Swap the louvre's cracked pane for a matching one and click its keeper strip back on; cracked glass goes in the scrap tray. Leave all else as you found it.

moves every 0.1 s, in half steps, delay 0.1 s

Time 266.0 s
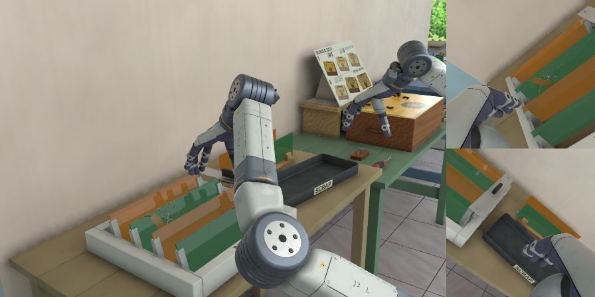C520 R594601556500600500422500563096t515488623i521606624m504606625r487607622l472604602e681600554 L496603494500600500578500437096t515512623i521394624m504394625r487393622l472396602e517600409

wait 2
Li501500500r500511501l500502501
Li502500500m501500500r500542494l502524507
Li502500500m502500500r502564467l506554496
Lr503552448l507562468
Lr502524453l504538454
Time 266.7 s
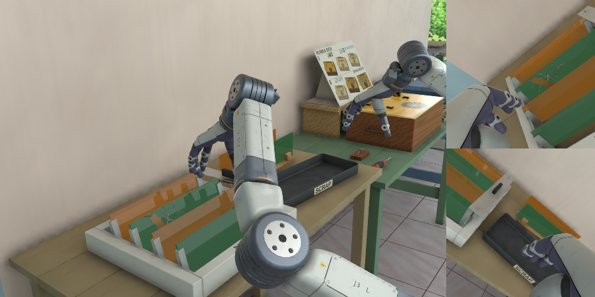C520 R594602556500600500422500563096t515488623i521606624m504606625r487607622l472604602e681600554 L496603494500600500578500437096t515512623i523395624m505394625r488436614l474422609e517600409

Ll502512463
Ll500499483
Lr500500498
Lr500500499
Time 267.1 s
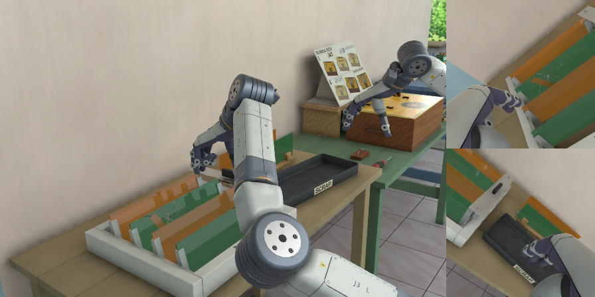C520 R594601556500600500422500563096t515488623i521606624m504606625r487607622l472604602e681600554 L496603494500600500578500437096t515512623i523394624m506394625r490460568l478461562e517600409

Ri501500500r500489501l500498501 Ll501500499
Ri502500500m501500500r500458494l502476507
Rm502500500r502436467l506446496
Rm502500500r503448447l507438468
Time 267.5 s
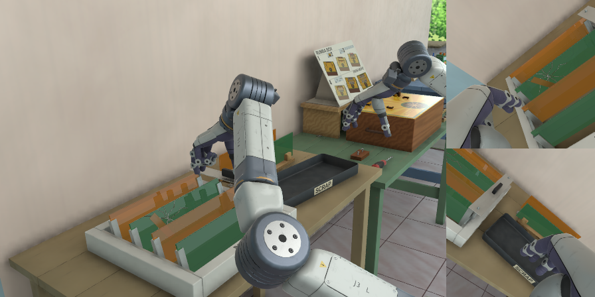C520 R594601556500600500422500563096t515488623i522605624m504606625r487578620l473590608e681600554 L496603494500600500578500437096t515512623i523394624m506394625r490460567l479461560e517600409

Ri501500500r502476456l504462454
Rl502488462
Rl500500484
Rr500501495l501500494
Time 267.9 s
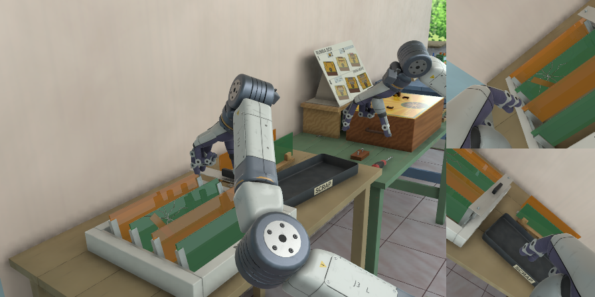C520 R594601556500600500422500563096t515488623i524605624m506606625r490540571l478539563e681600554 L496603494500600500578500437096t515512623i523394624m506394625r490460567l479461560e517600409

R500496500r500500498 L500496500
R500488500r500500498e500488500 L500488500e500488500
R500476500r500500498e500476500 L500476500e500476500
R500464500r500500498e500464500 L500464500e500464500
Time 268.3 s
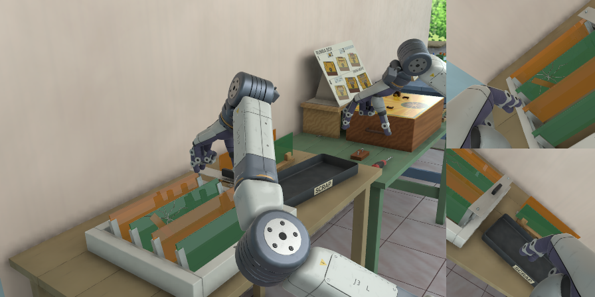C520 R594600556500600500422500563096t515488623i524605624m506606625r490540568l479539559e681599553 L496601494500600500578500437096t515512623i523394624m506394625r490460567l479461560e517600409

R500454500e498458499 L500454500e502458501
R500448500e497452498 L500446500e503452502
R501454498e498456499 L501452498e502456501
R500458500e500458500 L500458500e500458500
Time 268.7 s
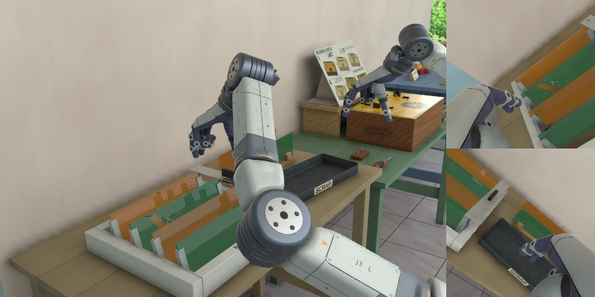C520 R594590556500600500422500563096t515488623i524605624m506606625r490540566l479539559e680591553 L496592494500600500578500437096t515512623i523394624m506394625r490460567l479461560e518591410

R500458500e500458500 L500460500e500458500
R500460500e500458500 L500460500e498458499
R500458500e500458500 L500458500e498458499
R500456500e500456500 L500456500e500456500
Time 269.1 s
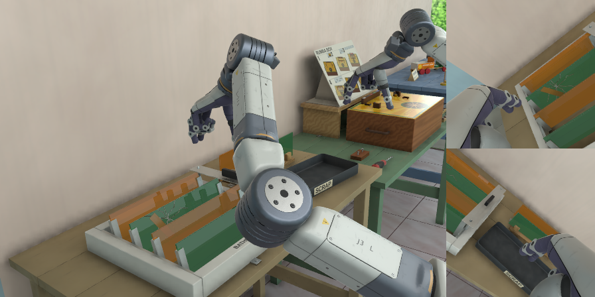C520 R594582556500600500422500563096t515488623i524605624m506606625r490540566l479539559e680582553 L496583494500600500578500437096t515512623i523394624m506394625r490460567l479461560e518582410

R500456500e500456500 L500456500e500456500
R500456500e500456500 L500456500e500456500
R500456500e500456500 L500456500e500456500
R500456500e500458500 L500458500e500458500
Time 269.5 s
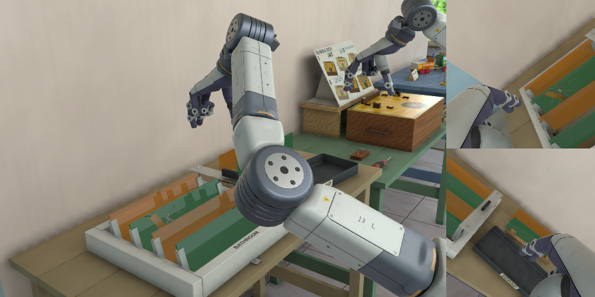C520 R594572556500600500422500563096t515488623i524605624m506606625r490540566l479539559e680573553 L496574494500600500578500437096t515512623i523394624m506394625r490460567l479461560e518573410

R500458500e500458500 L500458500e500458500
R500458500e500458500 L500458500e500458500
R500460500e502460501 L500460500e500458500
R500458500e500458500 L500458500e500458500
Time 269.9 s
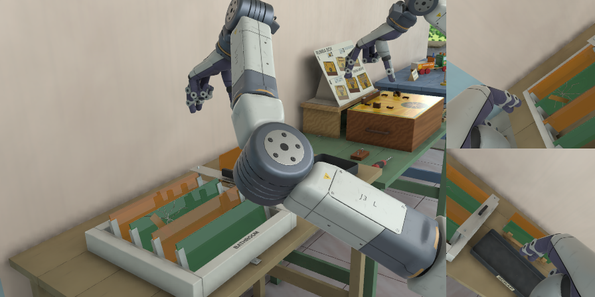C520 R594564556500600500422500563096t515488623i524605624m506606625r490540566l479539559e680564553 L496565494500600500578500437096t515512623i523394624m506394625r490460567l479461560e518564410

R500462500e502460501 L500460500e498460499
R500468500e503462502 L500466500e495462496
R500478500e506470502 L500478500e494472495
R500490500 Le497486498
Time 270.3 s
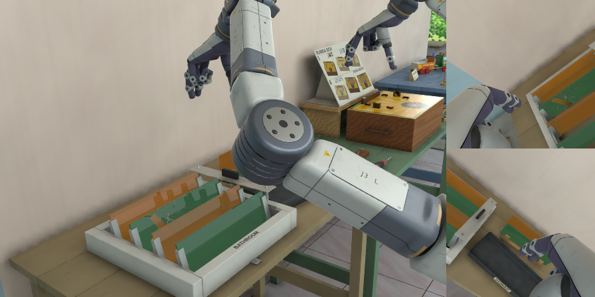C520 R594556556500600500422500563096t515488623i524605624m506606625r490540566l479539559e680556553 L496557494500600500578500437096t515512623i523394624m506394625r490460567l479461560e517556410

hold
hold
L499498502
hold
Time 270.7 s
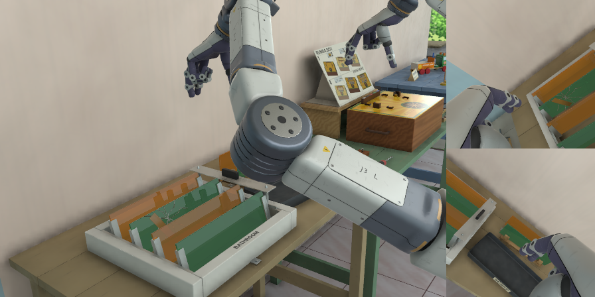C520 R594556556500600500422500563096t515488623i524605624m506606625r490540566l479539559e681554554 L496557494500600500578500437096t515512623i523394624m506394625r490460567l479461560e517555409

hold
B502500496
B509500486
B518500471
L498502506 B528500455
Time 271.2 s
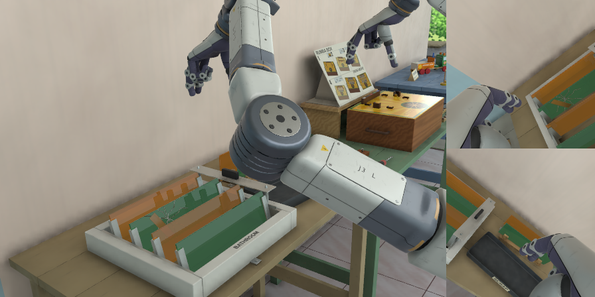C520 R596555557500600500423500564096t515488623i524605624m506606625r490540566l479539559e682554554 L496557497500600500577500436096t515512623i523394624m506394625r490460567l479461560e516554412

B536502443
B542504433
B544505429
B545507425
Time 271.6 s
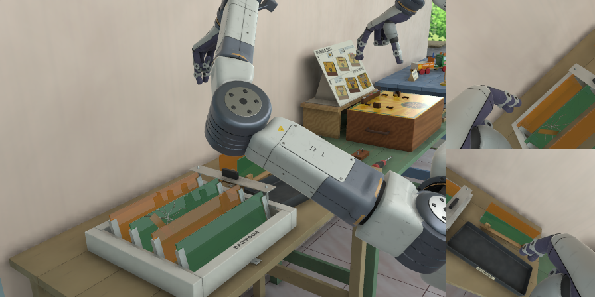C520 R605556572500600500434500575096t515488623i524605624m506606625r490540566l479539559e690554554 L497557528500600500566500425096t515512623i523394624m506394625r490460567l479461560e504554440

B543510428
B539512434
B533512444
B525509457
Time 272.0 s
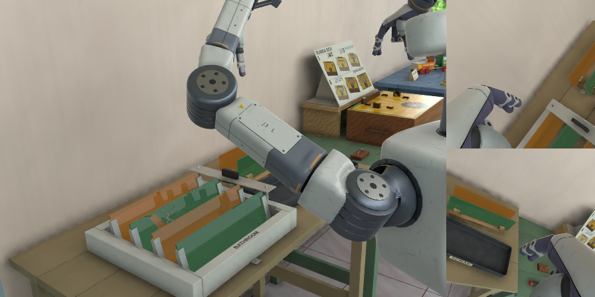C520 R620556585500600500451500587096t515488623i524605624m506606625r490540566l479539559e699554550 L505557565500600500548500413096t515512623i523394624m506394625r490460567l479461560e493554478

B515506472
B506504487
hold
hold
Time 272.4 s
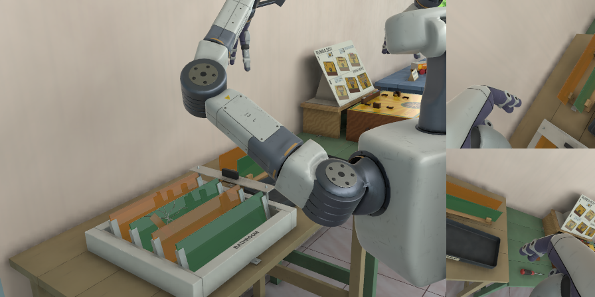C520 R626556589500600500460500592096t515488623i524605624m506606625r490540566l479539559e702554547 L510557580500600499540499408096t515512623i523394624m506394625r490460567l479461560e490554494

hold
hold
hold
hold
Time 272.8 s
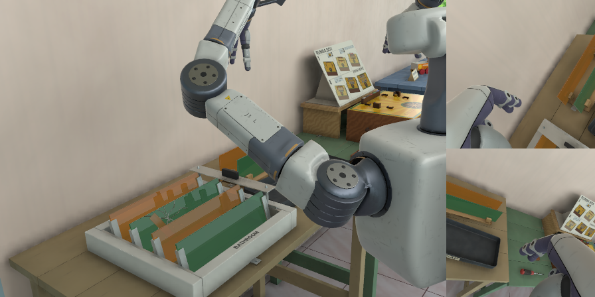C520 R626555588500600500459500591096t515488623i524605624m506606625r490540566l479539559e702554547 L510557579500600500540500409096t515512623i523394624m506394625r490460567l479461560e490554493

hold
hold
hold
hold
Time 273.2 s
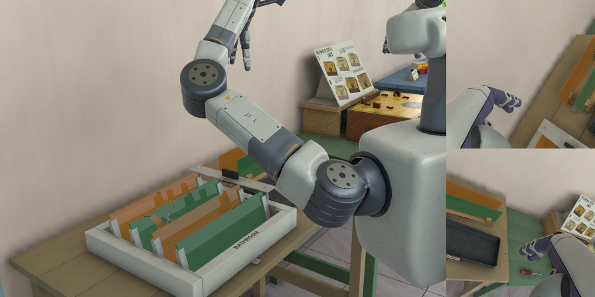C520 R626555588500600500459500591096t515488623i524605624m506606625r490540566l479539559e701554547 L510557579500600500540500409096t515512623i523394624m506394625r490460567l479461560e490554493

hold
R496502499499500502500
R490506497494500505500
R480514497488500509500
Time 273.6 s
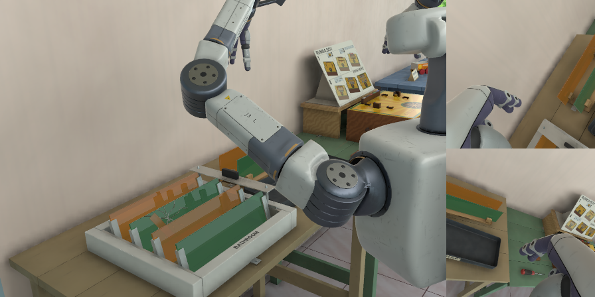C520 R625556588499600499460500591096t515488623i524605624m506606625r490540566l479539559e701554547 L510557579500600500540500408096t515512623i523394624m506394625r490460567l479461560e490554494

R469518494483502515500
R462524491478504519500
R454526487473504522500
R448528485465506526500
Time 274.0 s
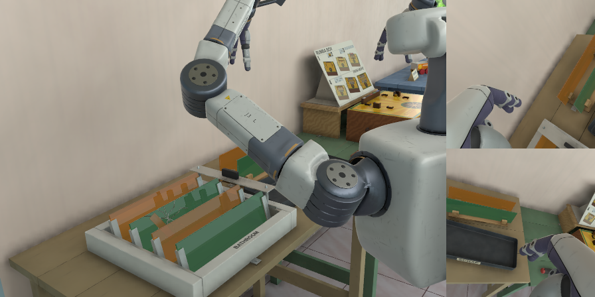C520 R618560586488598486461508592096t515488623i524605624m506606625r490540566l479539559e700556549 L510557579500600500540500408096t515512623i523394624m506394625r490460567l479461560e490554494

R442528481460508530500
R436528478453510532500e489516517
R431526475443514535500e488518519
R429520474435518536500
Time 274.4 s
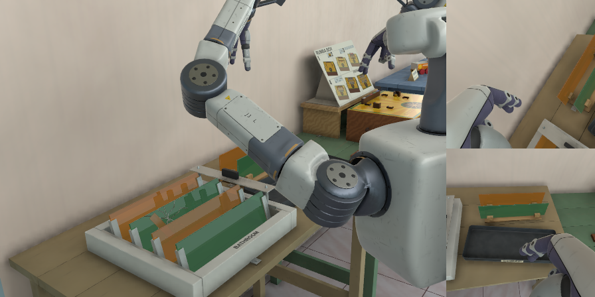C520 R605565581467585459462528588096t515488623i524605624m506606625r490540566l479539559e698559553 L510557579500600500540500408096t515512623i523394624m506394625r490460567l479461560e490554494

R427514474426522534500
R427508477419526534500
R427502484408530531500
R431496495398532528500
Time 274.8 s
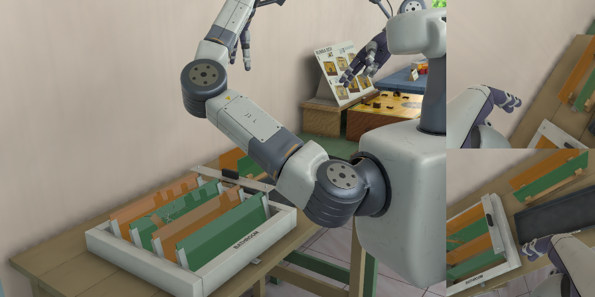C520 R589566574442543431465563569096t515488623i524605624m506606625r490540566l479539559e695564558 L510557579500600500540500408096t515512623i523394624m506394625r490460567l479461560e490554494

R437492510392534523500
R441492525381538520500
R447496543373538514500
R453506562366536511500
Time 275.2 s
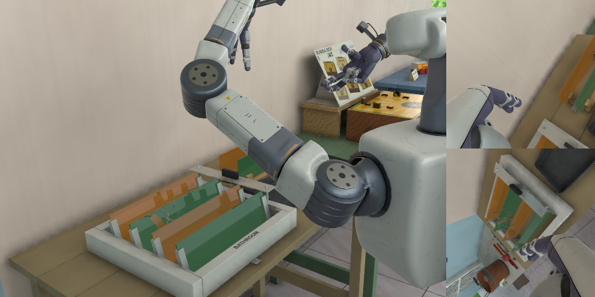C520 R575562577423478440464592513096t515488623i524605624m506606625r490540566l479539559e691573563 L510557579500600500540500408096t515512623i523394624m506394625r490460567l479461560e490555494

R459520582358534507500
R466540600349532503500
R473564611343530501500
R476576613349530503500
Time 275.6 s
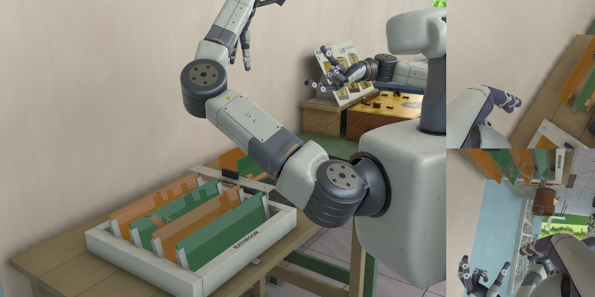C520 R566566598416446505455563436096t515488623i524605624m506606625r490540566l479539559e688584567 L510557579500600500540500409096t515512623i523394624m506394625r490460567l479461560e490555494

R467550606380534506500
R453516600412540506500
R446498590433544502500e453494519 Le498500499
R449510579436542498500e452488516 L497500498
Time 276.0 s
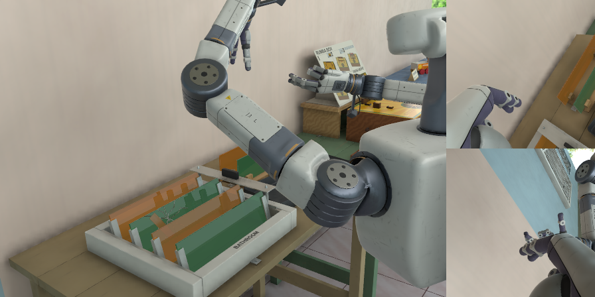C520 R559575622427470562435500424096t515488623i524605624m506606625r490540566l479539559e683593570 L510557579500600500540500408096t515512623i523394624m506394625r490460567l479461560e490554494

R458524568435540496500
R463538555432538493500
R466546542432538490500
R469558524433536489500e445500513
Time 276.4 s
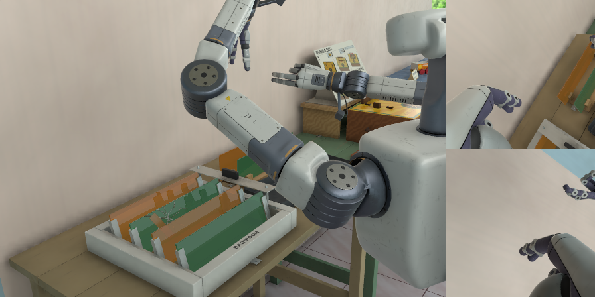C520 R551584636448510585417472452096t515488623i524605624m506606625r490540566l479539559e672591574 L510557579500600500540500408096t515512623i523394624m506394625r490460567l479461560e490555493

R472564506434532487500e446502511
R478570493434530484500e451500508
R494566495431534488500e452496506
R512562507429544494500e456502504
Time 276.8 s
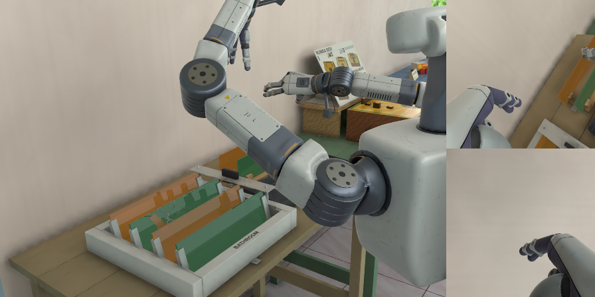C520 R547599637470554579407466488096t515488623i524605624m506606625r490540566l479539559e662591576 L510557579500600500540500409096t515512623i523394624m506394625r490460567l479461560e490554493

R526554515430554499500
R530548510435556503500
R533548503438558505500
R532544497441558505500e466508502
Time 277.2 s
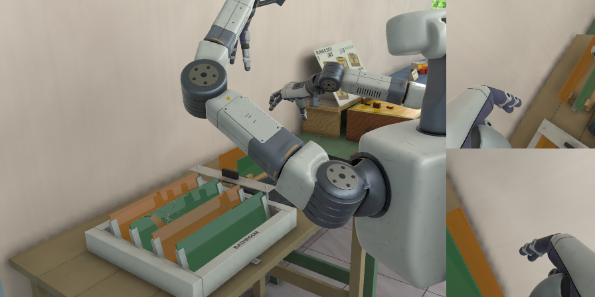C520 R553612638494587549412472538096t515488623i524605624m506606625r490540566l479539559e654591576 L510557579500600500540500408096t515512623i523394624m506394625r490460567l479461560e490555494

R533540493446558504500e469512501
R530536488452556501500e467508500
R529530485457554500500e476504499
R525528481462550501500e476506499
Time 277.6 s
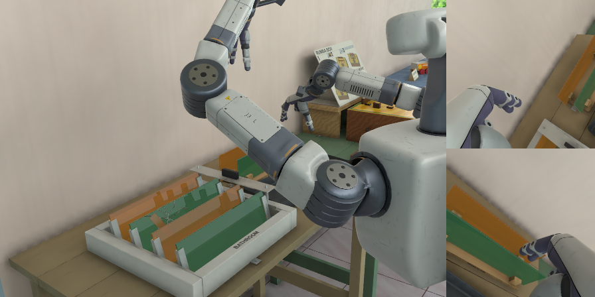C520 R560621635505599514436493576096t515488623i524605624m506606625r490540566l479539559e648593577 L510557579500600500540500409096t515512623i523394624m506394625r490460567l479461560e490555493

R525524481466546499500e481504498
R520522480470542497500e478506499
R518514483475536496500
R515512484480532497500
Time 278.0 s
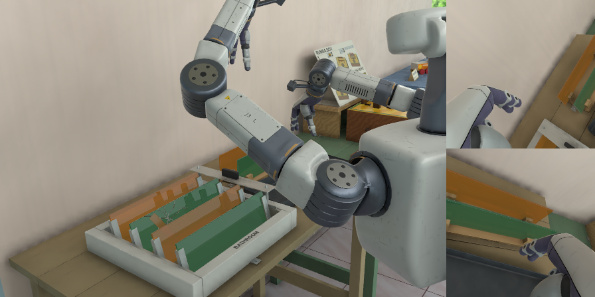C520 R565625630506599488464513592096t515488623i524605624m506606625r490540566l479539559e643594576 L510557579500600500540500408096t515512623i523394624m506394625r490460567l479461560e490554493

R512510484482526497500
R510508487487520497500
R507506490490514497500
R504502495494510498500
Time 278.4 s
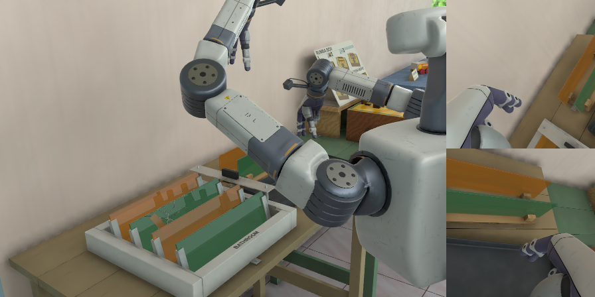C520 R567627627505597476480524595096t515488623i524605624m506606625r490540566l479539559e641594576 L510557579500600500540500409096t515512623i523394624m506394625r490460567l479461560e490554493

R502500497
hold
R500500500
hold
hold
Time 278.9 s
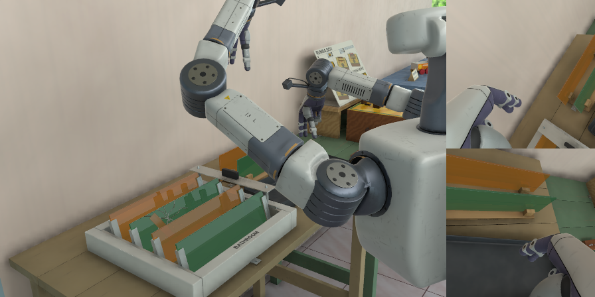C520 R567627626505597474484526595096t515488623i524605624m506606625r490540566l479539559e640594576 L510557579500600500540500409096t515512623i523394624m506394625r490460567l479461560e490554493

R500502500t500511501i500485501m500488500 L498518503500508500500t500489501i501515501m500512500
R500504500 L495538506500516500500
R500506500t500513501i500487500m500488500 L491562508500526500500t500487501i500513500m500512500
R499506502t500512500i500490500m500488500 L489576511500532500500t500488500i500511500m500512500
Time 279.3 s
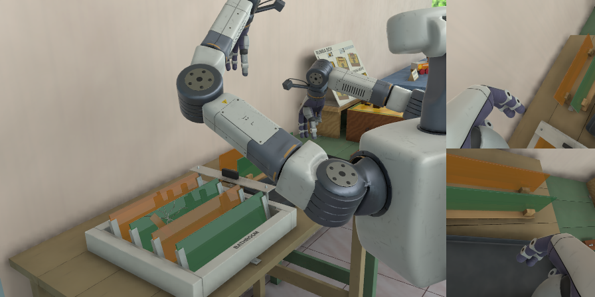C520 R567628626505597474484526595081t515498624i524591626m506596625r490540566l479539559e640594576 L509562579500600500533500406081t515502624i524409625m506404625r490460567l479461560e488557493

R499506502t500513500i500488500m500488500 L489586511500538500500t500487500i500512500m500512500
R500506500t500512500i500488500m500488500 L489588511500538500500t500488500i500512500m500512500
R500508500t500511500i500488500m500488500 L489590511500538500500t500489500i500512500m500512500e470558487
R500508500t500511500i500488500m500488500 L489586511501538498500t500489500i500512500m500512500e474554485
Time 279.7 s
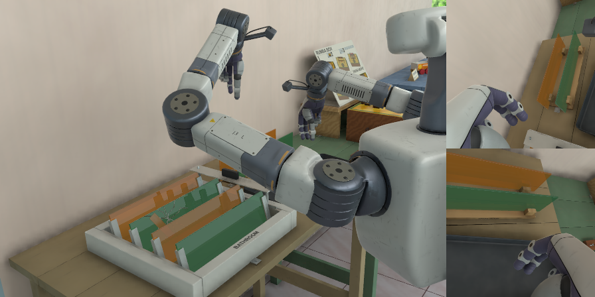C520 R567629626505597474484526595053t515512624i524578625m506582625r490540566l479539559e641595576 L507580582499600500508500400053t515488624i524422625m506419625r490460567l479461560e480569491

R500508500t500510500i500495500m500488500 L489588511500538497500t500490500i500505500m500512500
R500506500t500509500i500495500m500495500 L489588511498538499500t500491500i500504500m500505500
R500508500t500503500m500495500 L487590513500538500500t500497500i500502500m500504500
R502508501t500503500 L489590514500540500500t500497500
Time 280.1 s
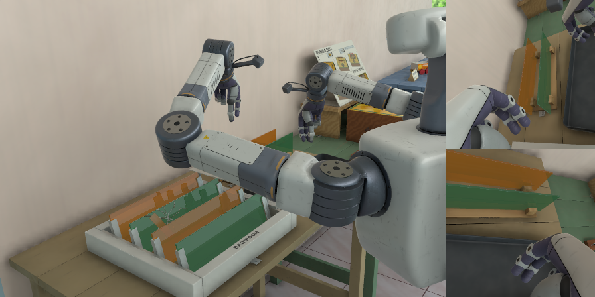C520 R567630626505597474484526595031t515524625i524569626m506570626r490540566l479539559e641596576 L505597584500600499481500402031t515476625i524431626m506430625r490460567l479461560e476580489

R502508501t500504499i500497499m500496499 L490588513500538500500t501491498i499506499m500507498r500499498l500500499
R500506500t501516496i499492498m500492497r500501498l500501498 L490588513500538500500t500499500i500501500m500501500r500500499
R500506500t500501500i500501500m500501500r500501500l500500501 L489590511500538500500i500499500e502544507
R500504500i500502501l500500501 L489590511500538500500t499503501r500500501e507544510
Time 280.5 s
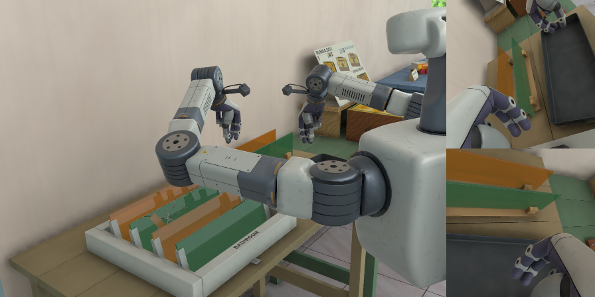C520 R567632626505597474484526595016t516533623i523563624m506563624r490540565l479539558e641597576 L502616587500600499455499411022t516472624i523434625m506434625r490460565l479461559e475592490

R500506500m500504502r500500501 L490590510500532500500l500500501e508544509
L494590508500522500500e506540505
R500504500 L496578505500512500500e504536501
R500504500 L497562500e501528496
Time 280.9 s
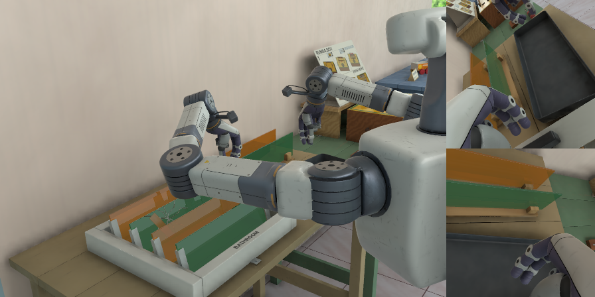C520 R567633626505597474484526595026t515527624i523567626m506567626r490540566l479539560e641597576 L500634589500600499438499422027t515474625i524432625m506433625r490460566l478461560e477600492

L500542500
R500502500 L500534500502500501500
L500520500
R500502500
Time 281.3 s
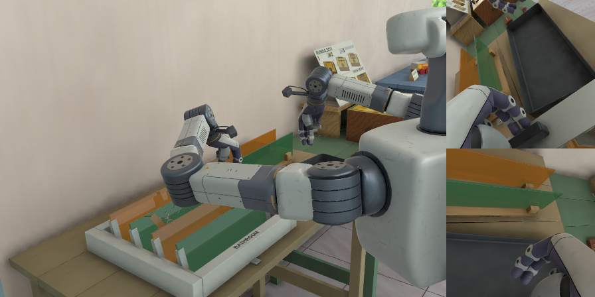C520 R567634626505597474484526595026t515526624i523567626m506567626r490540566l479539560e641598576 L500643589500600500437500422027t515474625i524432625m506433625r490460566l478461560e477605492

hold
hold
Lt500494500i500505500m500505500
hold
Lt500494500i500505500m500505500
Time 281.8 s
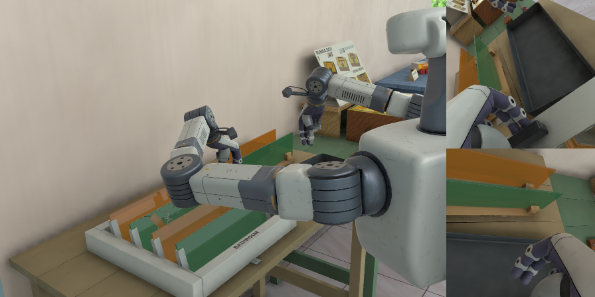C520 R567634626505597474484526595026t515526624i523567626m506567626r490540566l479539560e641598576 L500643589500600500437500422022t515472625i524434625m506435626r490460566l478461560e477606491

Lt500495500i500505500m500505500
Lt500495500i500505500m500501500
Lt500495500i500501500
Lt500495499
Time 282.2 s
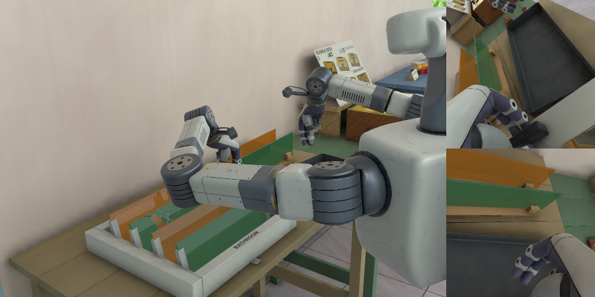C520 R567634626505597474484526595026t515526624i523567626m506567626r490540566l479539560e641598576 L500643589500600500437500422012t515465625i524439626m506438626r490460566l478461560e477606492

Lt501488496i499508498m500508497r500500499l501500499
Lt504466483i496521492m499520491r500500497l501500497
Lt508451464i494532484m498529482
Lt510448458i494533481m498531480r500500497l501500497
L500500500t511447458i495533482r500500497l501500497
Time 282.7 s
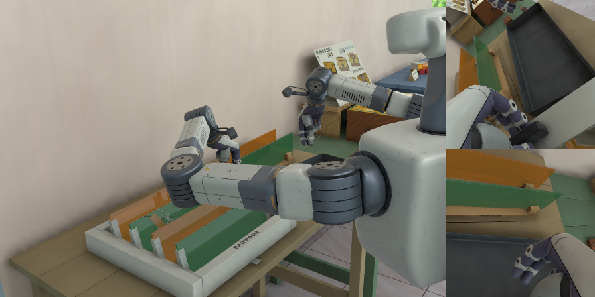C520 R567634626505597474484526595026t515526624i523567626m506567626r490540566l479539560e641598576 L500643589500600500437500422007t515462624i523440626m505440625r490460564l479461558e477606491

Lt510448458
Lr500500497l500500498
Lr500500497l500500498
Ll501501500
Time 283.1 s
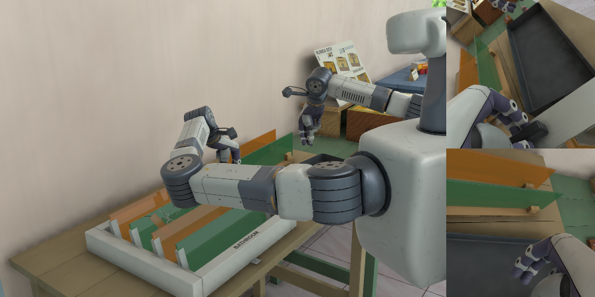C520 R567634626505597474484526595026t515526624i523567626m506567626r490540566l479539560e641598576 L500643589500600500437500422007t515462624i524440626m507440625r490460560l479461554e477606491

hold
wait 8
L501488498
L501474498
L501460498
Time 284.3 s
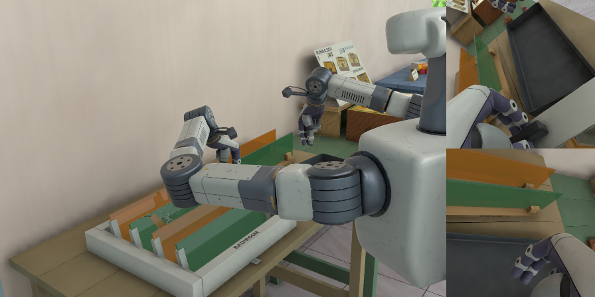C520 R567634626505597474484526595026t515526624i523567626m506567626r490540566l479539560e641598576 L500643589500600500437500422007t515461624i524440626m507440625r490460559l480462554e477606491

L501452498
L500458500
L499462502
L499474502
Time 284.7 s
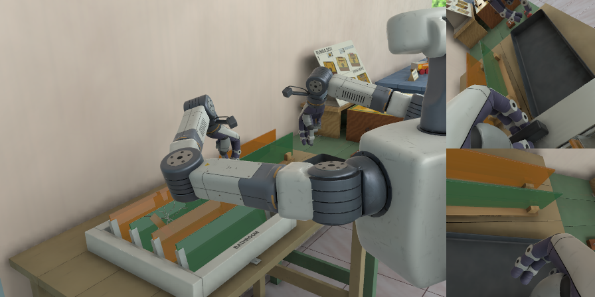C520 R567634626505597474484526595026t515526624i523567626m506567626r490540566l479539560e641598576 L500634589500600500437500422007t516461624i524440626m507440625r490460559l480462554e477602492

hold
hold
hold
hold
R502500501 L502500501 B500500503
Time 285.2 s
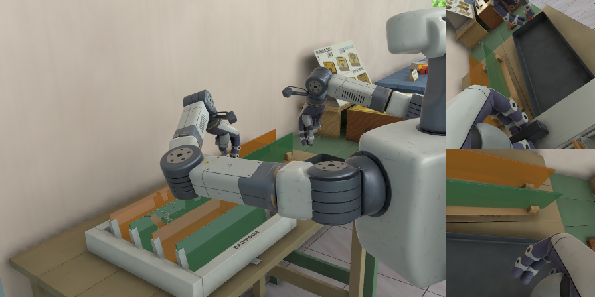C520 R567634626505597474484526595026t515526624i523567626m506567626r490540566l479539560e641598576 L500632589500600500437500422007t516461624i524440626m507440625r490460559l480462554e477601493

B501500511
B501500523
B502501536
B502501548
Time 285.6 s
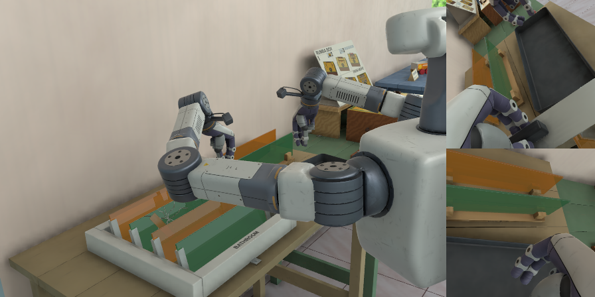C520 R560634625506597474479526594026t515526624i523567626m506567626r490540566l479539560e637598577 L495632584499600500441500419007t516461624i524440626m507440625r490460559l480462554e476601489

B503501558
B503501566
B504501571
B504501576
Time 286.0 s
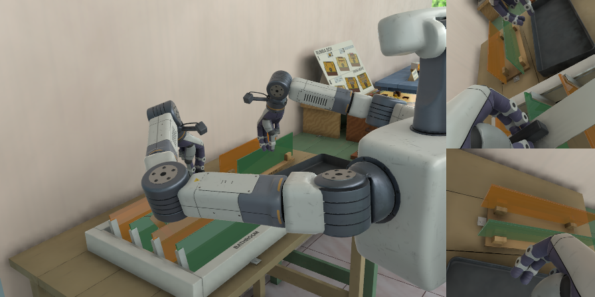C520 R529634615510596476463526589026t515526624i523567626m506567626r490540566l479539560e615598581 L472632563499600500456500410007t516461624i524440626m507440625r490460559l480462554e471601468

B504501580
B504501580
B504501577
R503500500499500502500 B504500573
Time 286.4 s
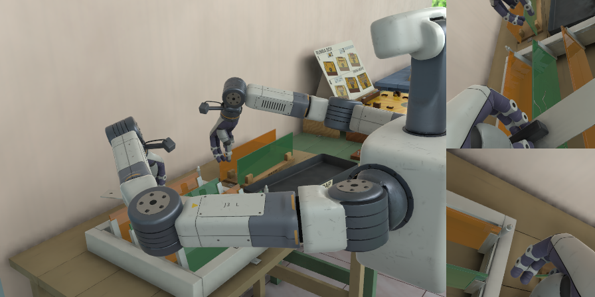C520 R492634594516596479444526578026t515526624i523567626m506567626r490540566l479539560e585598581 L449632531500600500478500402007t516461624i524440626m507440625r490460559l480462554e470601438

R502500501 B503499566
B503500559
L502498501 B503500551
B502500540
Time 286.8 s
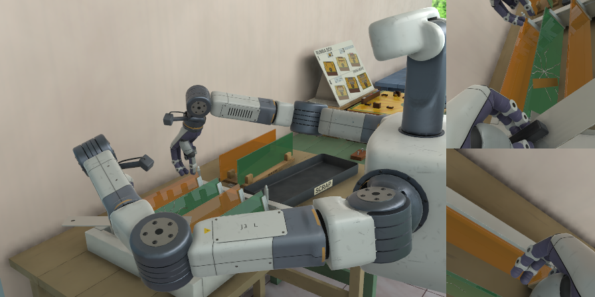C520 R467634571519596482430527566026t515526624i523567626m506567626r490540566l479539560e559598576 L436632501500600500497500400007t516461624i524440626m507440625r490460559l480462554e475601412

B501500527
B501500515
hold
hold
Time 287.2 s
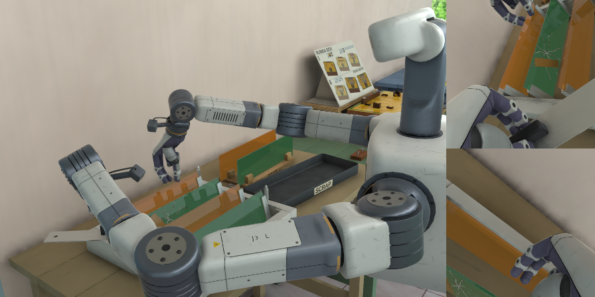C520 R459634561520596483425526561026t515526624i523567626m506567626r490540566l479539560e548598572 L433632489500600500504500400007t516461624i524440626m507440625r490460559l480462554e479601401

R500500500
hold
hold
R506522495
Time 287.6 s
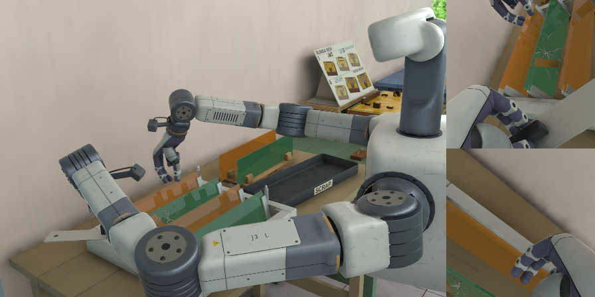C520 R459634562520596483425526561026t515526624i523567626m506567626r490540566l479539560e548598572 L433632489500600500504500400007t516461624i524440626m507440625r490460559l480462554e478601401

R510544490
R514560488
R514558488
R513554490
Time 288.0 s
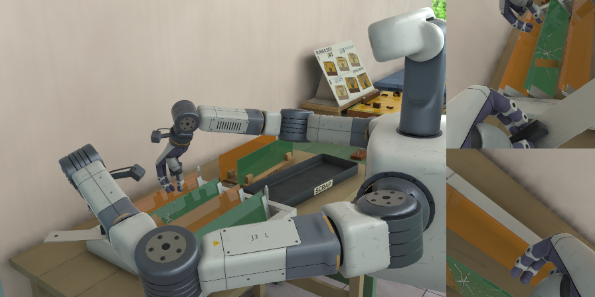C520 R461642560520596483425526561026t515526624i523567626m506567626r490540566l479539560e549602573 L433632489500600500504500400007t516461624i524440626m507440625r490460559l480462554e478601401

R510546490
R509540492
R508534493
R505522496
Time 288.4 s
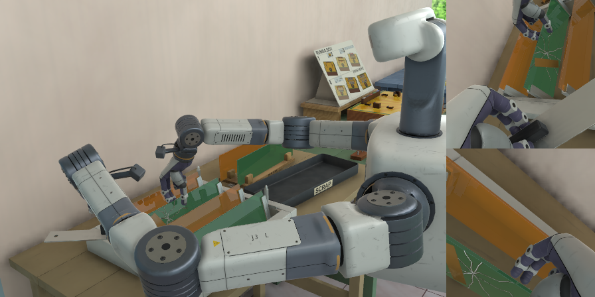C520 R463652558520596483425526561026t515526624i523567626m506567626r490540566l479539560e551608574 L433632489500600500504500400007t516461624i524440626m507440625r490460559l480462554e478601401

hold
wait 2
Rt500505500i500494500m500494500
hold
Rt500505500i500494500m500494500
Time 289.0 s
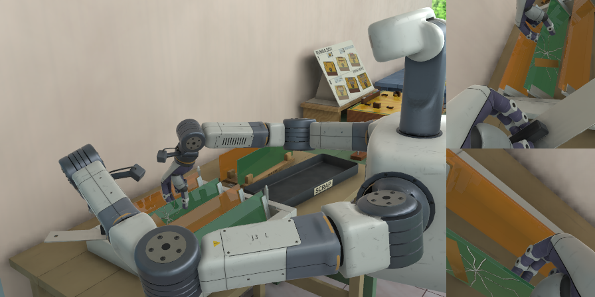C520 R463654558520596483425526561024t515527624i524566626m506566626r490540566l479539560e552610575 L433632489500600500504500400007t516461624i524440626m507440625r490460559l480462554e478601401

Rt500504500i500494500m500494500
Rt500504500i500494500m500494500
Rt500504500i500493499m500494499
Rt500504500i500493499m500494499
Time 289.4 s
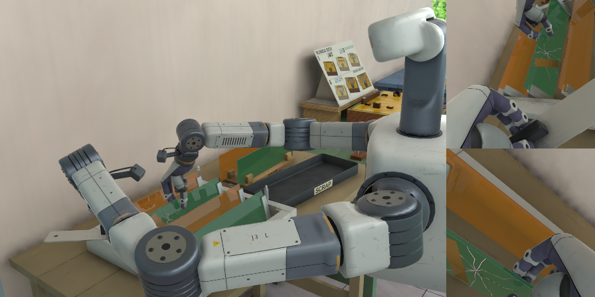C520 R463654558520596483425526561010t515533624i524558626m506558626r490540566l479539560e552610575 L433632489500600500504500400007t516461624i524440626m507440625r490460559l480462554e478601401

Rt500505500i500498499m500500499
Rt500505500
Rt500502500i499498500m500499500
Rt502522490i497486495m499487494r500500498l500500499
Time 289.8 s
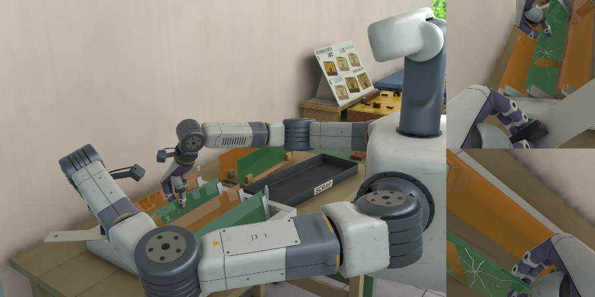C520 R463654558520596483425526561003t515538625i524555626m506556625r490540566l479539560e552610575 L433632489500600500504500400007t516461624i524440626m507440625r490460559l480462554e478601401

Rt506541474i494474487m498476486r500500497l501500497
Rt510552457i491467479m497470478
Ri491469480m498471479r500500497l501501497
Ri491468480m497471479r500500497l501500497
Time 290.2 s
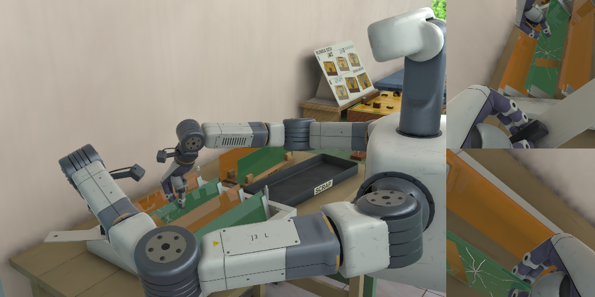C520 R463654558520596483425526561000t515540624i524554626m506554625r490540564l479539557e552610575 L433632489500600500504500400007t516461624i524440626m507440625r490460559l480462554e478601401

Ri491468480l501500498
Rt510550459r500500497l500500498
hold
Rr500501497l500500498
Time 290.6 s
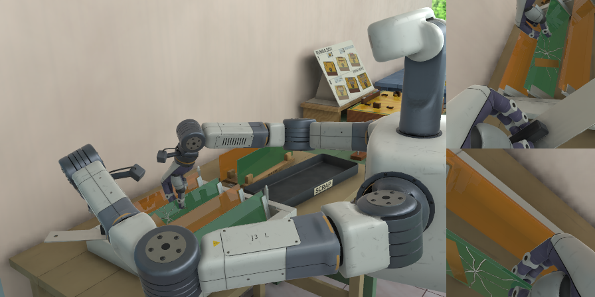C520 R463654558520597483425526561000t516541623i524554626m506554625r490540560l479539554e552610575 L433632489500600500504500400007t516461624i524440626m507440625r490460559l480462554e478601401

hold
Rr500501498l500501498
R500496500
R497486500r500501498
R495472504
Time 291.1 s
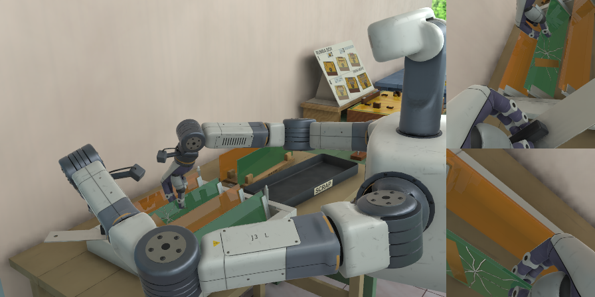C520 R463654558520596483425526561000t516541623i524554626m506554625r490541557l478540552e552610575 L433632489500600500504500400007t516461624i524440626m507440625r490460559l480462554e478601401

R491448505r499501499l500501499e490466497
R487428510
R482408514
R483398515
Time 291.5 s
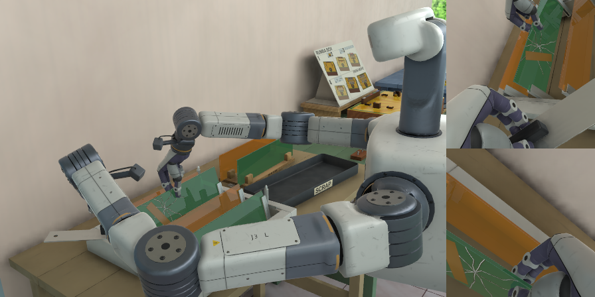C520 R461643559520596483425526561000t516541623i524554626m506554625r490542556l478541551e550604574 L433632489500600500504500400007t516461624i524440626m507440625r490460559l480462554e478601401

R490396523
R507406530502500501500
R537434546505502504500
R569464561506504505500e567494561
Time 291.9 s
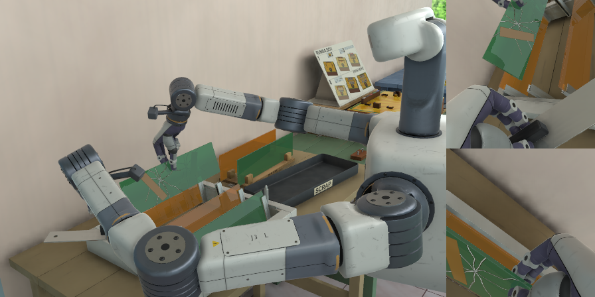C520 R460624564519597484425525561000t516541623i524554626m506554625r490542556l478541551e548594572 L433632489500600500504500400007t516461624i524440626m507440625r490460559l480462554e478601401

R590488569506504505500e588508575
R594494567505502506500e596510571
R593496566505504506500
R594496565506504505500
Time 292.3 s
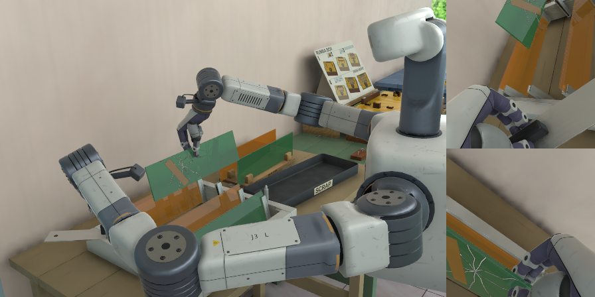C520 R477621579514598488425519564000t516541623i524554626m506553625r490542556l478541551e564595586 L433632490500600500504500400007t516461624i524440626m507440625r490460559l480462554e478601401

R593496566506504505500
R591496565505504506500
R593496566505504506500
R591494565506502505500e607498524
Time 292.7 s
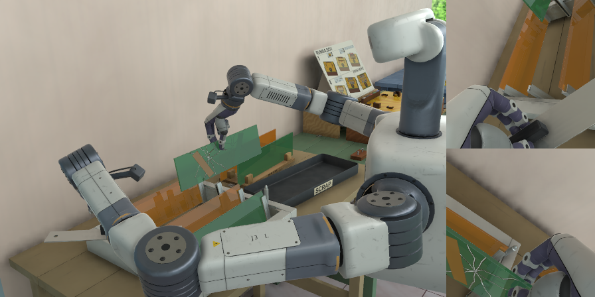C520 R496622592510599492427513567000t516541623i524554626m506553625r490542556l478541551e584597596 L433632489500600500504500400007t516461624i524440626m507440625r490460559l480462554e478601401

R593496566506504505500
R591496565506504505500
R593496566505504506500
R593496566505504506500
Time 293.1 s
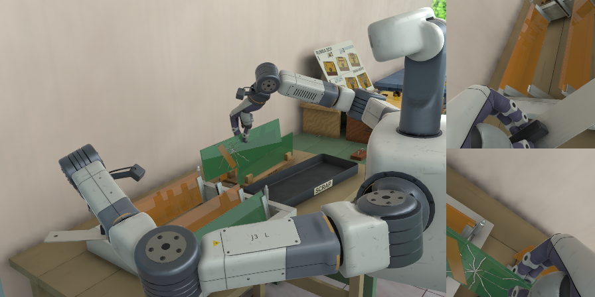C520 R515621606505600496428506569000t516541623i524554626m506553625r490542556l478541551e606597600 L433632489500600500504500400007t516461624i524440626m507440625r490460559l480462554e478601401

R591496565505504506500
R591498565508504506500
R594502562511504509500t509550460i491467479r500501500
R590512557513502513500
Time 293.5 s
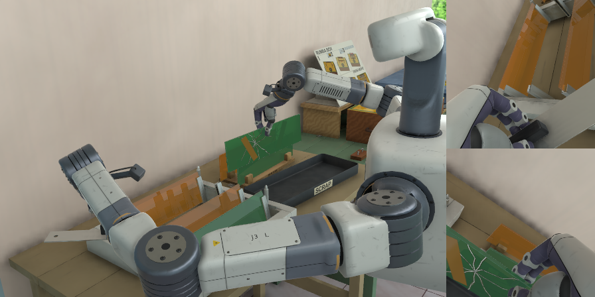C520 R533622621500600501430499571000t516541623i524554626m506553625r490542556l478541551e628596598 L433632489500600500504500400007t516461624i524440626m507440625r490460559l480462554e478601401

R585528547517502518500
R579542538521504521500
R569550525526504522500e598472444
R558550517527502524500e577480448
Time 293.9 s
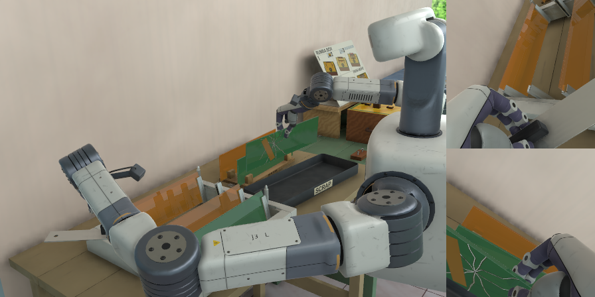C520 R550629631488598514433481572000t516541623i524554626m506553625r490543556l478541551e651590589 L433632490500600500504500400007t516461624i524440626m507440625r490460559l480462554e478601401

R550552511525500524500
R545550510523500523500
R538542506518500519500
R528528504515500514500
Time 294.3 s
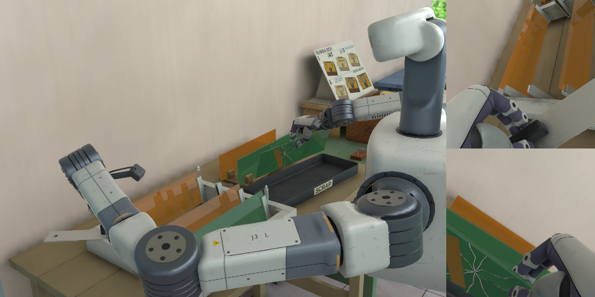C520 R560640634473591531438459567000t516541623i524554626m506553625r490543556l478541551e665587580 L433632489500600500504500400007t516461624i524440626m507440625r490460559l480462554e478601401

R513512503
hold
R500496500
hold
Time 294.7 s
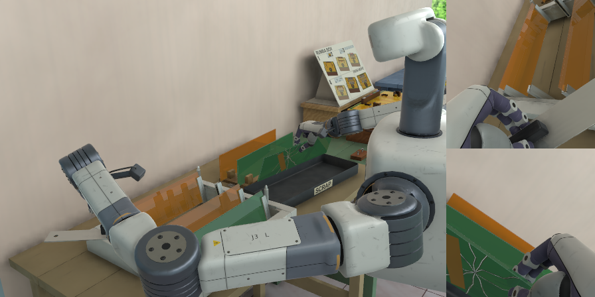C520 R562642635469588535440453565000t516541623i524554626m506553625r490543556l478541551e668589577 L433632489500600500504500400007t516461624i524440626m507440625r490460559l480462554e478601401

hold
hold
R494516508502498501500t508549461
R488538516503496502500
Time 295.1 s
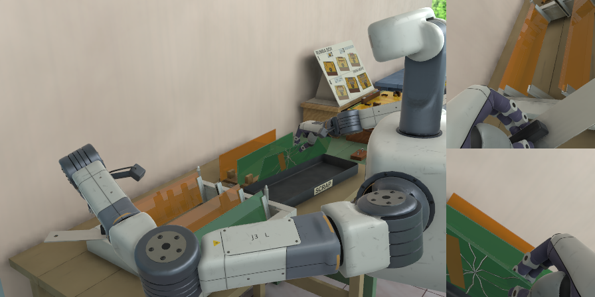C520 R562642635469588535440453565000t516541623i524554626m506553625r490543556l478541551e668589577 L433632489500600500504500400007t516461624i524440626m507440625r490460559l480462554e478601401

R484550521505496504500
R484550521505496504500
R490542513
R499534502
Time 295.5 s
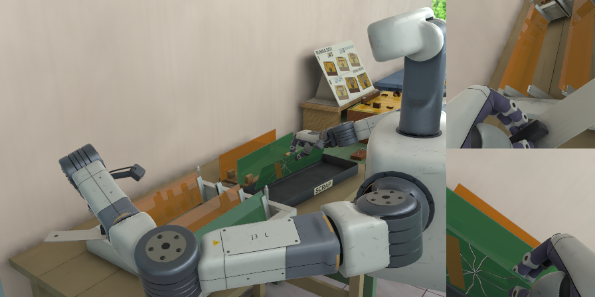C520 R558653639466587536439451562000t515541623i524554626m506553625r490543556l478541551e664593581 L433632490500600500504500400007t516461624i524440626m507440625r490460559l480462554e478601401

R509524489
R516516482
R514508485
hold
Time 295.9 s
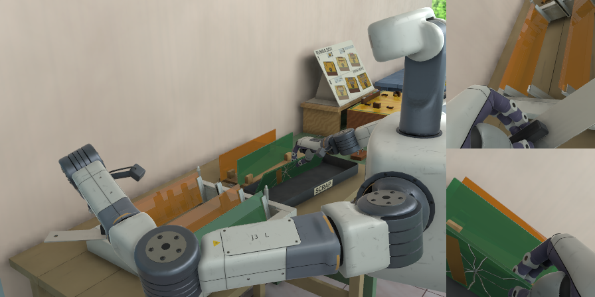C520 R560658637466587536439450562000t515541623i524554626m506553625r490543556l478541551e664595581 L433632489500600500504500400007t516461624i524440626m507440625r490460559l480462554e478601401

R500502500
hold
hold
R504516495498502499500t503530485i495482491m499484491
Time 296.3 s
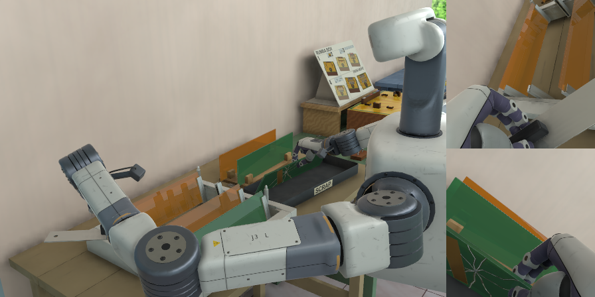C520 R560658637466587537439450562000t515541623i524553626m506553625r490543556l478541551e664595581 L433632489500600500504500400007t516461624i524440626m507440625r490460559l480462554e478601401

R507528490497504498500t500501500i500499500m500499500
R510534487495504496500t500498500i499502500m501502500
R511532489495504496500t500499499i498505500m501505500
R511530489495502496500t500494499i499511500m500511500r500499502l500499501
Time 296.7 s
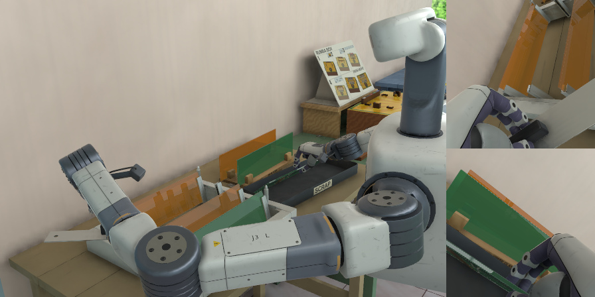C520 R562662635467587536440452564005t516535625i525555626m506555625r490543556l478541551e664596581 L433632489500600500504500400007t516461624i524440626m507440625r490460559l480462554e478601401

R513526487494500495500t499489500i500516499m500515500r500500504l501497503
R514522485494500495500t499488500i498514499m500513500r500498506l501498505
R516518482494500495500t499491499i499506499m500505500r500499503
R519508479i500499500r500500502
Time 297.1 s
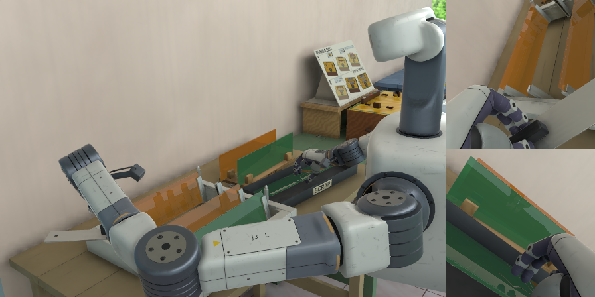C520 R565668632470590533439456566035t515521625i523571625m506570625r490542561l479539555e664596581 L433632489500600500504500400007t516461624i524440626m507440625r490460559l480462554e478601401

R520496477t500501499m500498500r500500502l500501503
R519470482500500497500t500504501
R511440489t500505501r500500502l500500503
R493418510496498495500r500500502
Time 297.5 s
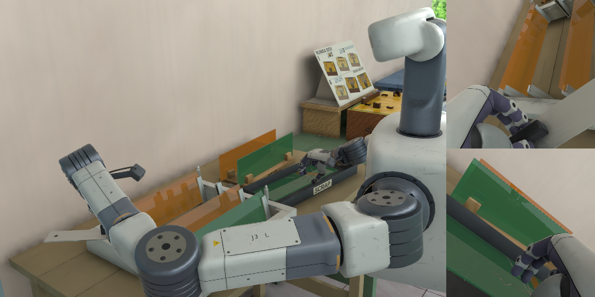C520 R569665628472591532439458567032t515522624i524569625m506569625r490541563l478540558e668594577 L433632489500600500504500400007t516461624i524440626m507440625r490460559l480462554e478601401

R475412529492496491500
R455414549489494489500r500499501e460454530
R444420560485494486500r500499501e450472539
R437422565485494486500e439498547
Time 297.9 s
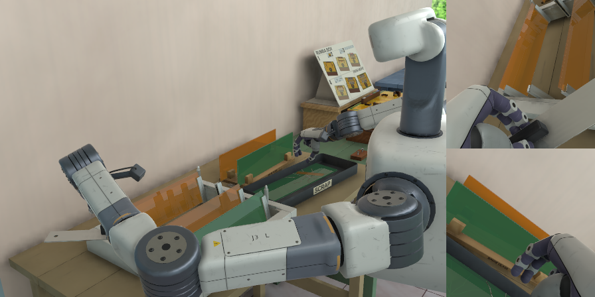C520 R563648635477594526434466567029t515525624i524568625m506568625r490541565l478539559e666585579 L433632489500600500504500400007t516461624i524440626m507440625r490460559l480462554e478601401

R436424567485492486500
R432436572485492483500
R429452576483490482500
R426476577482490481500
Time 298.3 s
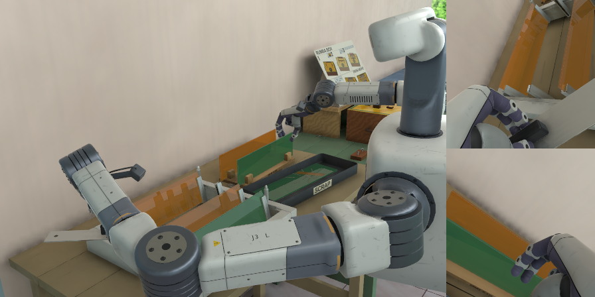C520 R550634649487598514428481567029t515525624i524568625m506568625r490540566l478539559e651588589 L433632489500600500504500400007t516461624i524440626m507440625r490460559l480462554e478601401

R428494578483490482500
R443506562488494486500
R460508545493496490500
R481502525498498493500
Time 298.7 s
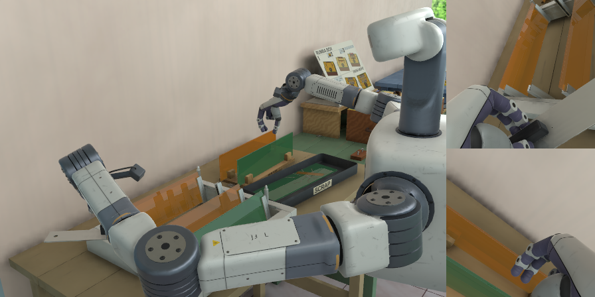C520 R537633662498600501422498563029t515525624i524568625m506568625r490540566l478539559e624601598 L433632490500600500504500400007t516461624i524440626m507440625r490460559l480462554e478601401

hold
hold
hold
hold
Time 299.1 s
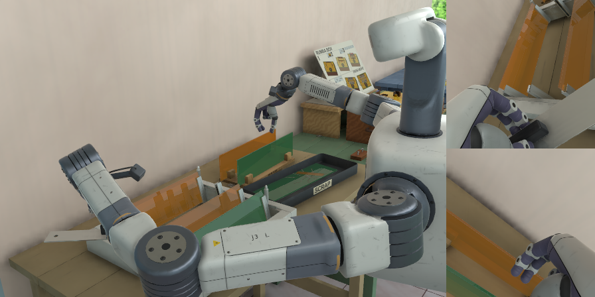C520 R535633664500600501422500562029t515525624i524568625m506568625r490540566l478539559e617602599 L433632489500600500504500400007t516461624i524440626m507440625r490460559l480462554e478601401

R502524501
R503546500
R503562500
R500562500
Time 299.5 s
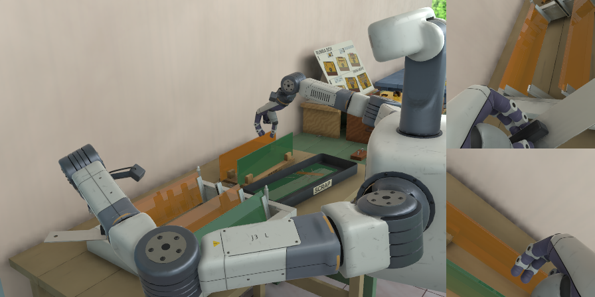C520 R536639664500600501422499563029t515525624i524568625m506568625r490540566l478539559e618603599 L433632489500600500504500400007t516461624i524440626m507440625r490460559l480462554e478601401

R500556500
R500546500
R500540500
R500536500
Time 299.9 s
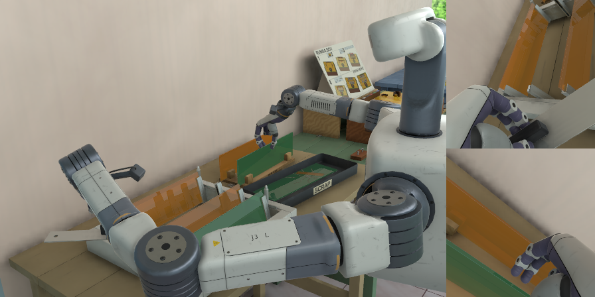C520 R536650664500600501422499563029t515525624i524568625m506568625r490540566l478539559e619606598 L433632489500600500504500400007t516461624i524440626m507440625r490460559l480462554e478601401

R501522498
hold
hold
hold
hold
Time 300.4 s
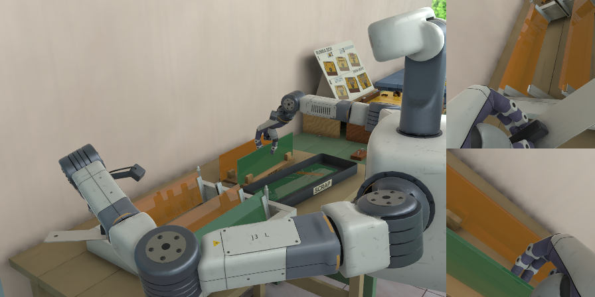C520 R536654664500600501422499563029t515525624i524568625m506568625r490540566l478539559e619607598 L433632489500600500504500400007t516461624i524440626m507440625r490460559l480462554e478601401

Rt500505500i500496500m500495500
hold
Rt500505500i500496500
Rt500504500i500496500m500495500
Rt500504500i500496500
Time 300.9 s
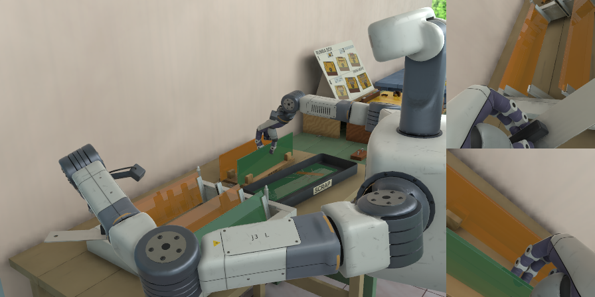C520 R536654664500600501422499563020t515530624i524565625m506564625r490540566l478539559e620607598 L433632489500600500504500400007t516461624i524440626m507440625r490460559l480462554e478601401

Rt500504500i500496500m500495500
Rt500504500i500496500m500495500
Rt500504500i500496500m500495500
Rt500504500i500496500m500495500
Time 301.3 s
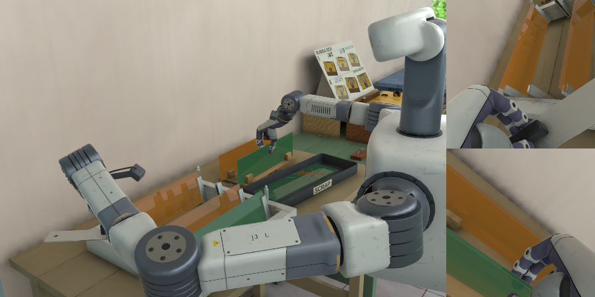C520 R536654664500600501422499563010t515534624i524560625m506558625r490540566l478539559e620607598 L433632489500600500504500400007t516461624i524440626m507440625r490460559l480462554e478601401

Rt500505500i500496500m500495500
Rt500505500i500496500m500495500
Rt500500499i500495500m500500499
Rt500499499i500495500
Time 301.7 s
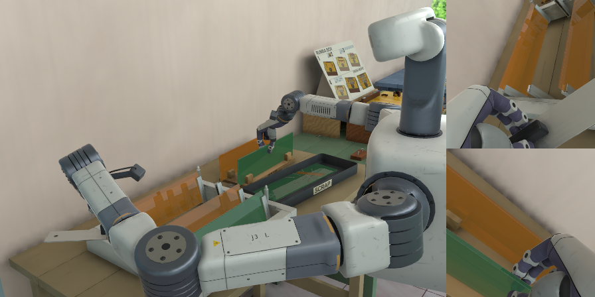C520 R536653664500600501422499563003t515537625i524555625m506554626r490540566l478539559e619607598 L433632489500600500504500400007t516461624i524440626m507440625r490460559l480462554e478601401

Rt503526489i497490495m499488493r500500499l501500499
Rt507547473i494481489m498477487r500500497l501500497
Rt511558454i492473482m497471480
Rt511555455m497470479r500500497
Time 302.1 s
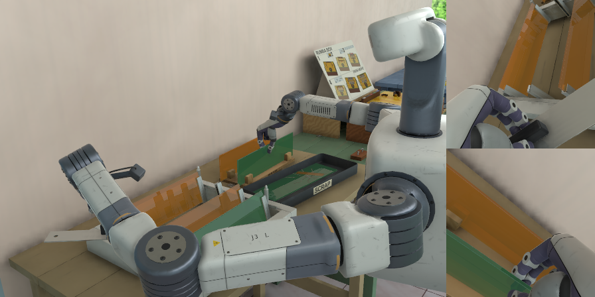C520 R536654664500600501422499563000t515539624i524553625m506553625r490540565l479539558e619607598 L433632489500600500504500400007t516461624i524440626m507440625r490460559l480462554e478601401

R500500500t510554456r500500497l501501498
Ri492472482l501501498
Rm497470478r500500497l500501498
hold
Rr500501497l500500498
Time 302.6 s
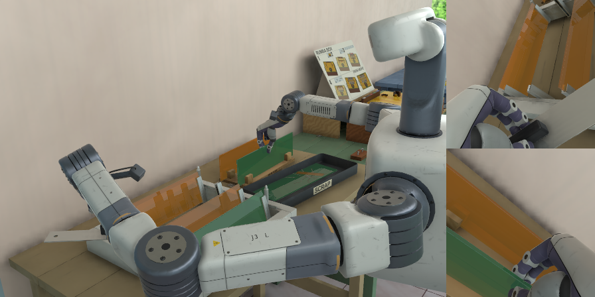C520 R535654664500600501422499562000t515540624i524553625m506553625r490540560l479540554e619607598 L433632489500600500504500400007t516461624i524440626m507440625r490460559l480462554e478601401

hold
R502498501r500501498l500501498
R502488501
R500472500
R500446500499502502500r500501499l500501499
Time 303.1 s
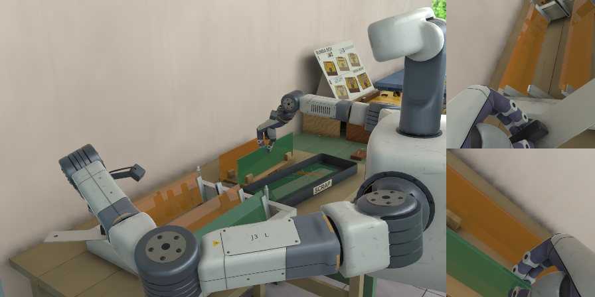C520 R536653664500600501422500562000t515540624i524553625m506553625r490541557l478541552e619607598 L433632490500600500504500400007t516461624i524440626m507440625r490460559l480462554e478601401

R498424496e498476503
R491404488
R481398475
R464406455
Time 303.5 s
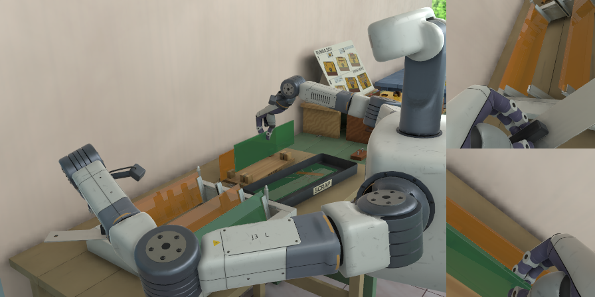C520 R534638663500600500422499563000t515540624i524553625m506553625r490542556l478542551e619604599 L433632489500600500504500400007t516461624i524440626m507440625r490460559l480462554e478601401

R451422439
R440436427500500497500
R437450421
R432470415497500498500
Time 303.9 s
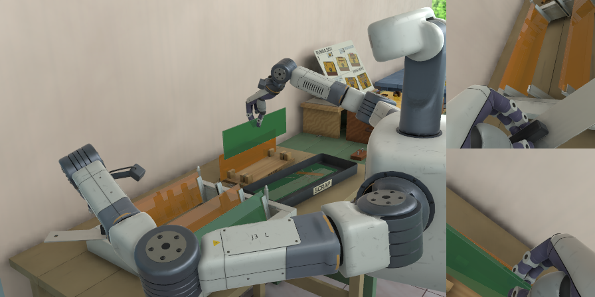C520 R524623650501600500423500563000t515540624i524553625m506553625r490542556l478542551e614601599 L433632489500600500504500400007t516461624i524440626m507440625r490460559l480462554e478601401

R431486412495500496500e452494501
R430494411495500494500
R430498411496498495500
R430500411495498496500
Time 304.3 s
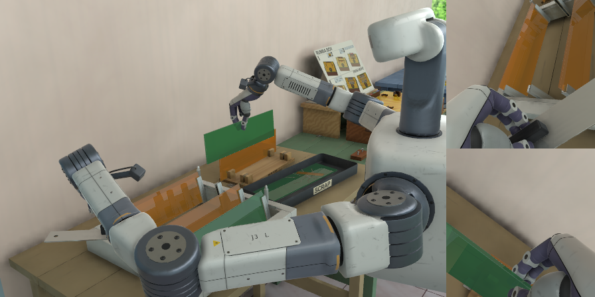C520 R510620632504600498423504563000t515540624i524553625m506553625r490542556l478542551e604600599 L433632490500600500504500400007t516461624i524440626m507440625r490460559l480462554e478601401

R430500411495500496500
R430498411494500495500t510554457i493472483m497470477r499501499
R430500411496500495500
R428500410496500495500
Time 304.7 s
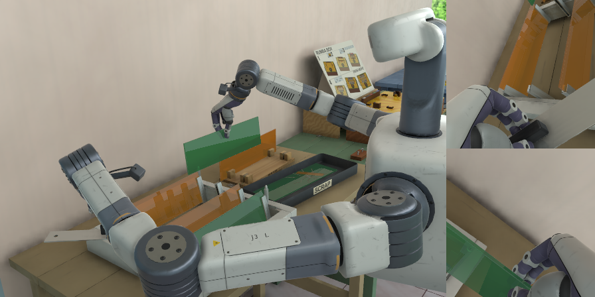C520 R496621614507600494423509563000t515540624i524553625m506553625r490543556l478542551e591601597 L433632489500600500504500400007t516461624i524440626m507440625r490460559l480462554e478601401

R430500411496500495500e424490474
R431498412496500495500
R431500412495500496500
R431500409495500496500
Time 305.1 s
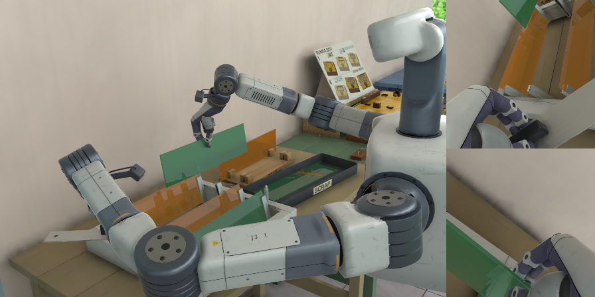C520 R481622595511599492423513562000t516540624i523554625m506552625r490543556l478542551e575600592 L433632489500600500504500400007t516461624i524440626m507440625r490460559l480462554e478601401

R430500411496500495500
R430498411496500495500
R431500412495500496500
R442510421497500498500e441490449
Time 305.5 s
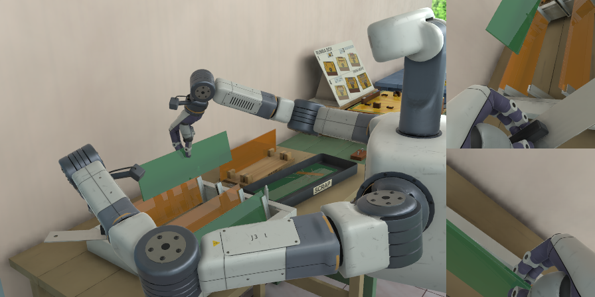C520 R467622577514598489424518562000t516540624i523554625m506552625r490543556l478542551e558599582 L433632489500600500504500400007t516461624i524440626m507440625r490460559l480462554e478601401

R456520433
R469522451500500500500t509553458
R481520465
R492510481
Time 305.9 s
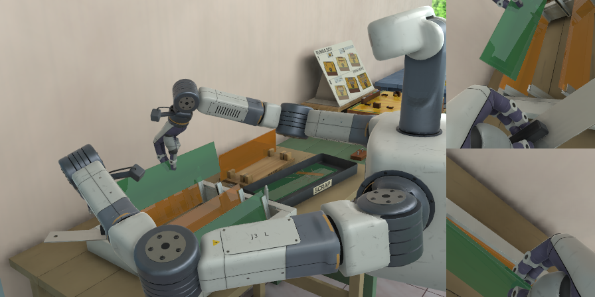C520 R458627564515598488424519562000t516540624i523554625m506552625r490543556l478542551e548599573 L433632489500600500504500400007t516461624i524440626m507440625r490460559l480462554e478601401

R498502493
hold
hold
hold
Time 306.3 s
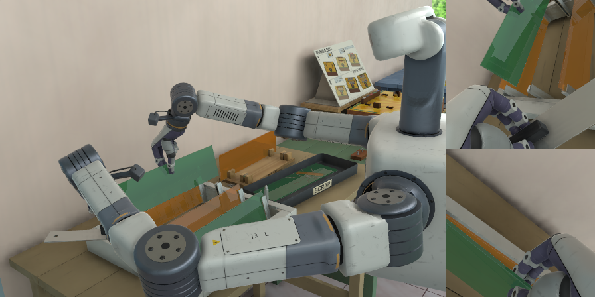C520 R458628563515598488424519562000t516540624i523554625m506552625r490543556l478542551e547600571 L433632489500600500504500400007t516461624i524440626m507440625r490460559l480462554e478601401

hold
hold
R503494500
hold
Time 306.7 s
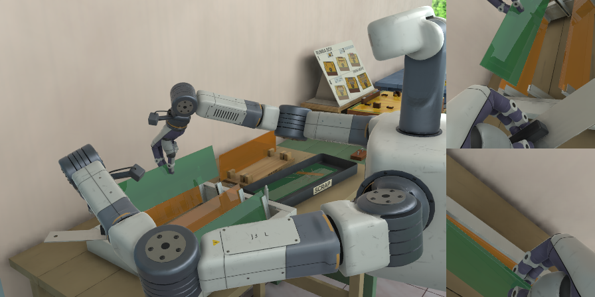C520 R458628563515598488424519562000t516540624i523554625m506552625r490543556l478542551e547600571 L433632489500600500504500400007t516461624i524440626m507440625r490460559l480462554e478601401

hold
Rt508553458m497470476
hold
hold
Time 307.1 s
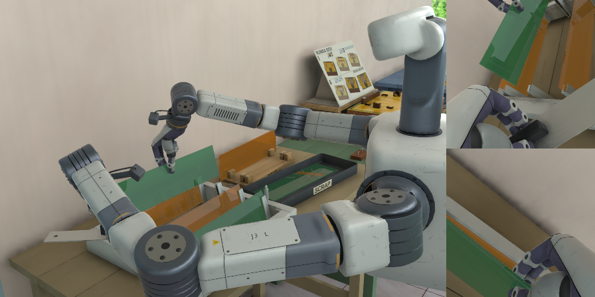C520 R458628563515598488424519562000t515540624i523554625m506552625r490543556l478542551e547600571 L433632489500600500504500400007t516461624i524440626m507440625r490460559l480462554e478601401

Rt509553459l502496503
hold
hold
hold
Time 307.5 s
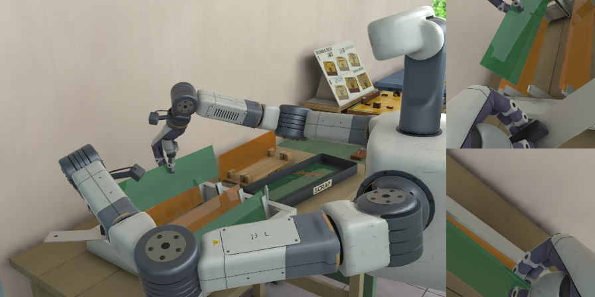C520 R458628563515598488424519562000t515540624i523554625m506552625r490543556l479539553e547600571 L433632489500600500504500400007t516461624i524440626m507440625r490460559l480462554e478601401

hold
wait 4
R503500500496496499500
R506504499493494500500
R507506500492492501500
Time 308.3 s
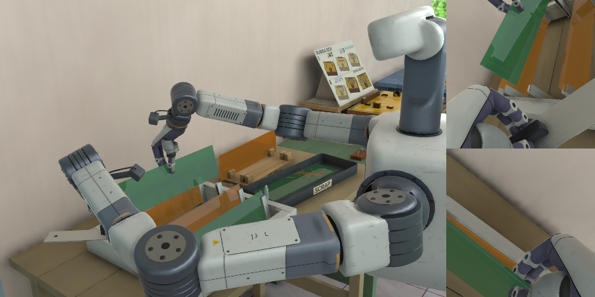C520 R458628562515598487423520561000t515540624i523554625m506552625r490543556l479538553e547600572 L433632489500600500504500400007t516461624i524440626m507440625r490460559l480462554e478601401

R506506499492492501500
R504508501493494500500
R504510498
R504512498
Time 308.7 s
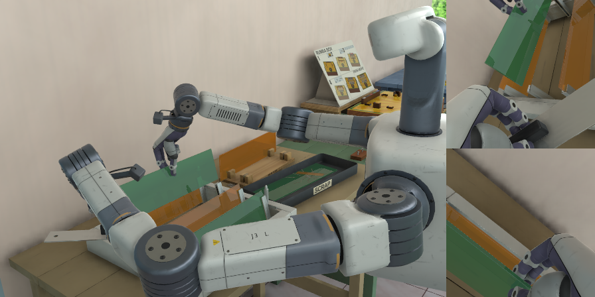C520 R459630562516597483420523556000t515540624i523554625m506552625r490543556l479538553e549602573 L433632489500600500504500400007t516461624i524440626m507440625r490460559l480462554e478601401

R504510495
R504510498
R506508499
R506508499
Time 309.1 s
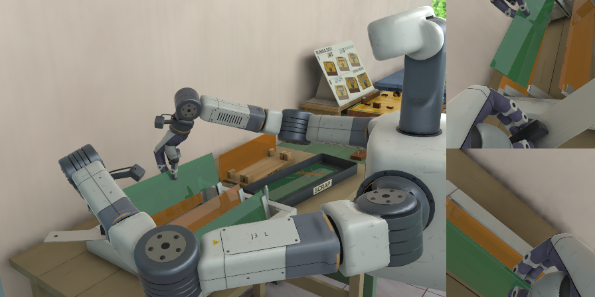C520 R459633562516597482420523555000t515540624i523554625m506552625r490543556l479538553e550604573 L433632489500600500504500400007t516461624i524440626m507440625r490460559l480462554e478601401

R504506498
R501504498501498498500
R501504498502498497500
R501504496
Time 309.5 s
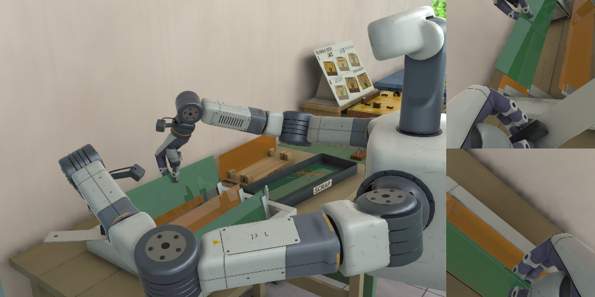C520 R460635562517597483420524555000t515540624i523554625m506552625r490543556l479538553e550605574 L433632489500600500504500400007t516461624i524440626m507440625r490460559l480462554e478601401

R501506496502500497500
hold
R501498498
hold
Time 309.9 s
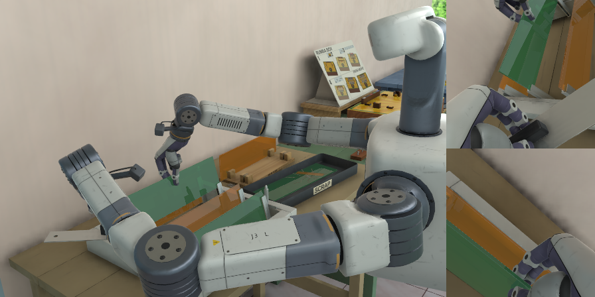C520 R460637561519597484420524555000t515540624i523554625m506552625r490543556l479538553e550605573 L433632489500600500504500400007t516461624i524440626m507440625r490460559l480462554e478601401

hold
R502506497
R504516495
R508530493
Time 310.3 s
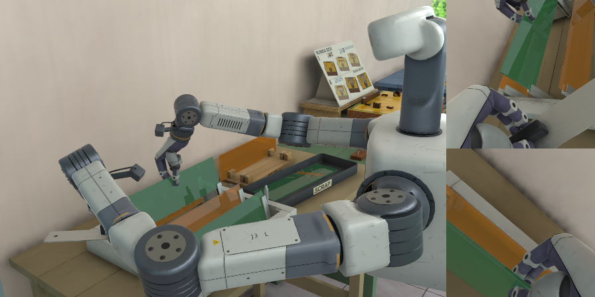C520 R460638561519597484420524555000t515540624i523554625m506552625r490543556l479538553e550606573 L433632489500600500504500400007t516461624i524440626m507440625r490460559l480462554e478601401

R509536495
R512542497
R514544498e513518510
R515552497
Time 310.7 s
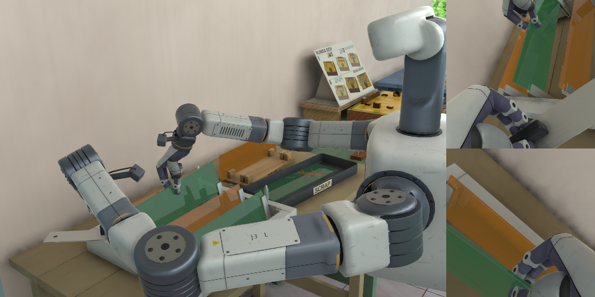C520 R461643559518597485420523555000t516540624i523554625m506552624r490543556l479538553e551609574 L433632489500600500504500400007t516461624i524440626m507440625r490460559l480462554e478601401

R516562495
R516566495
R516566495
R515560497
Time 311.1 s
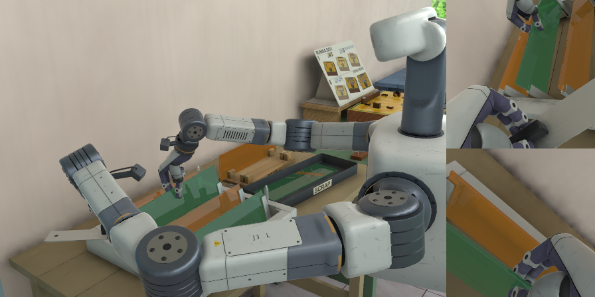C520 R462646559516598485419522555000t516540624i523553625m506552623r490543556l479538553e552611575 L433632489499600500504500400007t516461624i524440626m507440625r490460559l480462554e478601401

hold
R512544497
hold
hold
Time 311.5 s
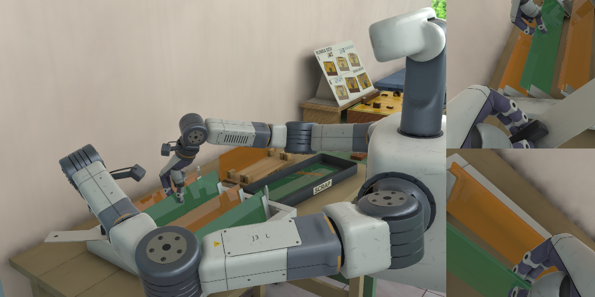C520 R463650558517597485420523555000t516540624i523553625m506552623r490543556l479538553e553613575 L433632489500600500504500400007t516461624i524440626m507440625r490460559l480462554e478601401

R506514499500500497500
R502496501498500499500
R499480504496500502500
R498472506495502504500
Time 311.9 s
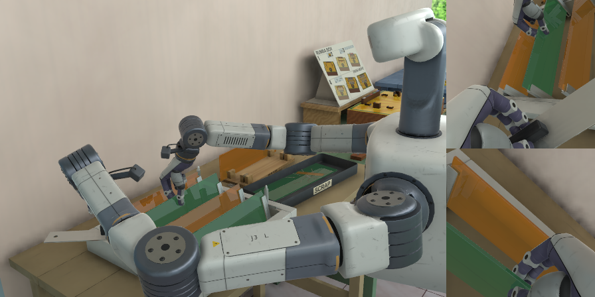C520 R463651558518597484420524555000t516540624i523553625m506552624r490543556l479538553e553613575 L433632489500600500504500400007t516461624i524440626m507440625r490460559l480462554e478601401

R499476504495502504500
R499482504495502504500
hold
hold
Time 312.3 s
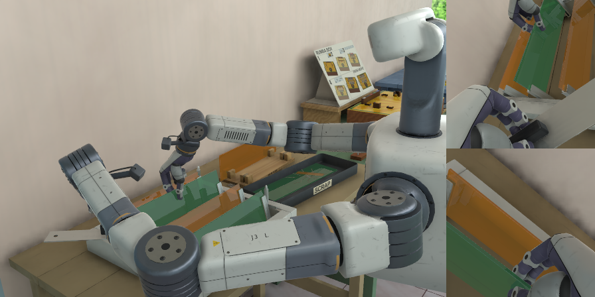C520 R462647560515597480420524555000t516540624i523553625m506552624r490543556l479538553e554612576 L433632489500600500504500400007t516461624i524440626m507440625r490460559l480462554e478601401

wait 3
R501498498
hold
hold
R500498500
hold
hold
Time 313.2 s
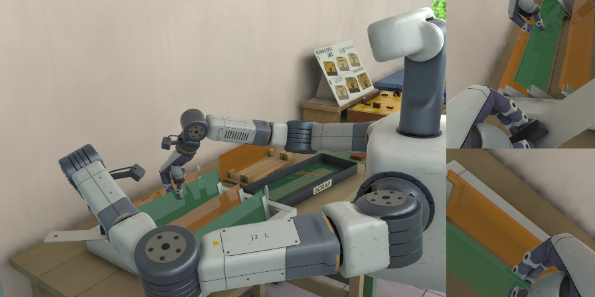C520 R462647559515597480420524555000t516540624i523553625m506552624r490543556l479538553e554612576 L433632489500600500504500400007t516461624i524440626m507440625r490460559l480462554e478601401

R501498498501500498500
R501500498
R501504498500500497500
R501506498
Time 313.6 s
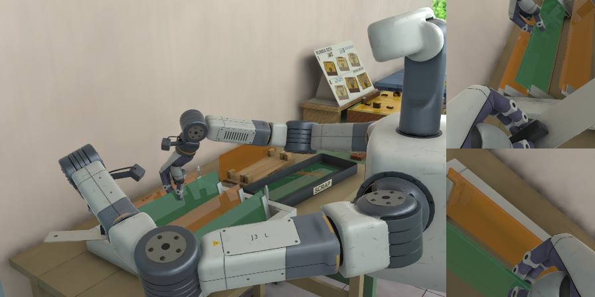C520 R462648559516597481420524554000t516540624i523553625m506552624r490543556l479538553e554612576 L433632489500600500504500400007t516461624i524440626m507440625r490460559l480462554e478601401

R503508500
R504508498
R504510498
R502510497
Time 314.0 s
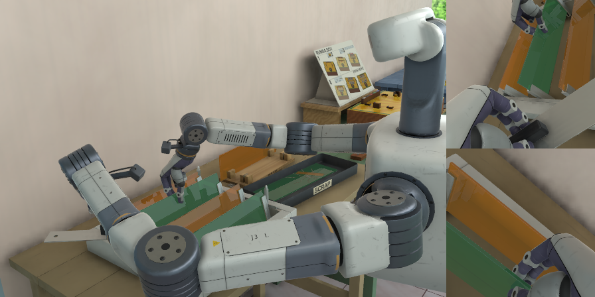C520 R463650559517597480420525554000t516540624i523553625m506552624r490543556l479538553e554613575 L433632489500600500504500400007t516461624i524440626m507440625r490460559l480462554e478601401

R504510498
R505510496
R504510498
R502510497
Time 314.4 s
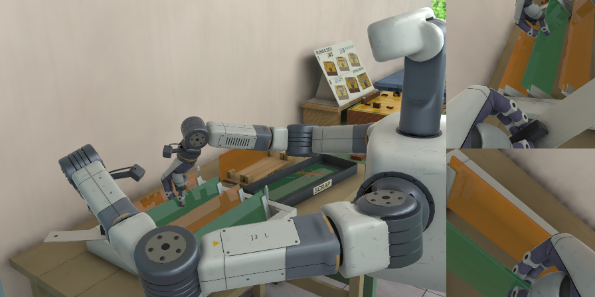C520 R463653558517597480420525554000t516540624i523553625m506552624r490543556l479538553e555615576 L433632489500600500504500400007t516461624i524440626m507440625r490460559l480462554e478601401

hold
R501500498
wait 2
R501500498t503532484i497485493m499484490
Rt500499500i500499500m500499500l500500501
Rt500498500i499502500m500502500l500500501
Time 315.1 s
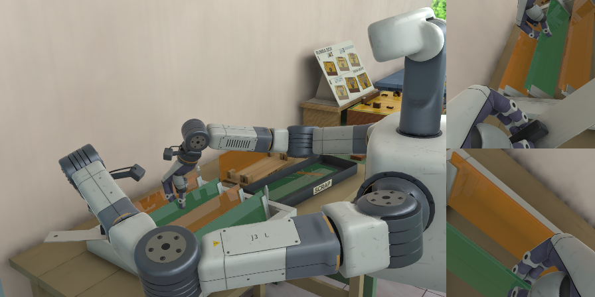C520 R464654558517597480420525554000t516539624i525553625m506552624r490543556l479538553e555616576 L433632489500600500504500400007t516461624i524440626m507440625r490460559l480462554e478601401

Rt500497499i499504500m500504500l501500500
Rt500490499i500510500m500511500r500499502l500500501
Rt500479499i500524499m500524500r501497503l500500503
Rt499483500i500521499r500499505
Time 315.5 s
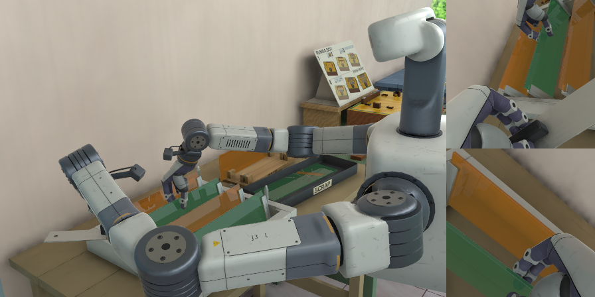C520 R464654558517597480420525554013t516532624i524561625m506560624r490542557l479538554e555616575 L433632489500600500504500400007t516461624i524440626m507440625r490460559l480462554e478601401

Rt499491501i500510500m500511501r500499503l501500502
Rm500501501r500501505l501500502
Ri500497501r500499505
Rr500499505
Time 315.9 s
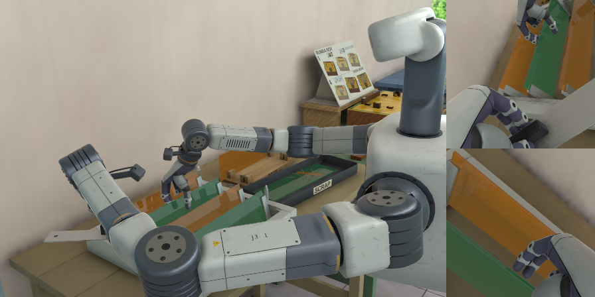C520 R464654558517597480420525554042t515519625i524576625m506575625r490541562l479538558e555616575 L433632489500600500504500400007t516461624i524440626m507440625r490460559l480462554e478601401

Rl500501501
R499494502
R498484503l500501501
R494468505
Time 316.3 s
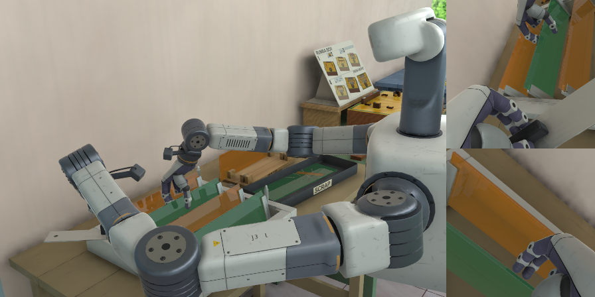C520 R463653558517597480420525554041t515519625i524574625m506575625r490540566l479539559e555616575 L433632489500600500504500400007t516461624i524440626m507440625r490460559l480462554e478601401

R491452508
R487436510
R486428512e484456495
R487434510e482456494
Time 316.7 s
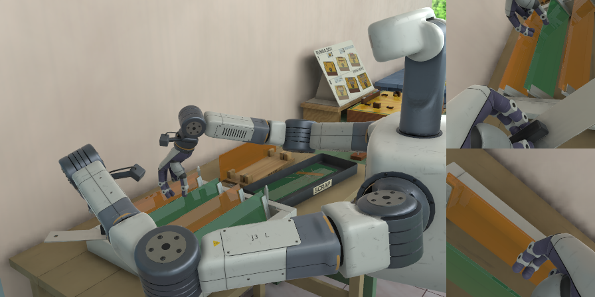C520 R461643560517597480420525554041t515519625i524574625m506575625r490540566l479539559e553611575 L433632489500600500504500400007t516461624i524440626m507440625r490460559l480462554e478601401

R490448507e485464493
R494470505
R498486503
hold
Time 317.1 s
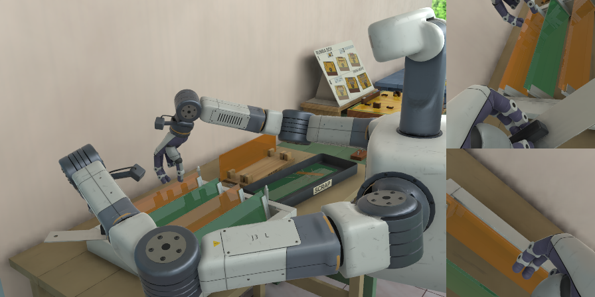C520 R459634561517597480420525554041t515519625i524574625m506575625r490540566l479539559e550604574 L433632489500600500504500400007t516461624i524440626m507440625r490460559l480462554e478601401

hold
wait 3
R499500502
hold
hold
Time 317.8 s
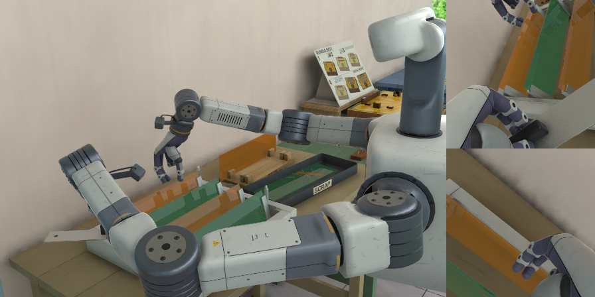C520 R459634562517597480420525555041t515519625i524574625m506575625r490540566l479539559e550604574 L433632489500600500504500400007t516461624i524440626m507440625r490460559l480462554e478601401

hold
B500500497
B499500489
B499500476
B498500463
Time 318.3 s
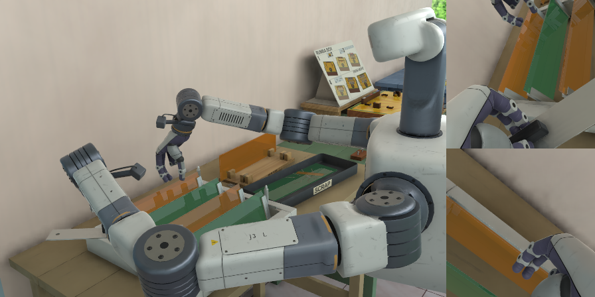C520 R462634564517597480421525556041t515519625i524574625m506575625r490540566l479539559e551604574 L434632493500600500502500400007t516461624i524440626m507440625r490460559l480462554e478601403

B498501452
B497501442
B497500434
B496500427
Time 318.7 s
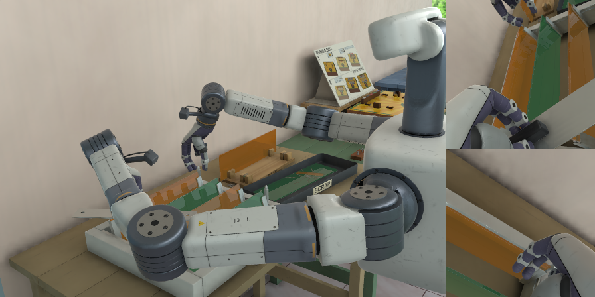C520 R480634584513597478430525567041t515519625i524574625m506575625r490540566l479539559e568604579 L442632517500600500487500401007t516461624i524440626m507440625r490460559l480462554e473601419

B496500424
B496500421
B496500422
B496500423
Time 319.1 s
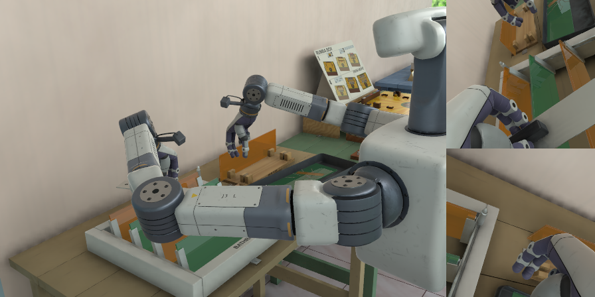C520 R514634607508597475447525581041t515519625i524574625m506575625r490540566l479539559e597604583 L461632551500600500465500406007t516461624i524440626m507440625r490460559l480462554e469601448

B496499429
B497499436
B498499444
B498499455
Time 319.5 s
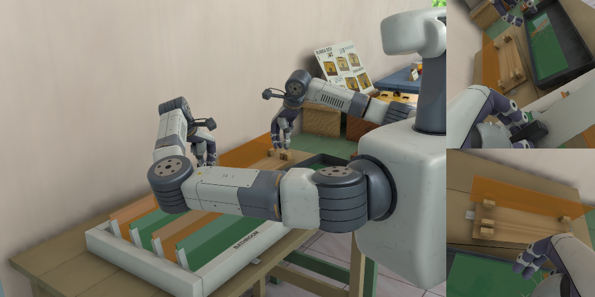C520 R548634622502597474465525590041t515519625i524574625m506575625r490540566l479539559e626604580 L485632577499600500446499416007t516461624i524440626m507440625r490460559l480462554e472601476

R498500499501498498500 B498500465
B499500477
B500499490
hold
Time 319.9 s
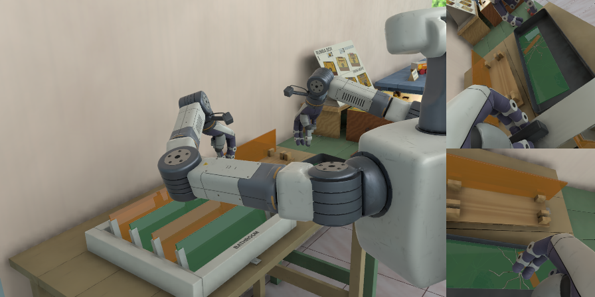C520 R564634626501597475473525593041t515519625i524574625m506575625r490540566l479539559e641604577 L498632587499600500439500421007t516461624i524440626m507440625r490460559l480462554e476601490

hold
hold
hold
hold
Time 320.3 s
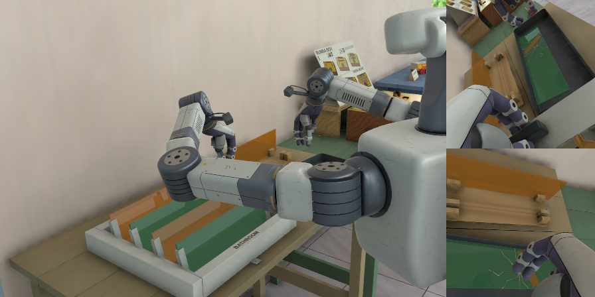C520 R564634626501597475473525593041t515519625i524574625m506575625r490540566l479539559e641604577 L497632587500600500439500421007t516461624i524440626m507440625r490460559l480462554e476601490

hold
hold
hold
L508516503502502497500
L515532509504504495500
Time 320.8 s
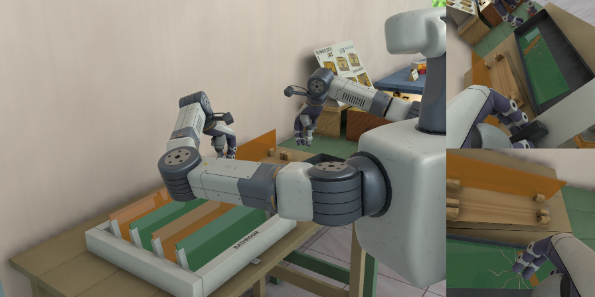C520 R564634626501597475473525593041t515519625i524574625m506575625r490540566l479539559e641604577 L497632587500600500439500421007t516461624i524440626m507440625r490460559l480462554e476601490

L515540509504504495500
L508532506
L502526501501500498500
L500518500501500498500
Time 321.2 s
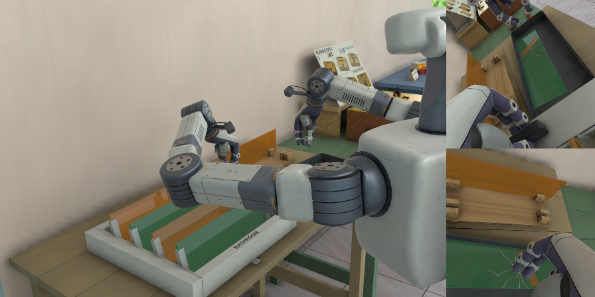C520 R564634626501597474473525593041t515519625i524574625m506575625r490540566l479539559e641604577 L500639589502600502437503422007t516461624i524440626m507440625r490460559l480462554e477605491

L500518500
L500516500
L500510500
hold
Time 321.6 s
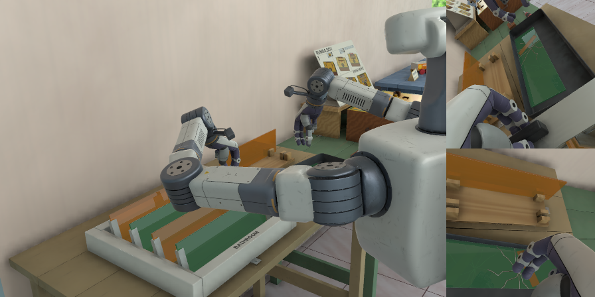C520 R564634626501597474473525593041t515519625i524574625m506575625r490540566l479539559e641604577 L500643589503600503437504422007t516461624i524440626m507440625r490460559l480462554e477608490

hold
L500512500
L500522500
L500532500
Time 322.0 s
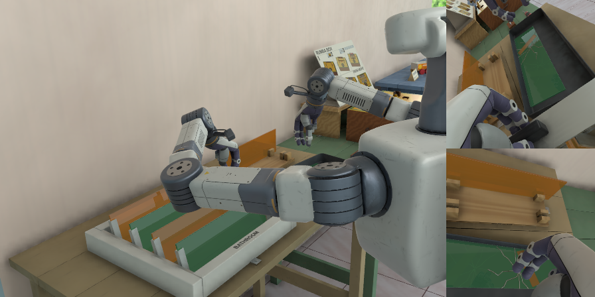C520 R564634626501597475473525593041t515519625i524574625m506575625r490540566l479539559e641604577 L500643589503600503437504422007t516461624i524440626m507440625r490460559l480462554e477608490

L500540500
L500544500
L500548500
L498548499
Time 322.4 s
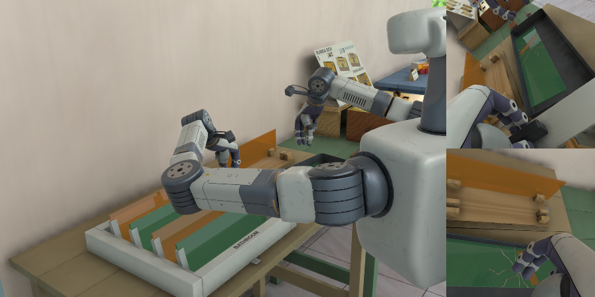C520 R564633625501597475473524593041t515519625i524574625m506575625r490540566l479539559e641604577 L500644589503600505438506422006t515461623i524440626m507440625r490460559l480462554e477609490

L498546499
L498532499
L498516499
L498504499
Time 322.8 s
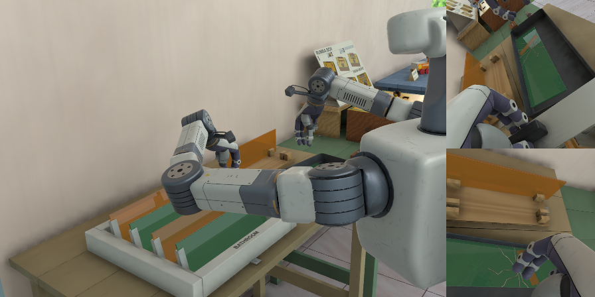C520 R565633625501597475473524593041t515519625i524574625m506575625r490540566l479539559e641604577 L500644589503600504438506422007t515462623i524441625m507440624r490460559l480462554e477609490

L498492499e497484500
L498492499e497484500
L498492499e500496500
Le500498500
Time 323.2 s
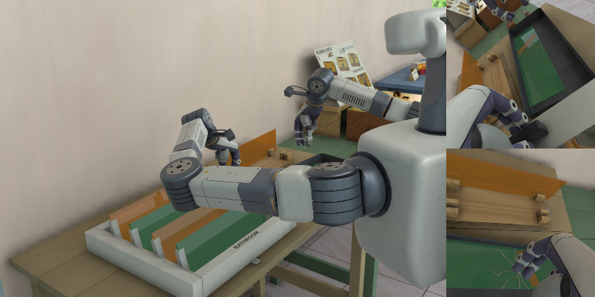C520 R564634626501597474473525593041t515519625i524574625m506575625r490540566l479539559e641604577 L500644589503600502437504422007t515462623i524440625m507440625r490460559l480462554e477607490

hold
hold
L500496497t507457472i496525488m498523487l500501500
L500500497t502483494i498509497m499509497l500501500
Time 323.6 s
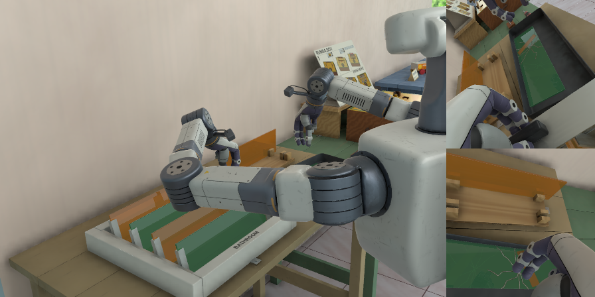C520 R564634626501597474473525593041t515519625i524574625m506575625r490540566l479539559e641604577 L500644589503600502437504422007t515462623i524440625m507440625r490460559l480462554e477607490

L498500499t500501500i500499500m500499500l500499500
L498498499t500503500i501497500m500497500l500499500
L498488499t500505499i501495499m501496499
L498472499t500519500i500484499m500484499r500500503l500500502
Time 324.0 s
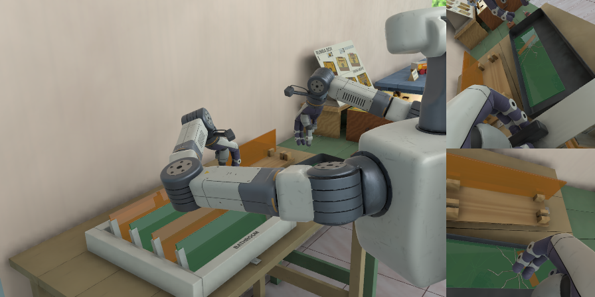C520 R564634626501597475473525593041t515519625i524574625m506575625r490540566l479539559e641604577 L500643589503600503437504422013t515465624i523437626m506437625r490460559l479461554e477607490

L501446496t500527501i500474499m500472499r500500504l500500503
L503428487t500522501i500482500m500480500r500501503l500500503
L505420461t500511500i500492500m500492500r500500502l500499503
L507424435m500502501r500500502l501500502
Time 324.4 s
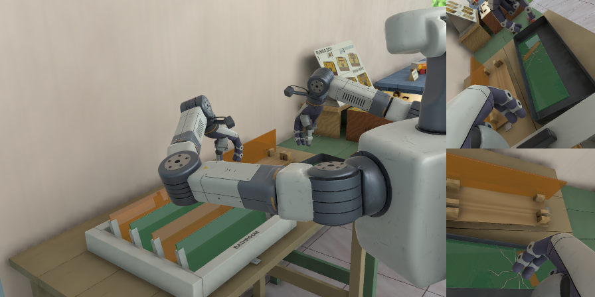C520 R564634626501597474473525593041t515519625i524574625m506575625r490540566l479539559e641604577 L500632587503600503437504422061t515489624i524415625m507413625r490461562l478461557e476603490

L509434419i500501500e465476438
L509444419r500500502l500500501e469478438
L507460435e476480449
Re497506500 L506472456e486488466
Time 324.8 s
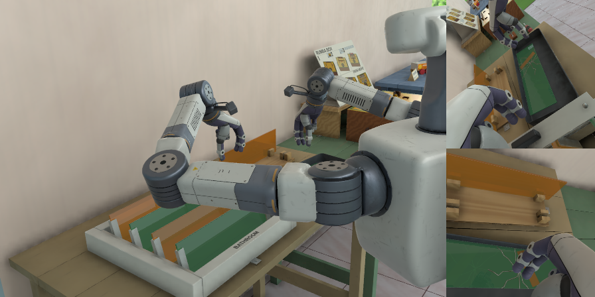C520 R564633626501597475473525593041t515519625i524574625m506575625r490540566l479539559e641603577 L502619571503600503437504422060t515491624i524415625m507416626r490461565l479461559e470598478

L504488478r500499501
hold
hold
hold
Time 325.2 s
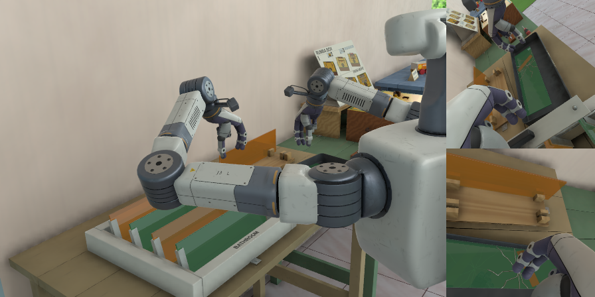C520 R564634626501597475473525593041t515519625i524574625m506575625r490540566l479539559e641604577 L503616567503600503437504422060t515491624i524415625m507416626r490460566l478461559e468597474

hold
hold
hold
hold
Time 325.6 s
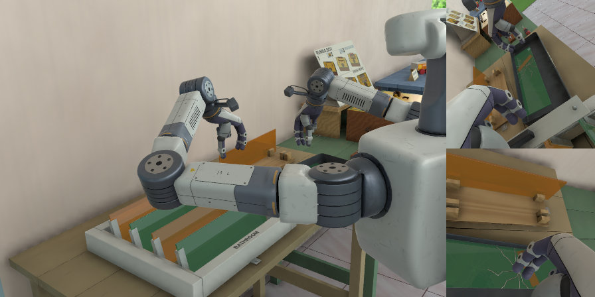C520 R564634626501597475473525593041t515519625i524574625m506575625r490540566l479539559e641604577 L503616567503600503437504422060t515491624i524415625m507416626r490460566l478461559e468597474

hold
hold
hold
hold
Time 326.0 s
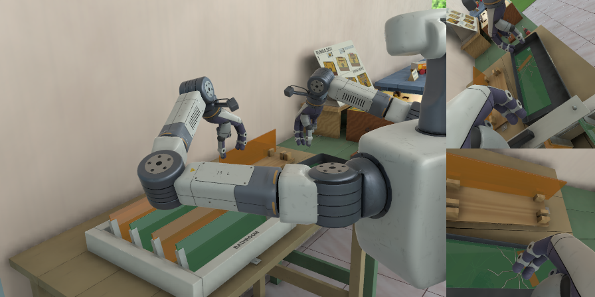C520 R564634626501597475473525593041t515519625i524574625m506575625r490540566l479539559e641604577 L503616567503600503437504422060t515491624i524415625m507416626r490460566l478461559e468597474

done
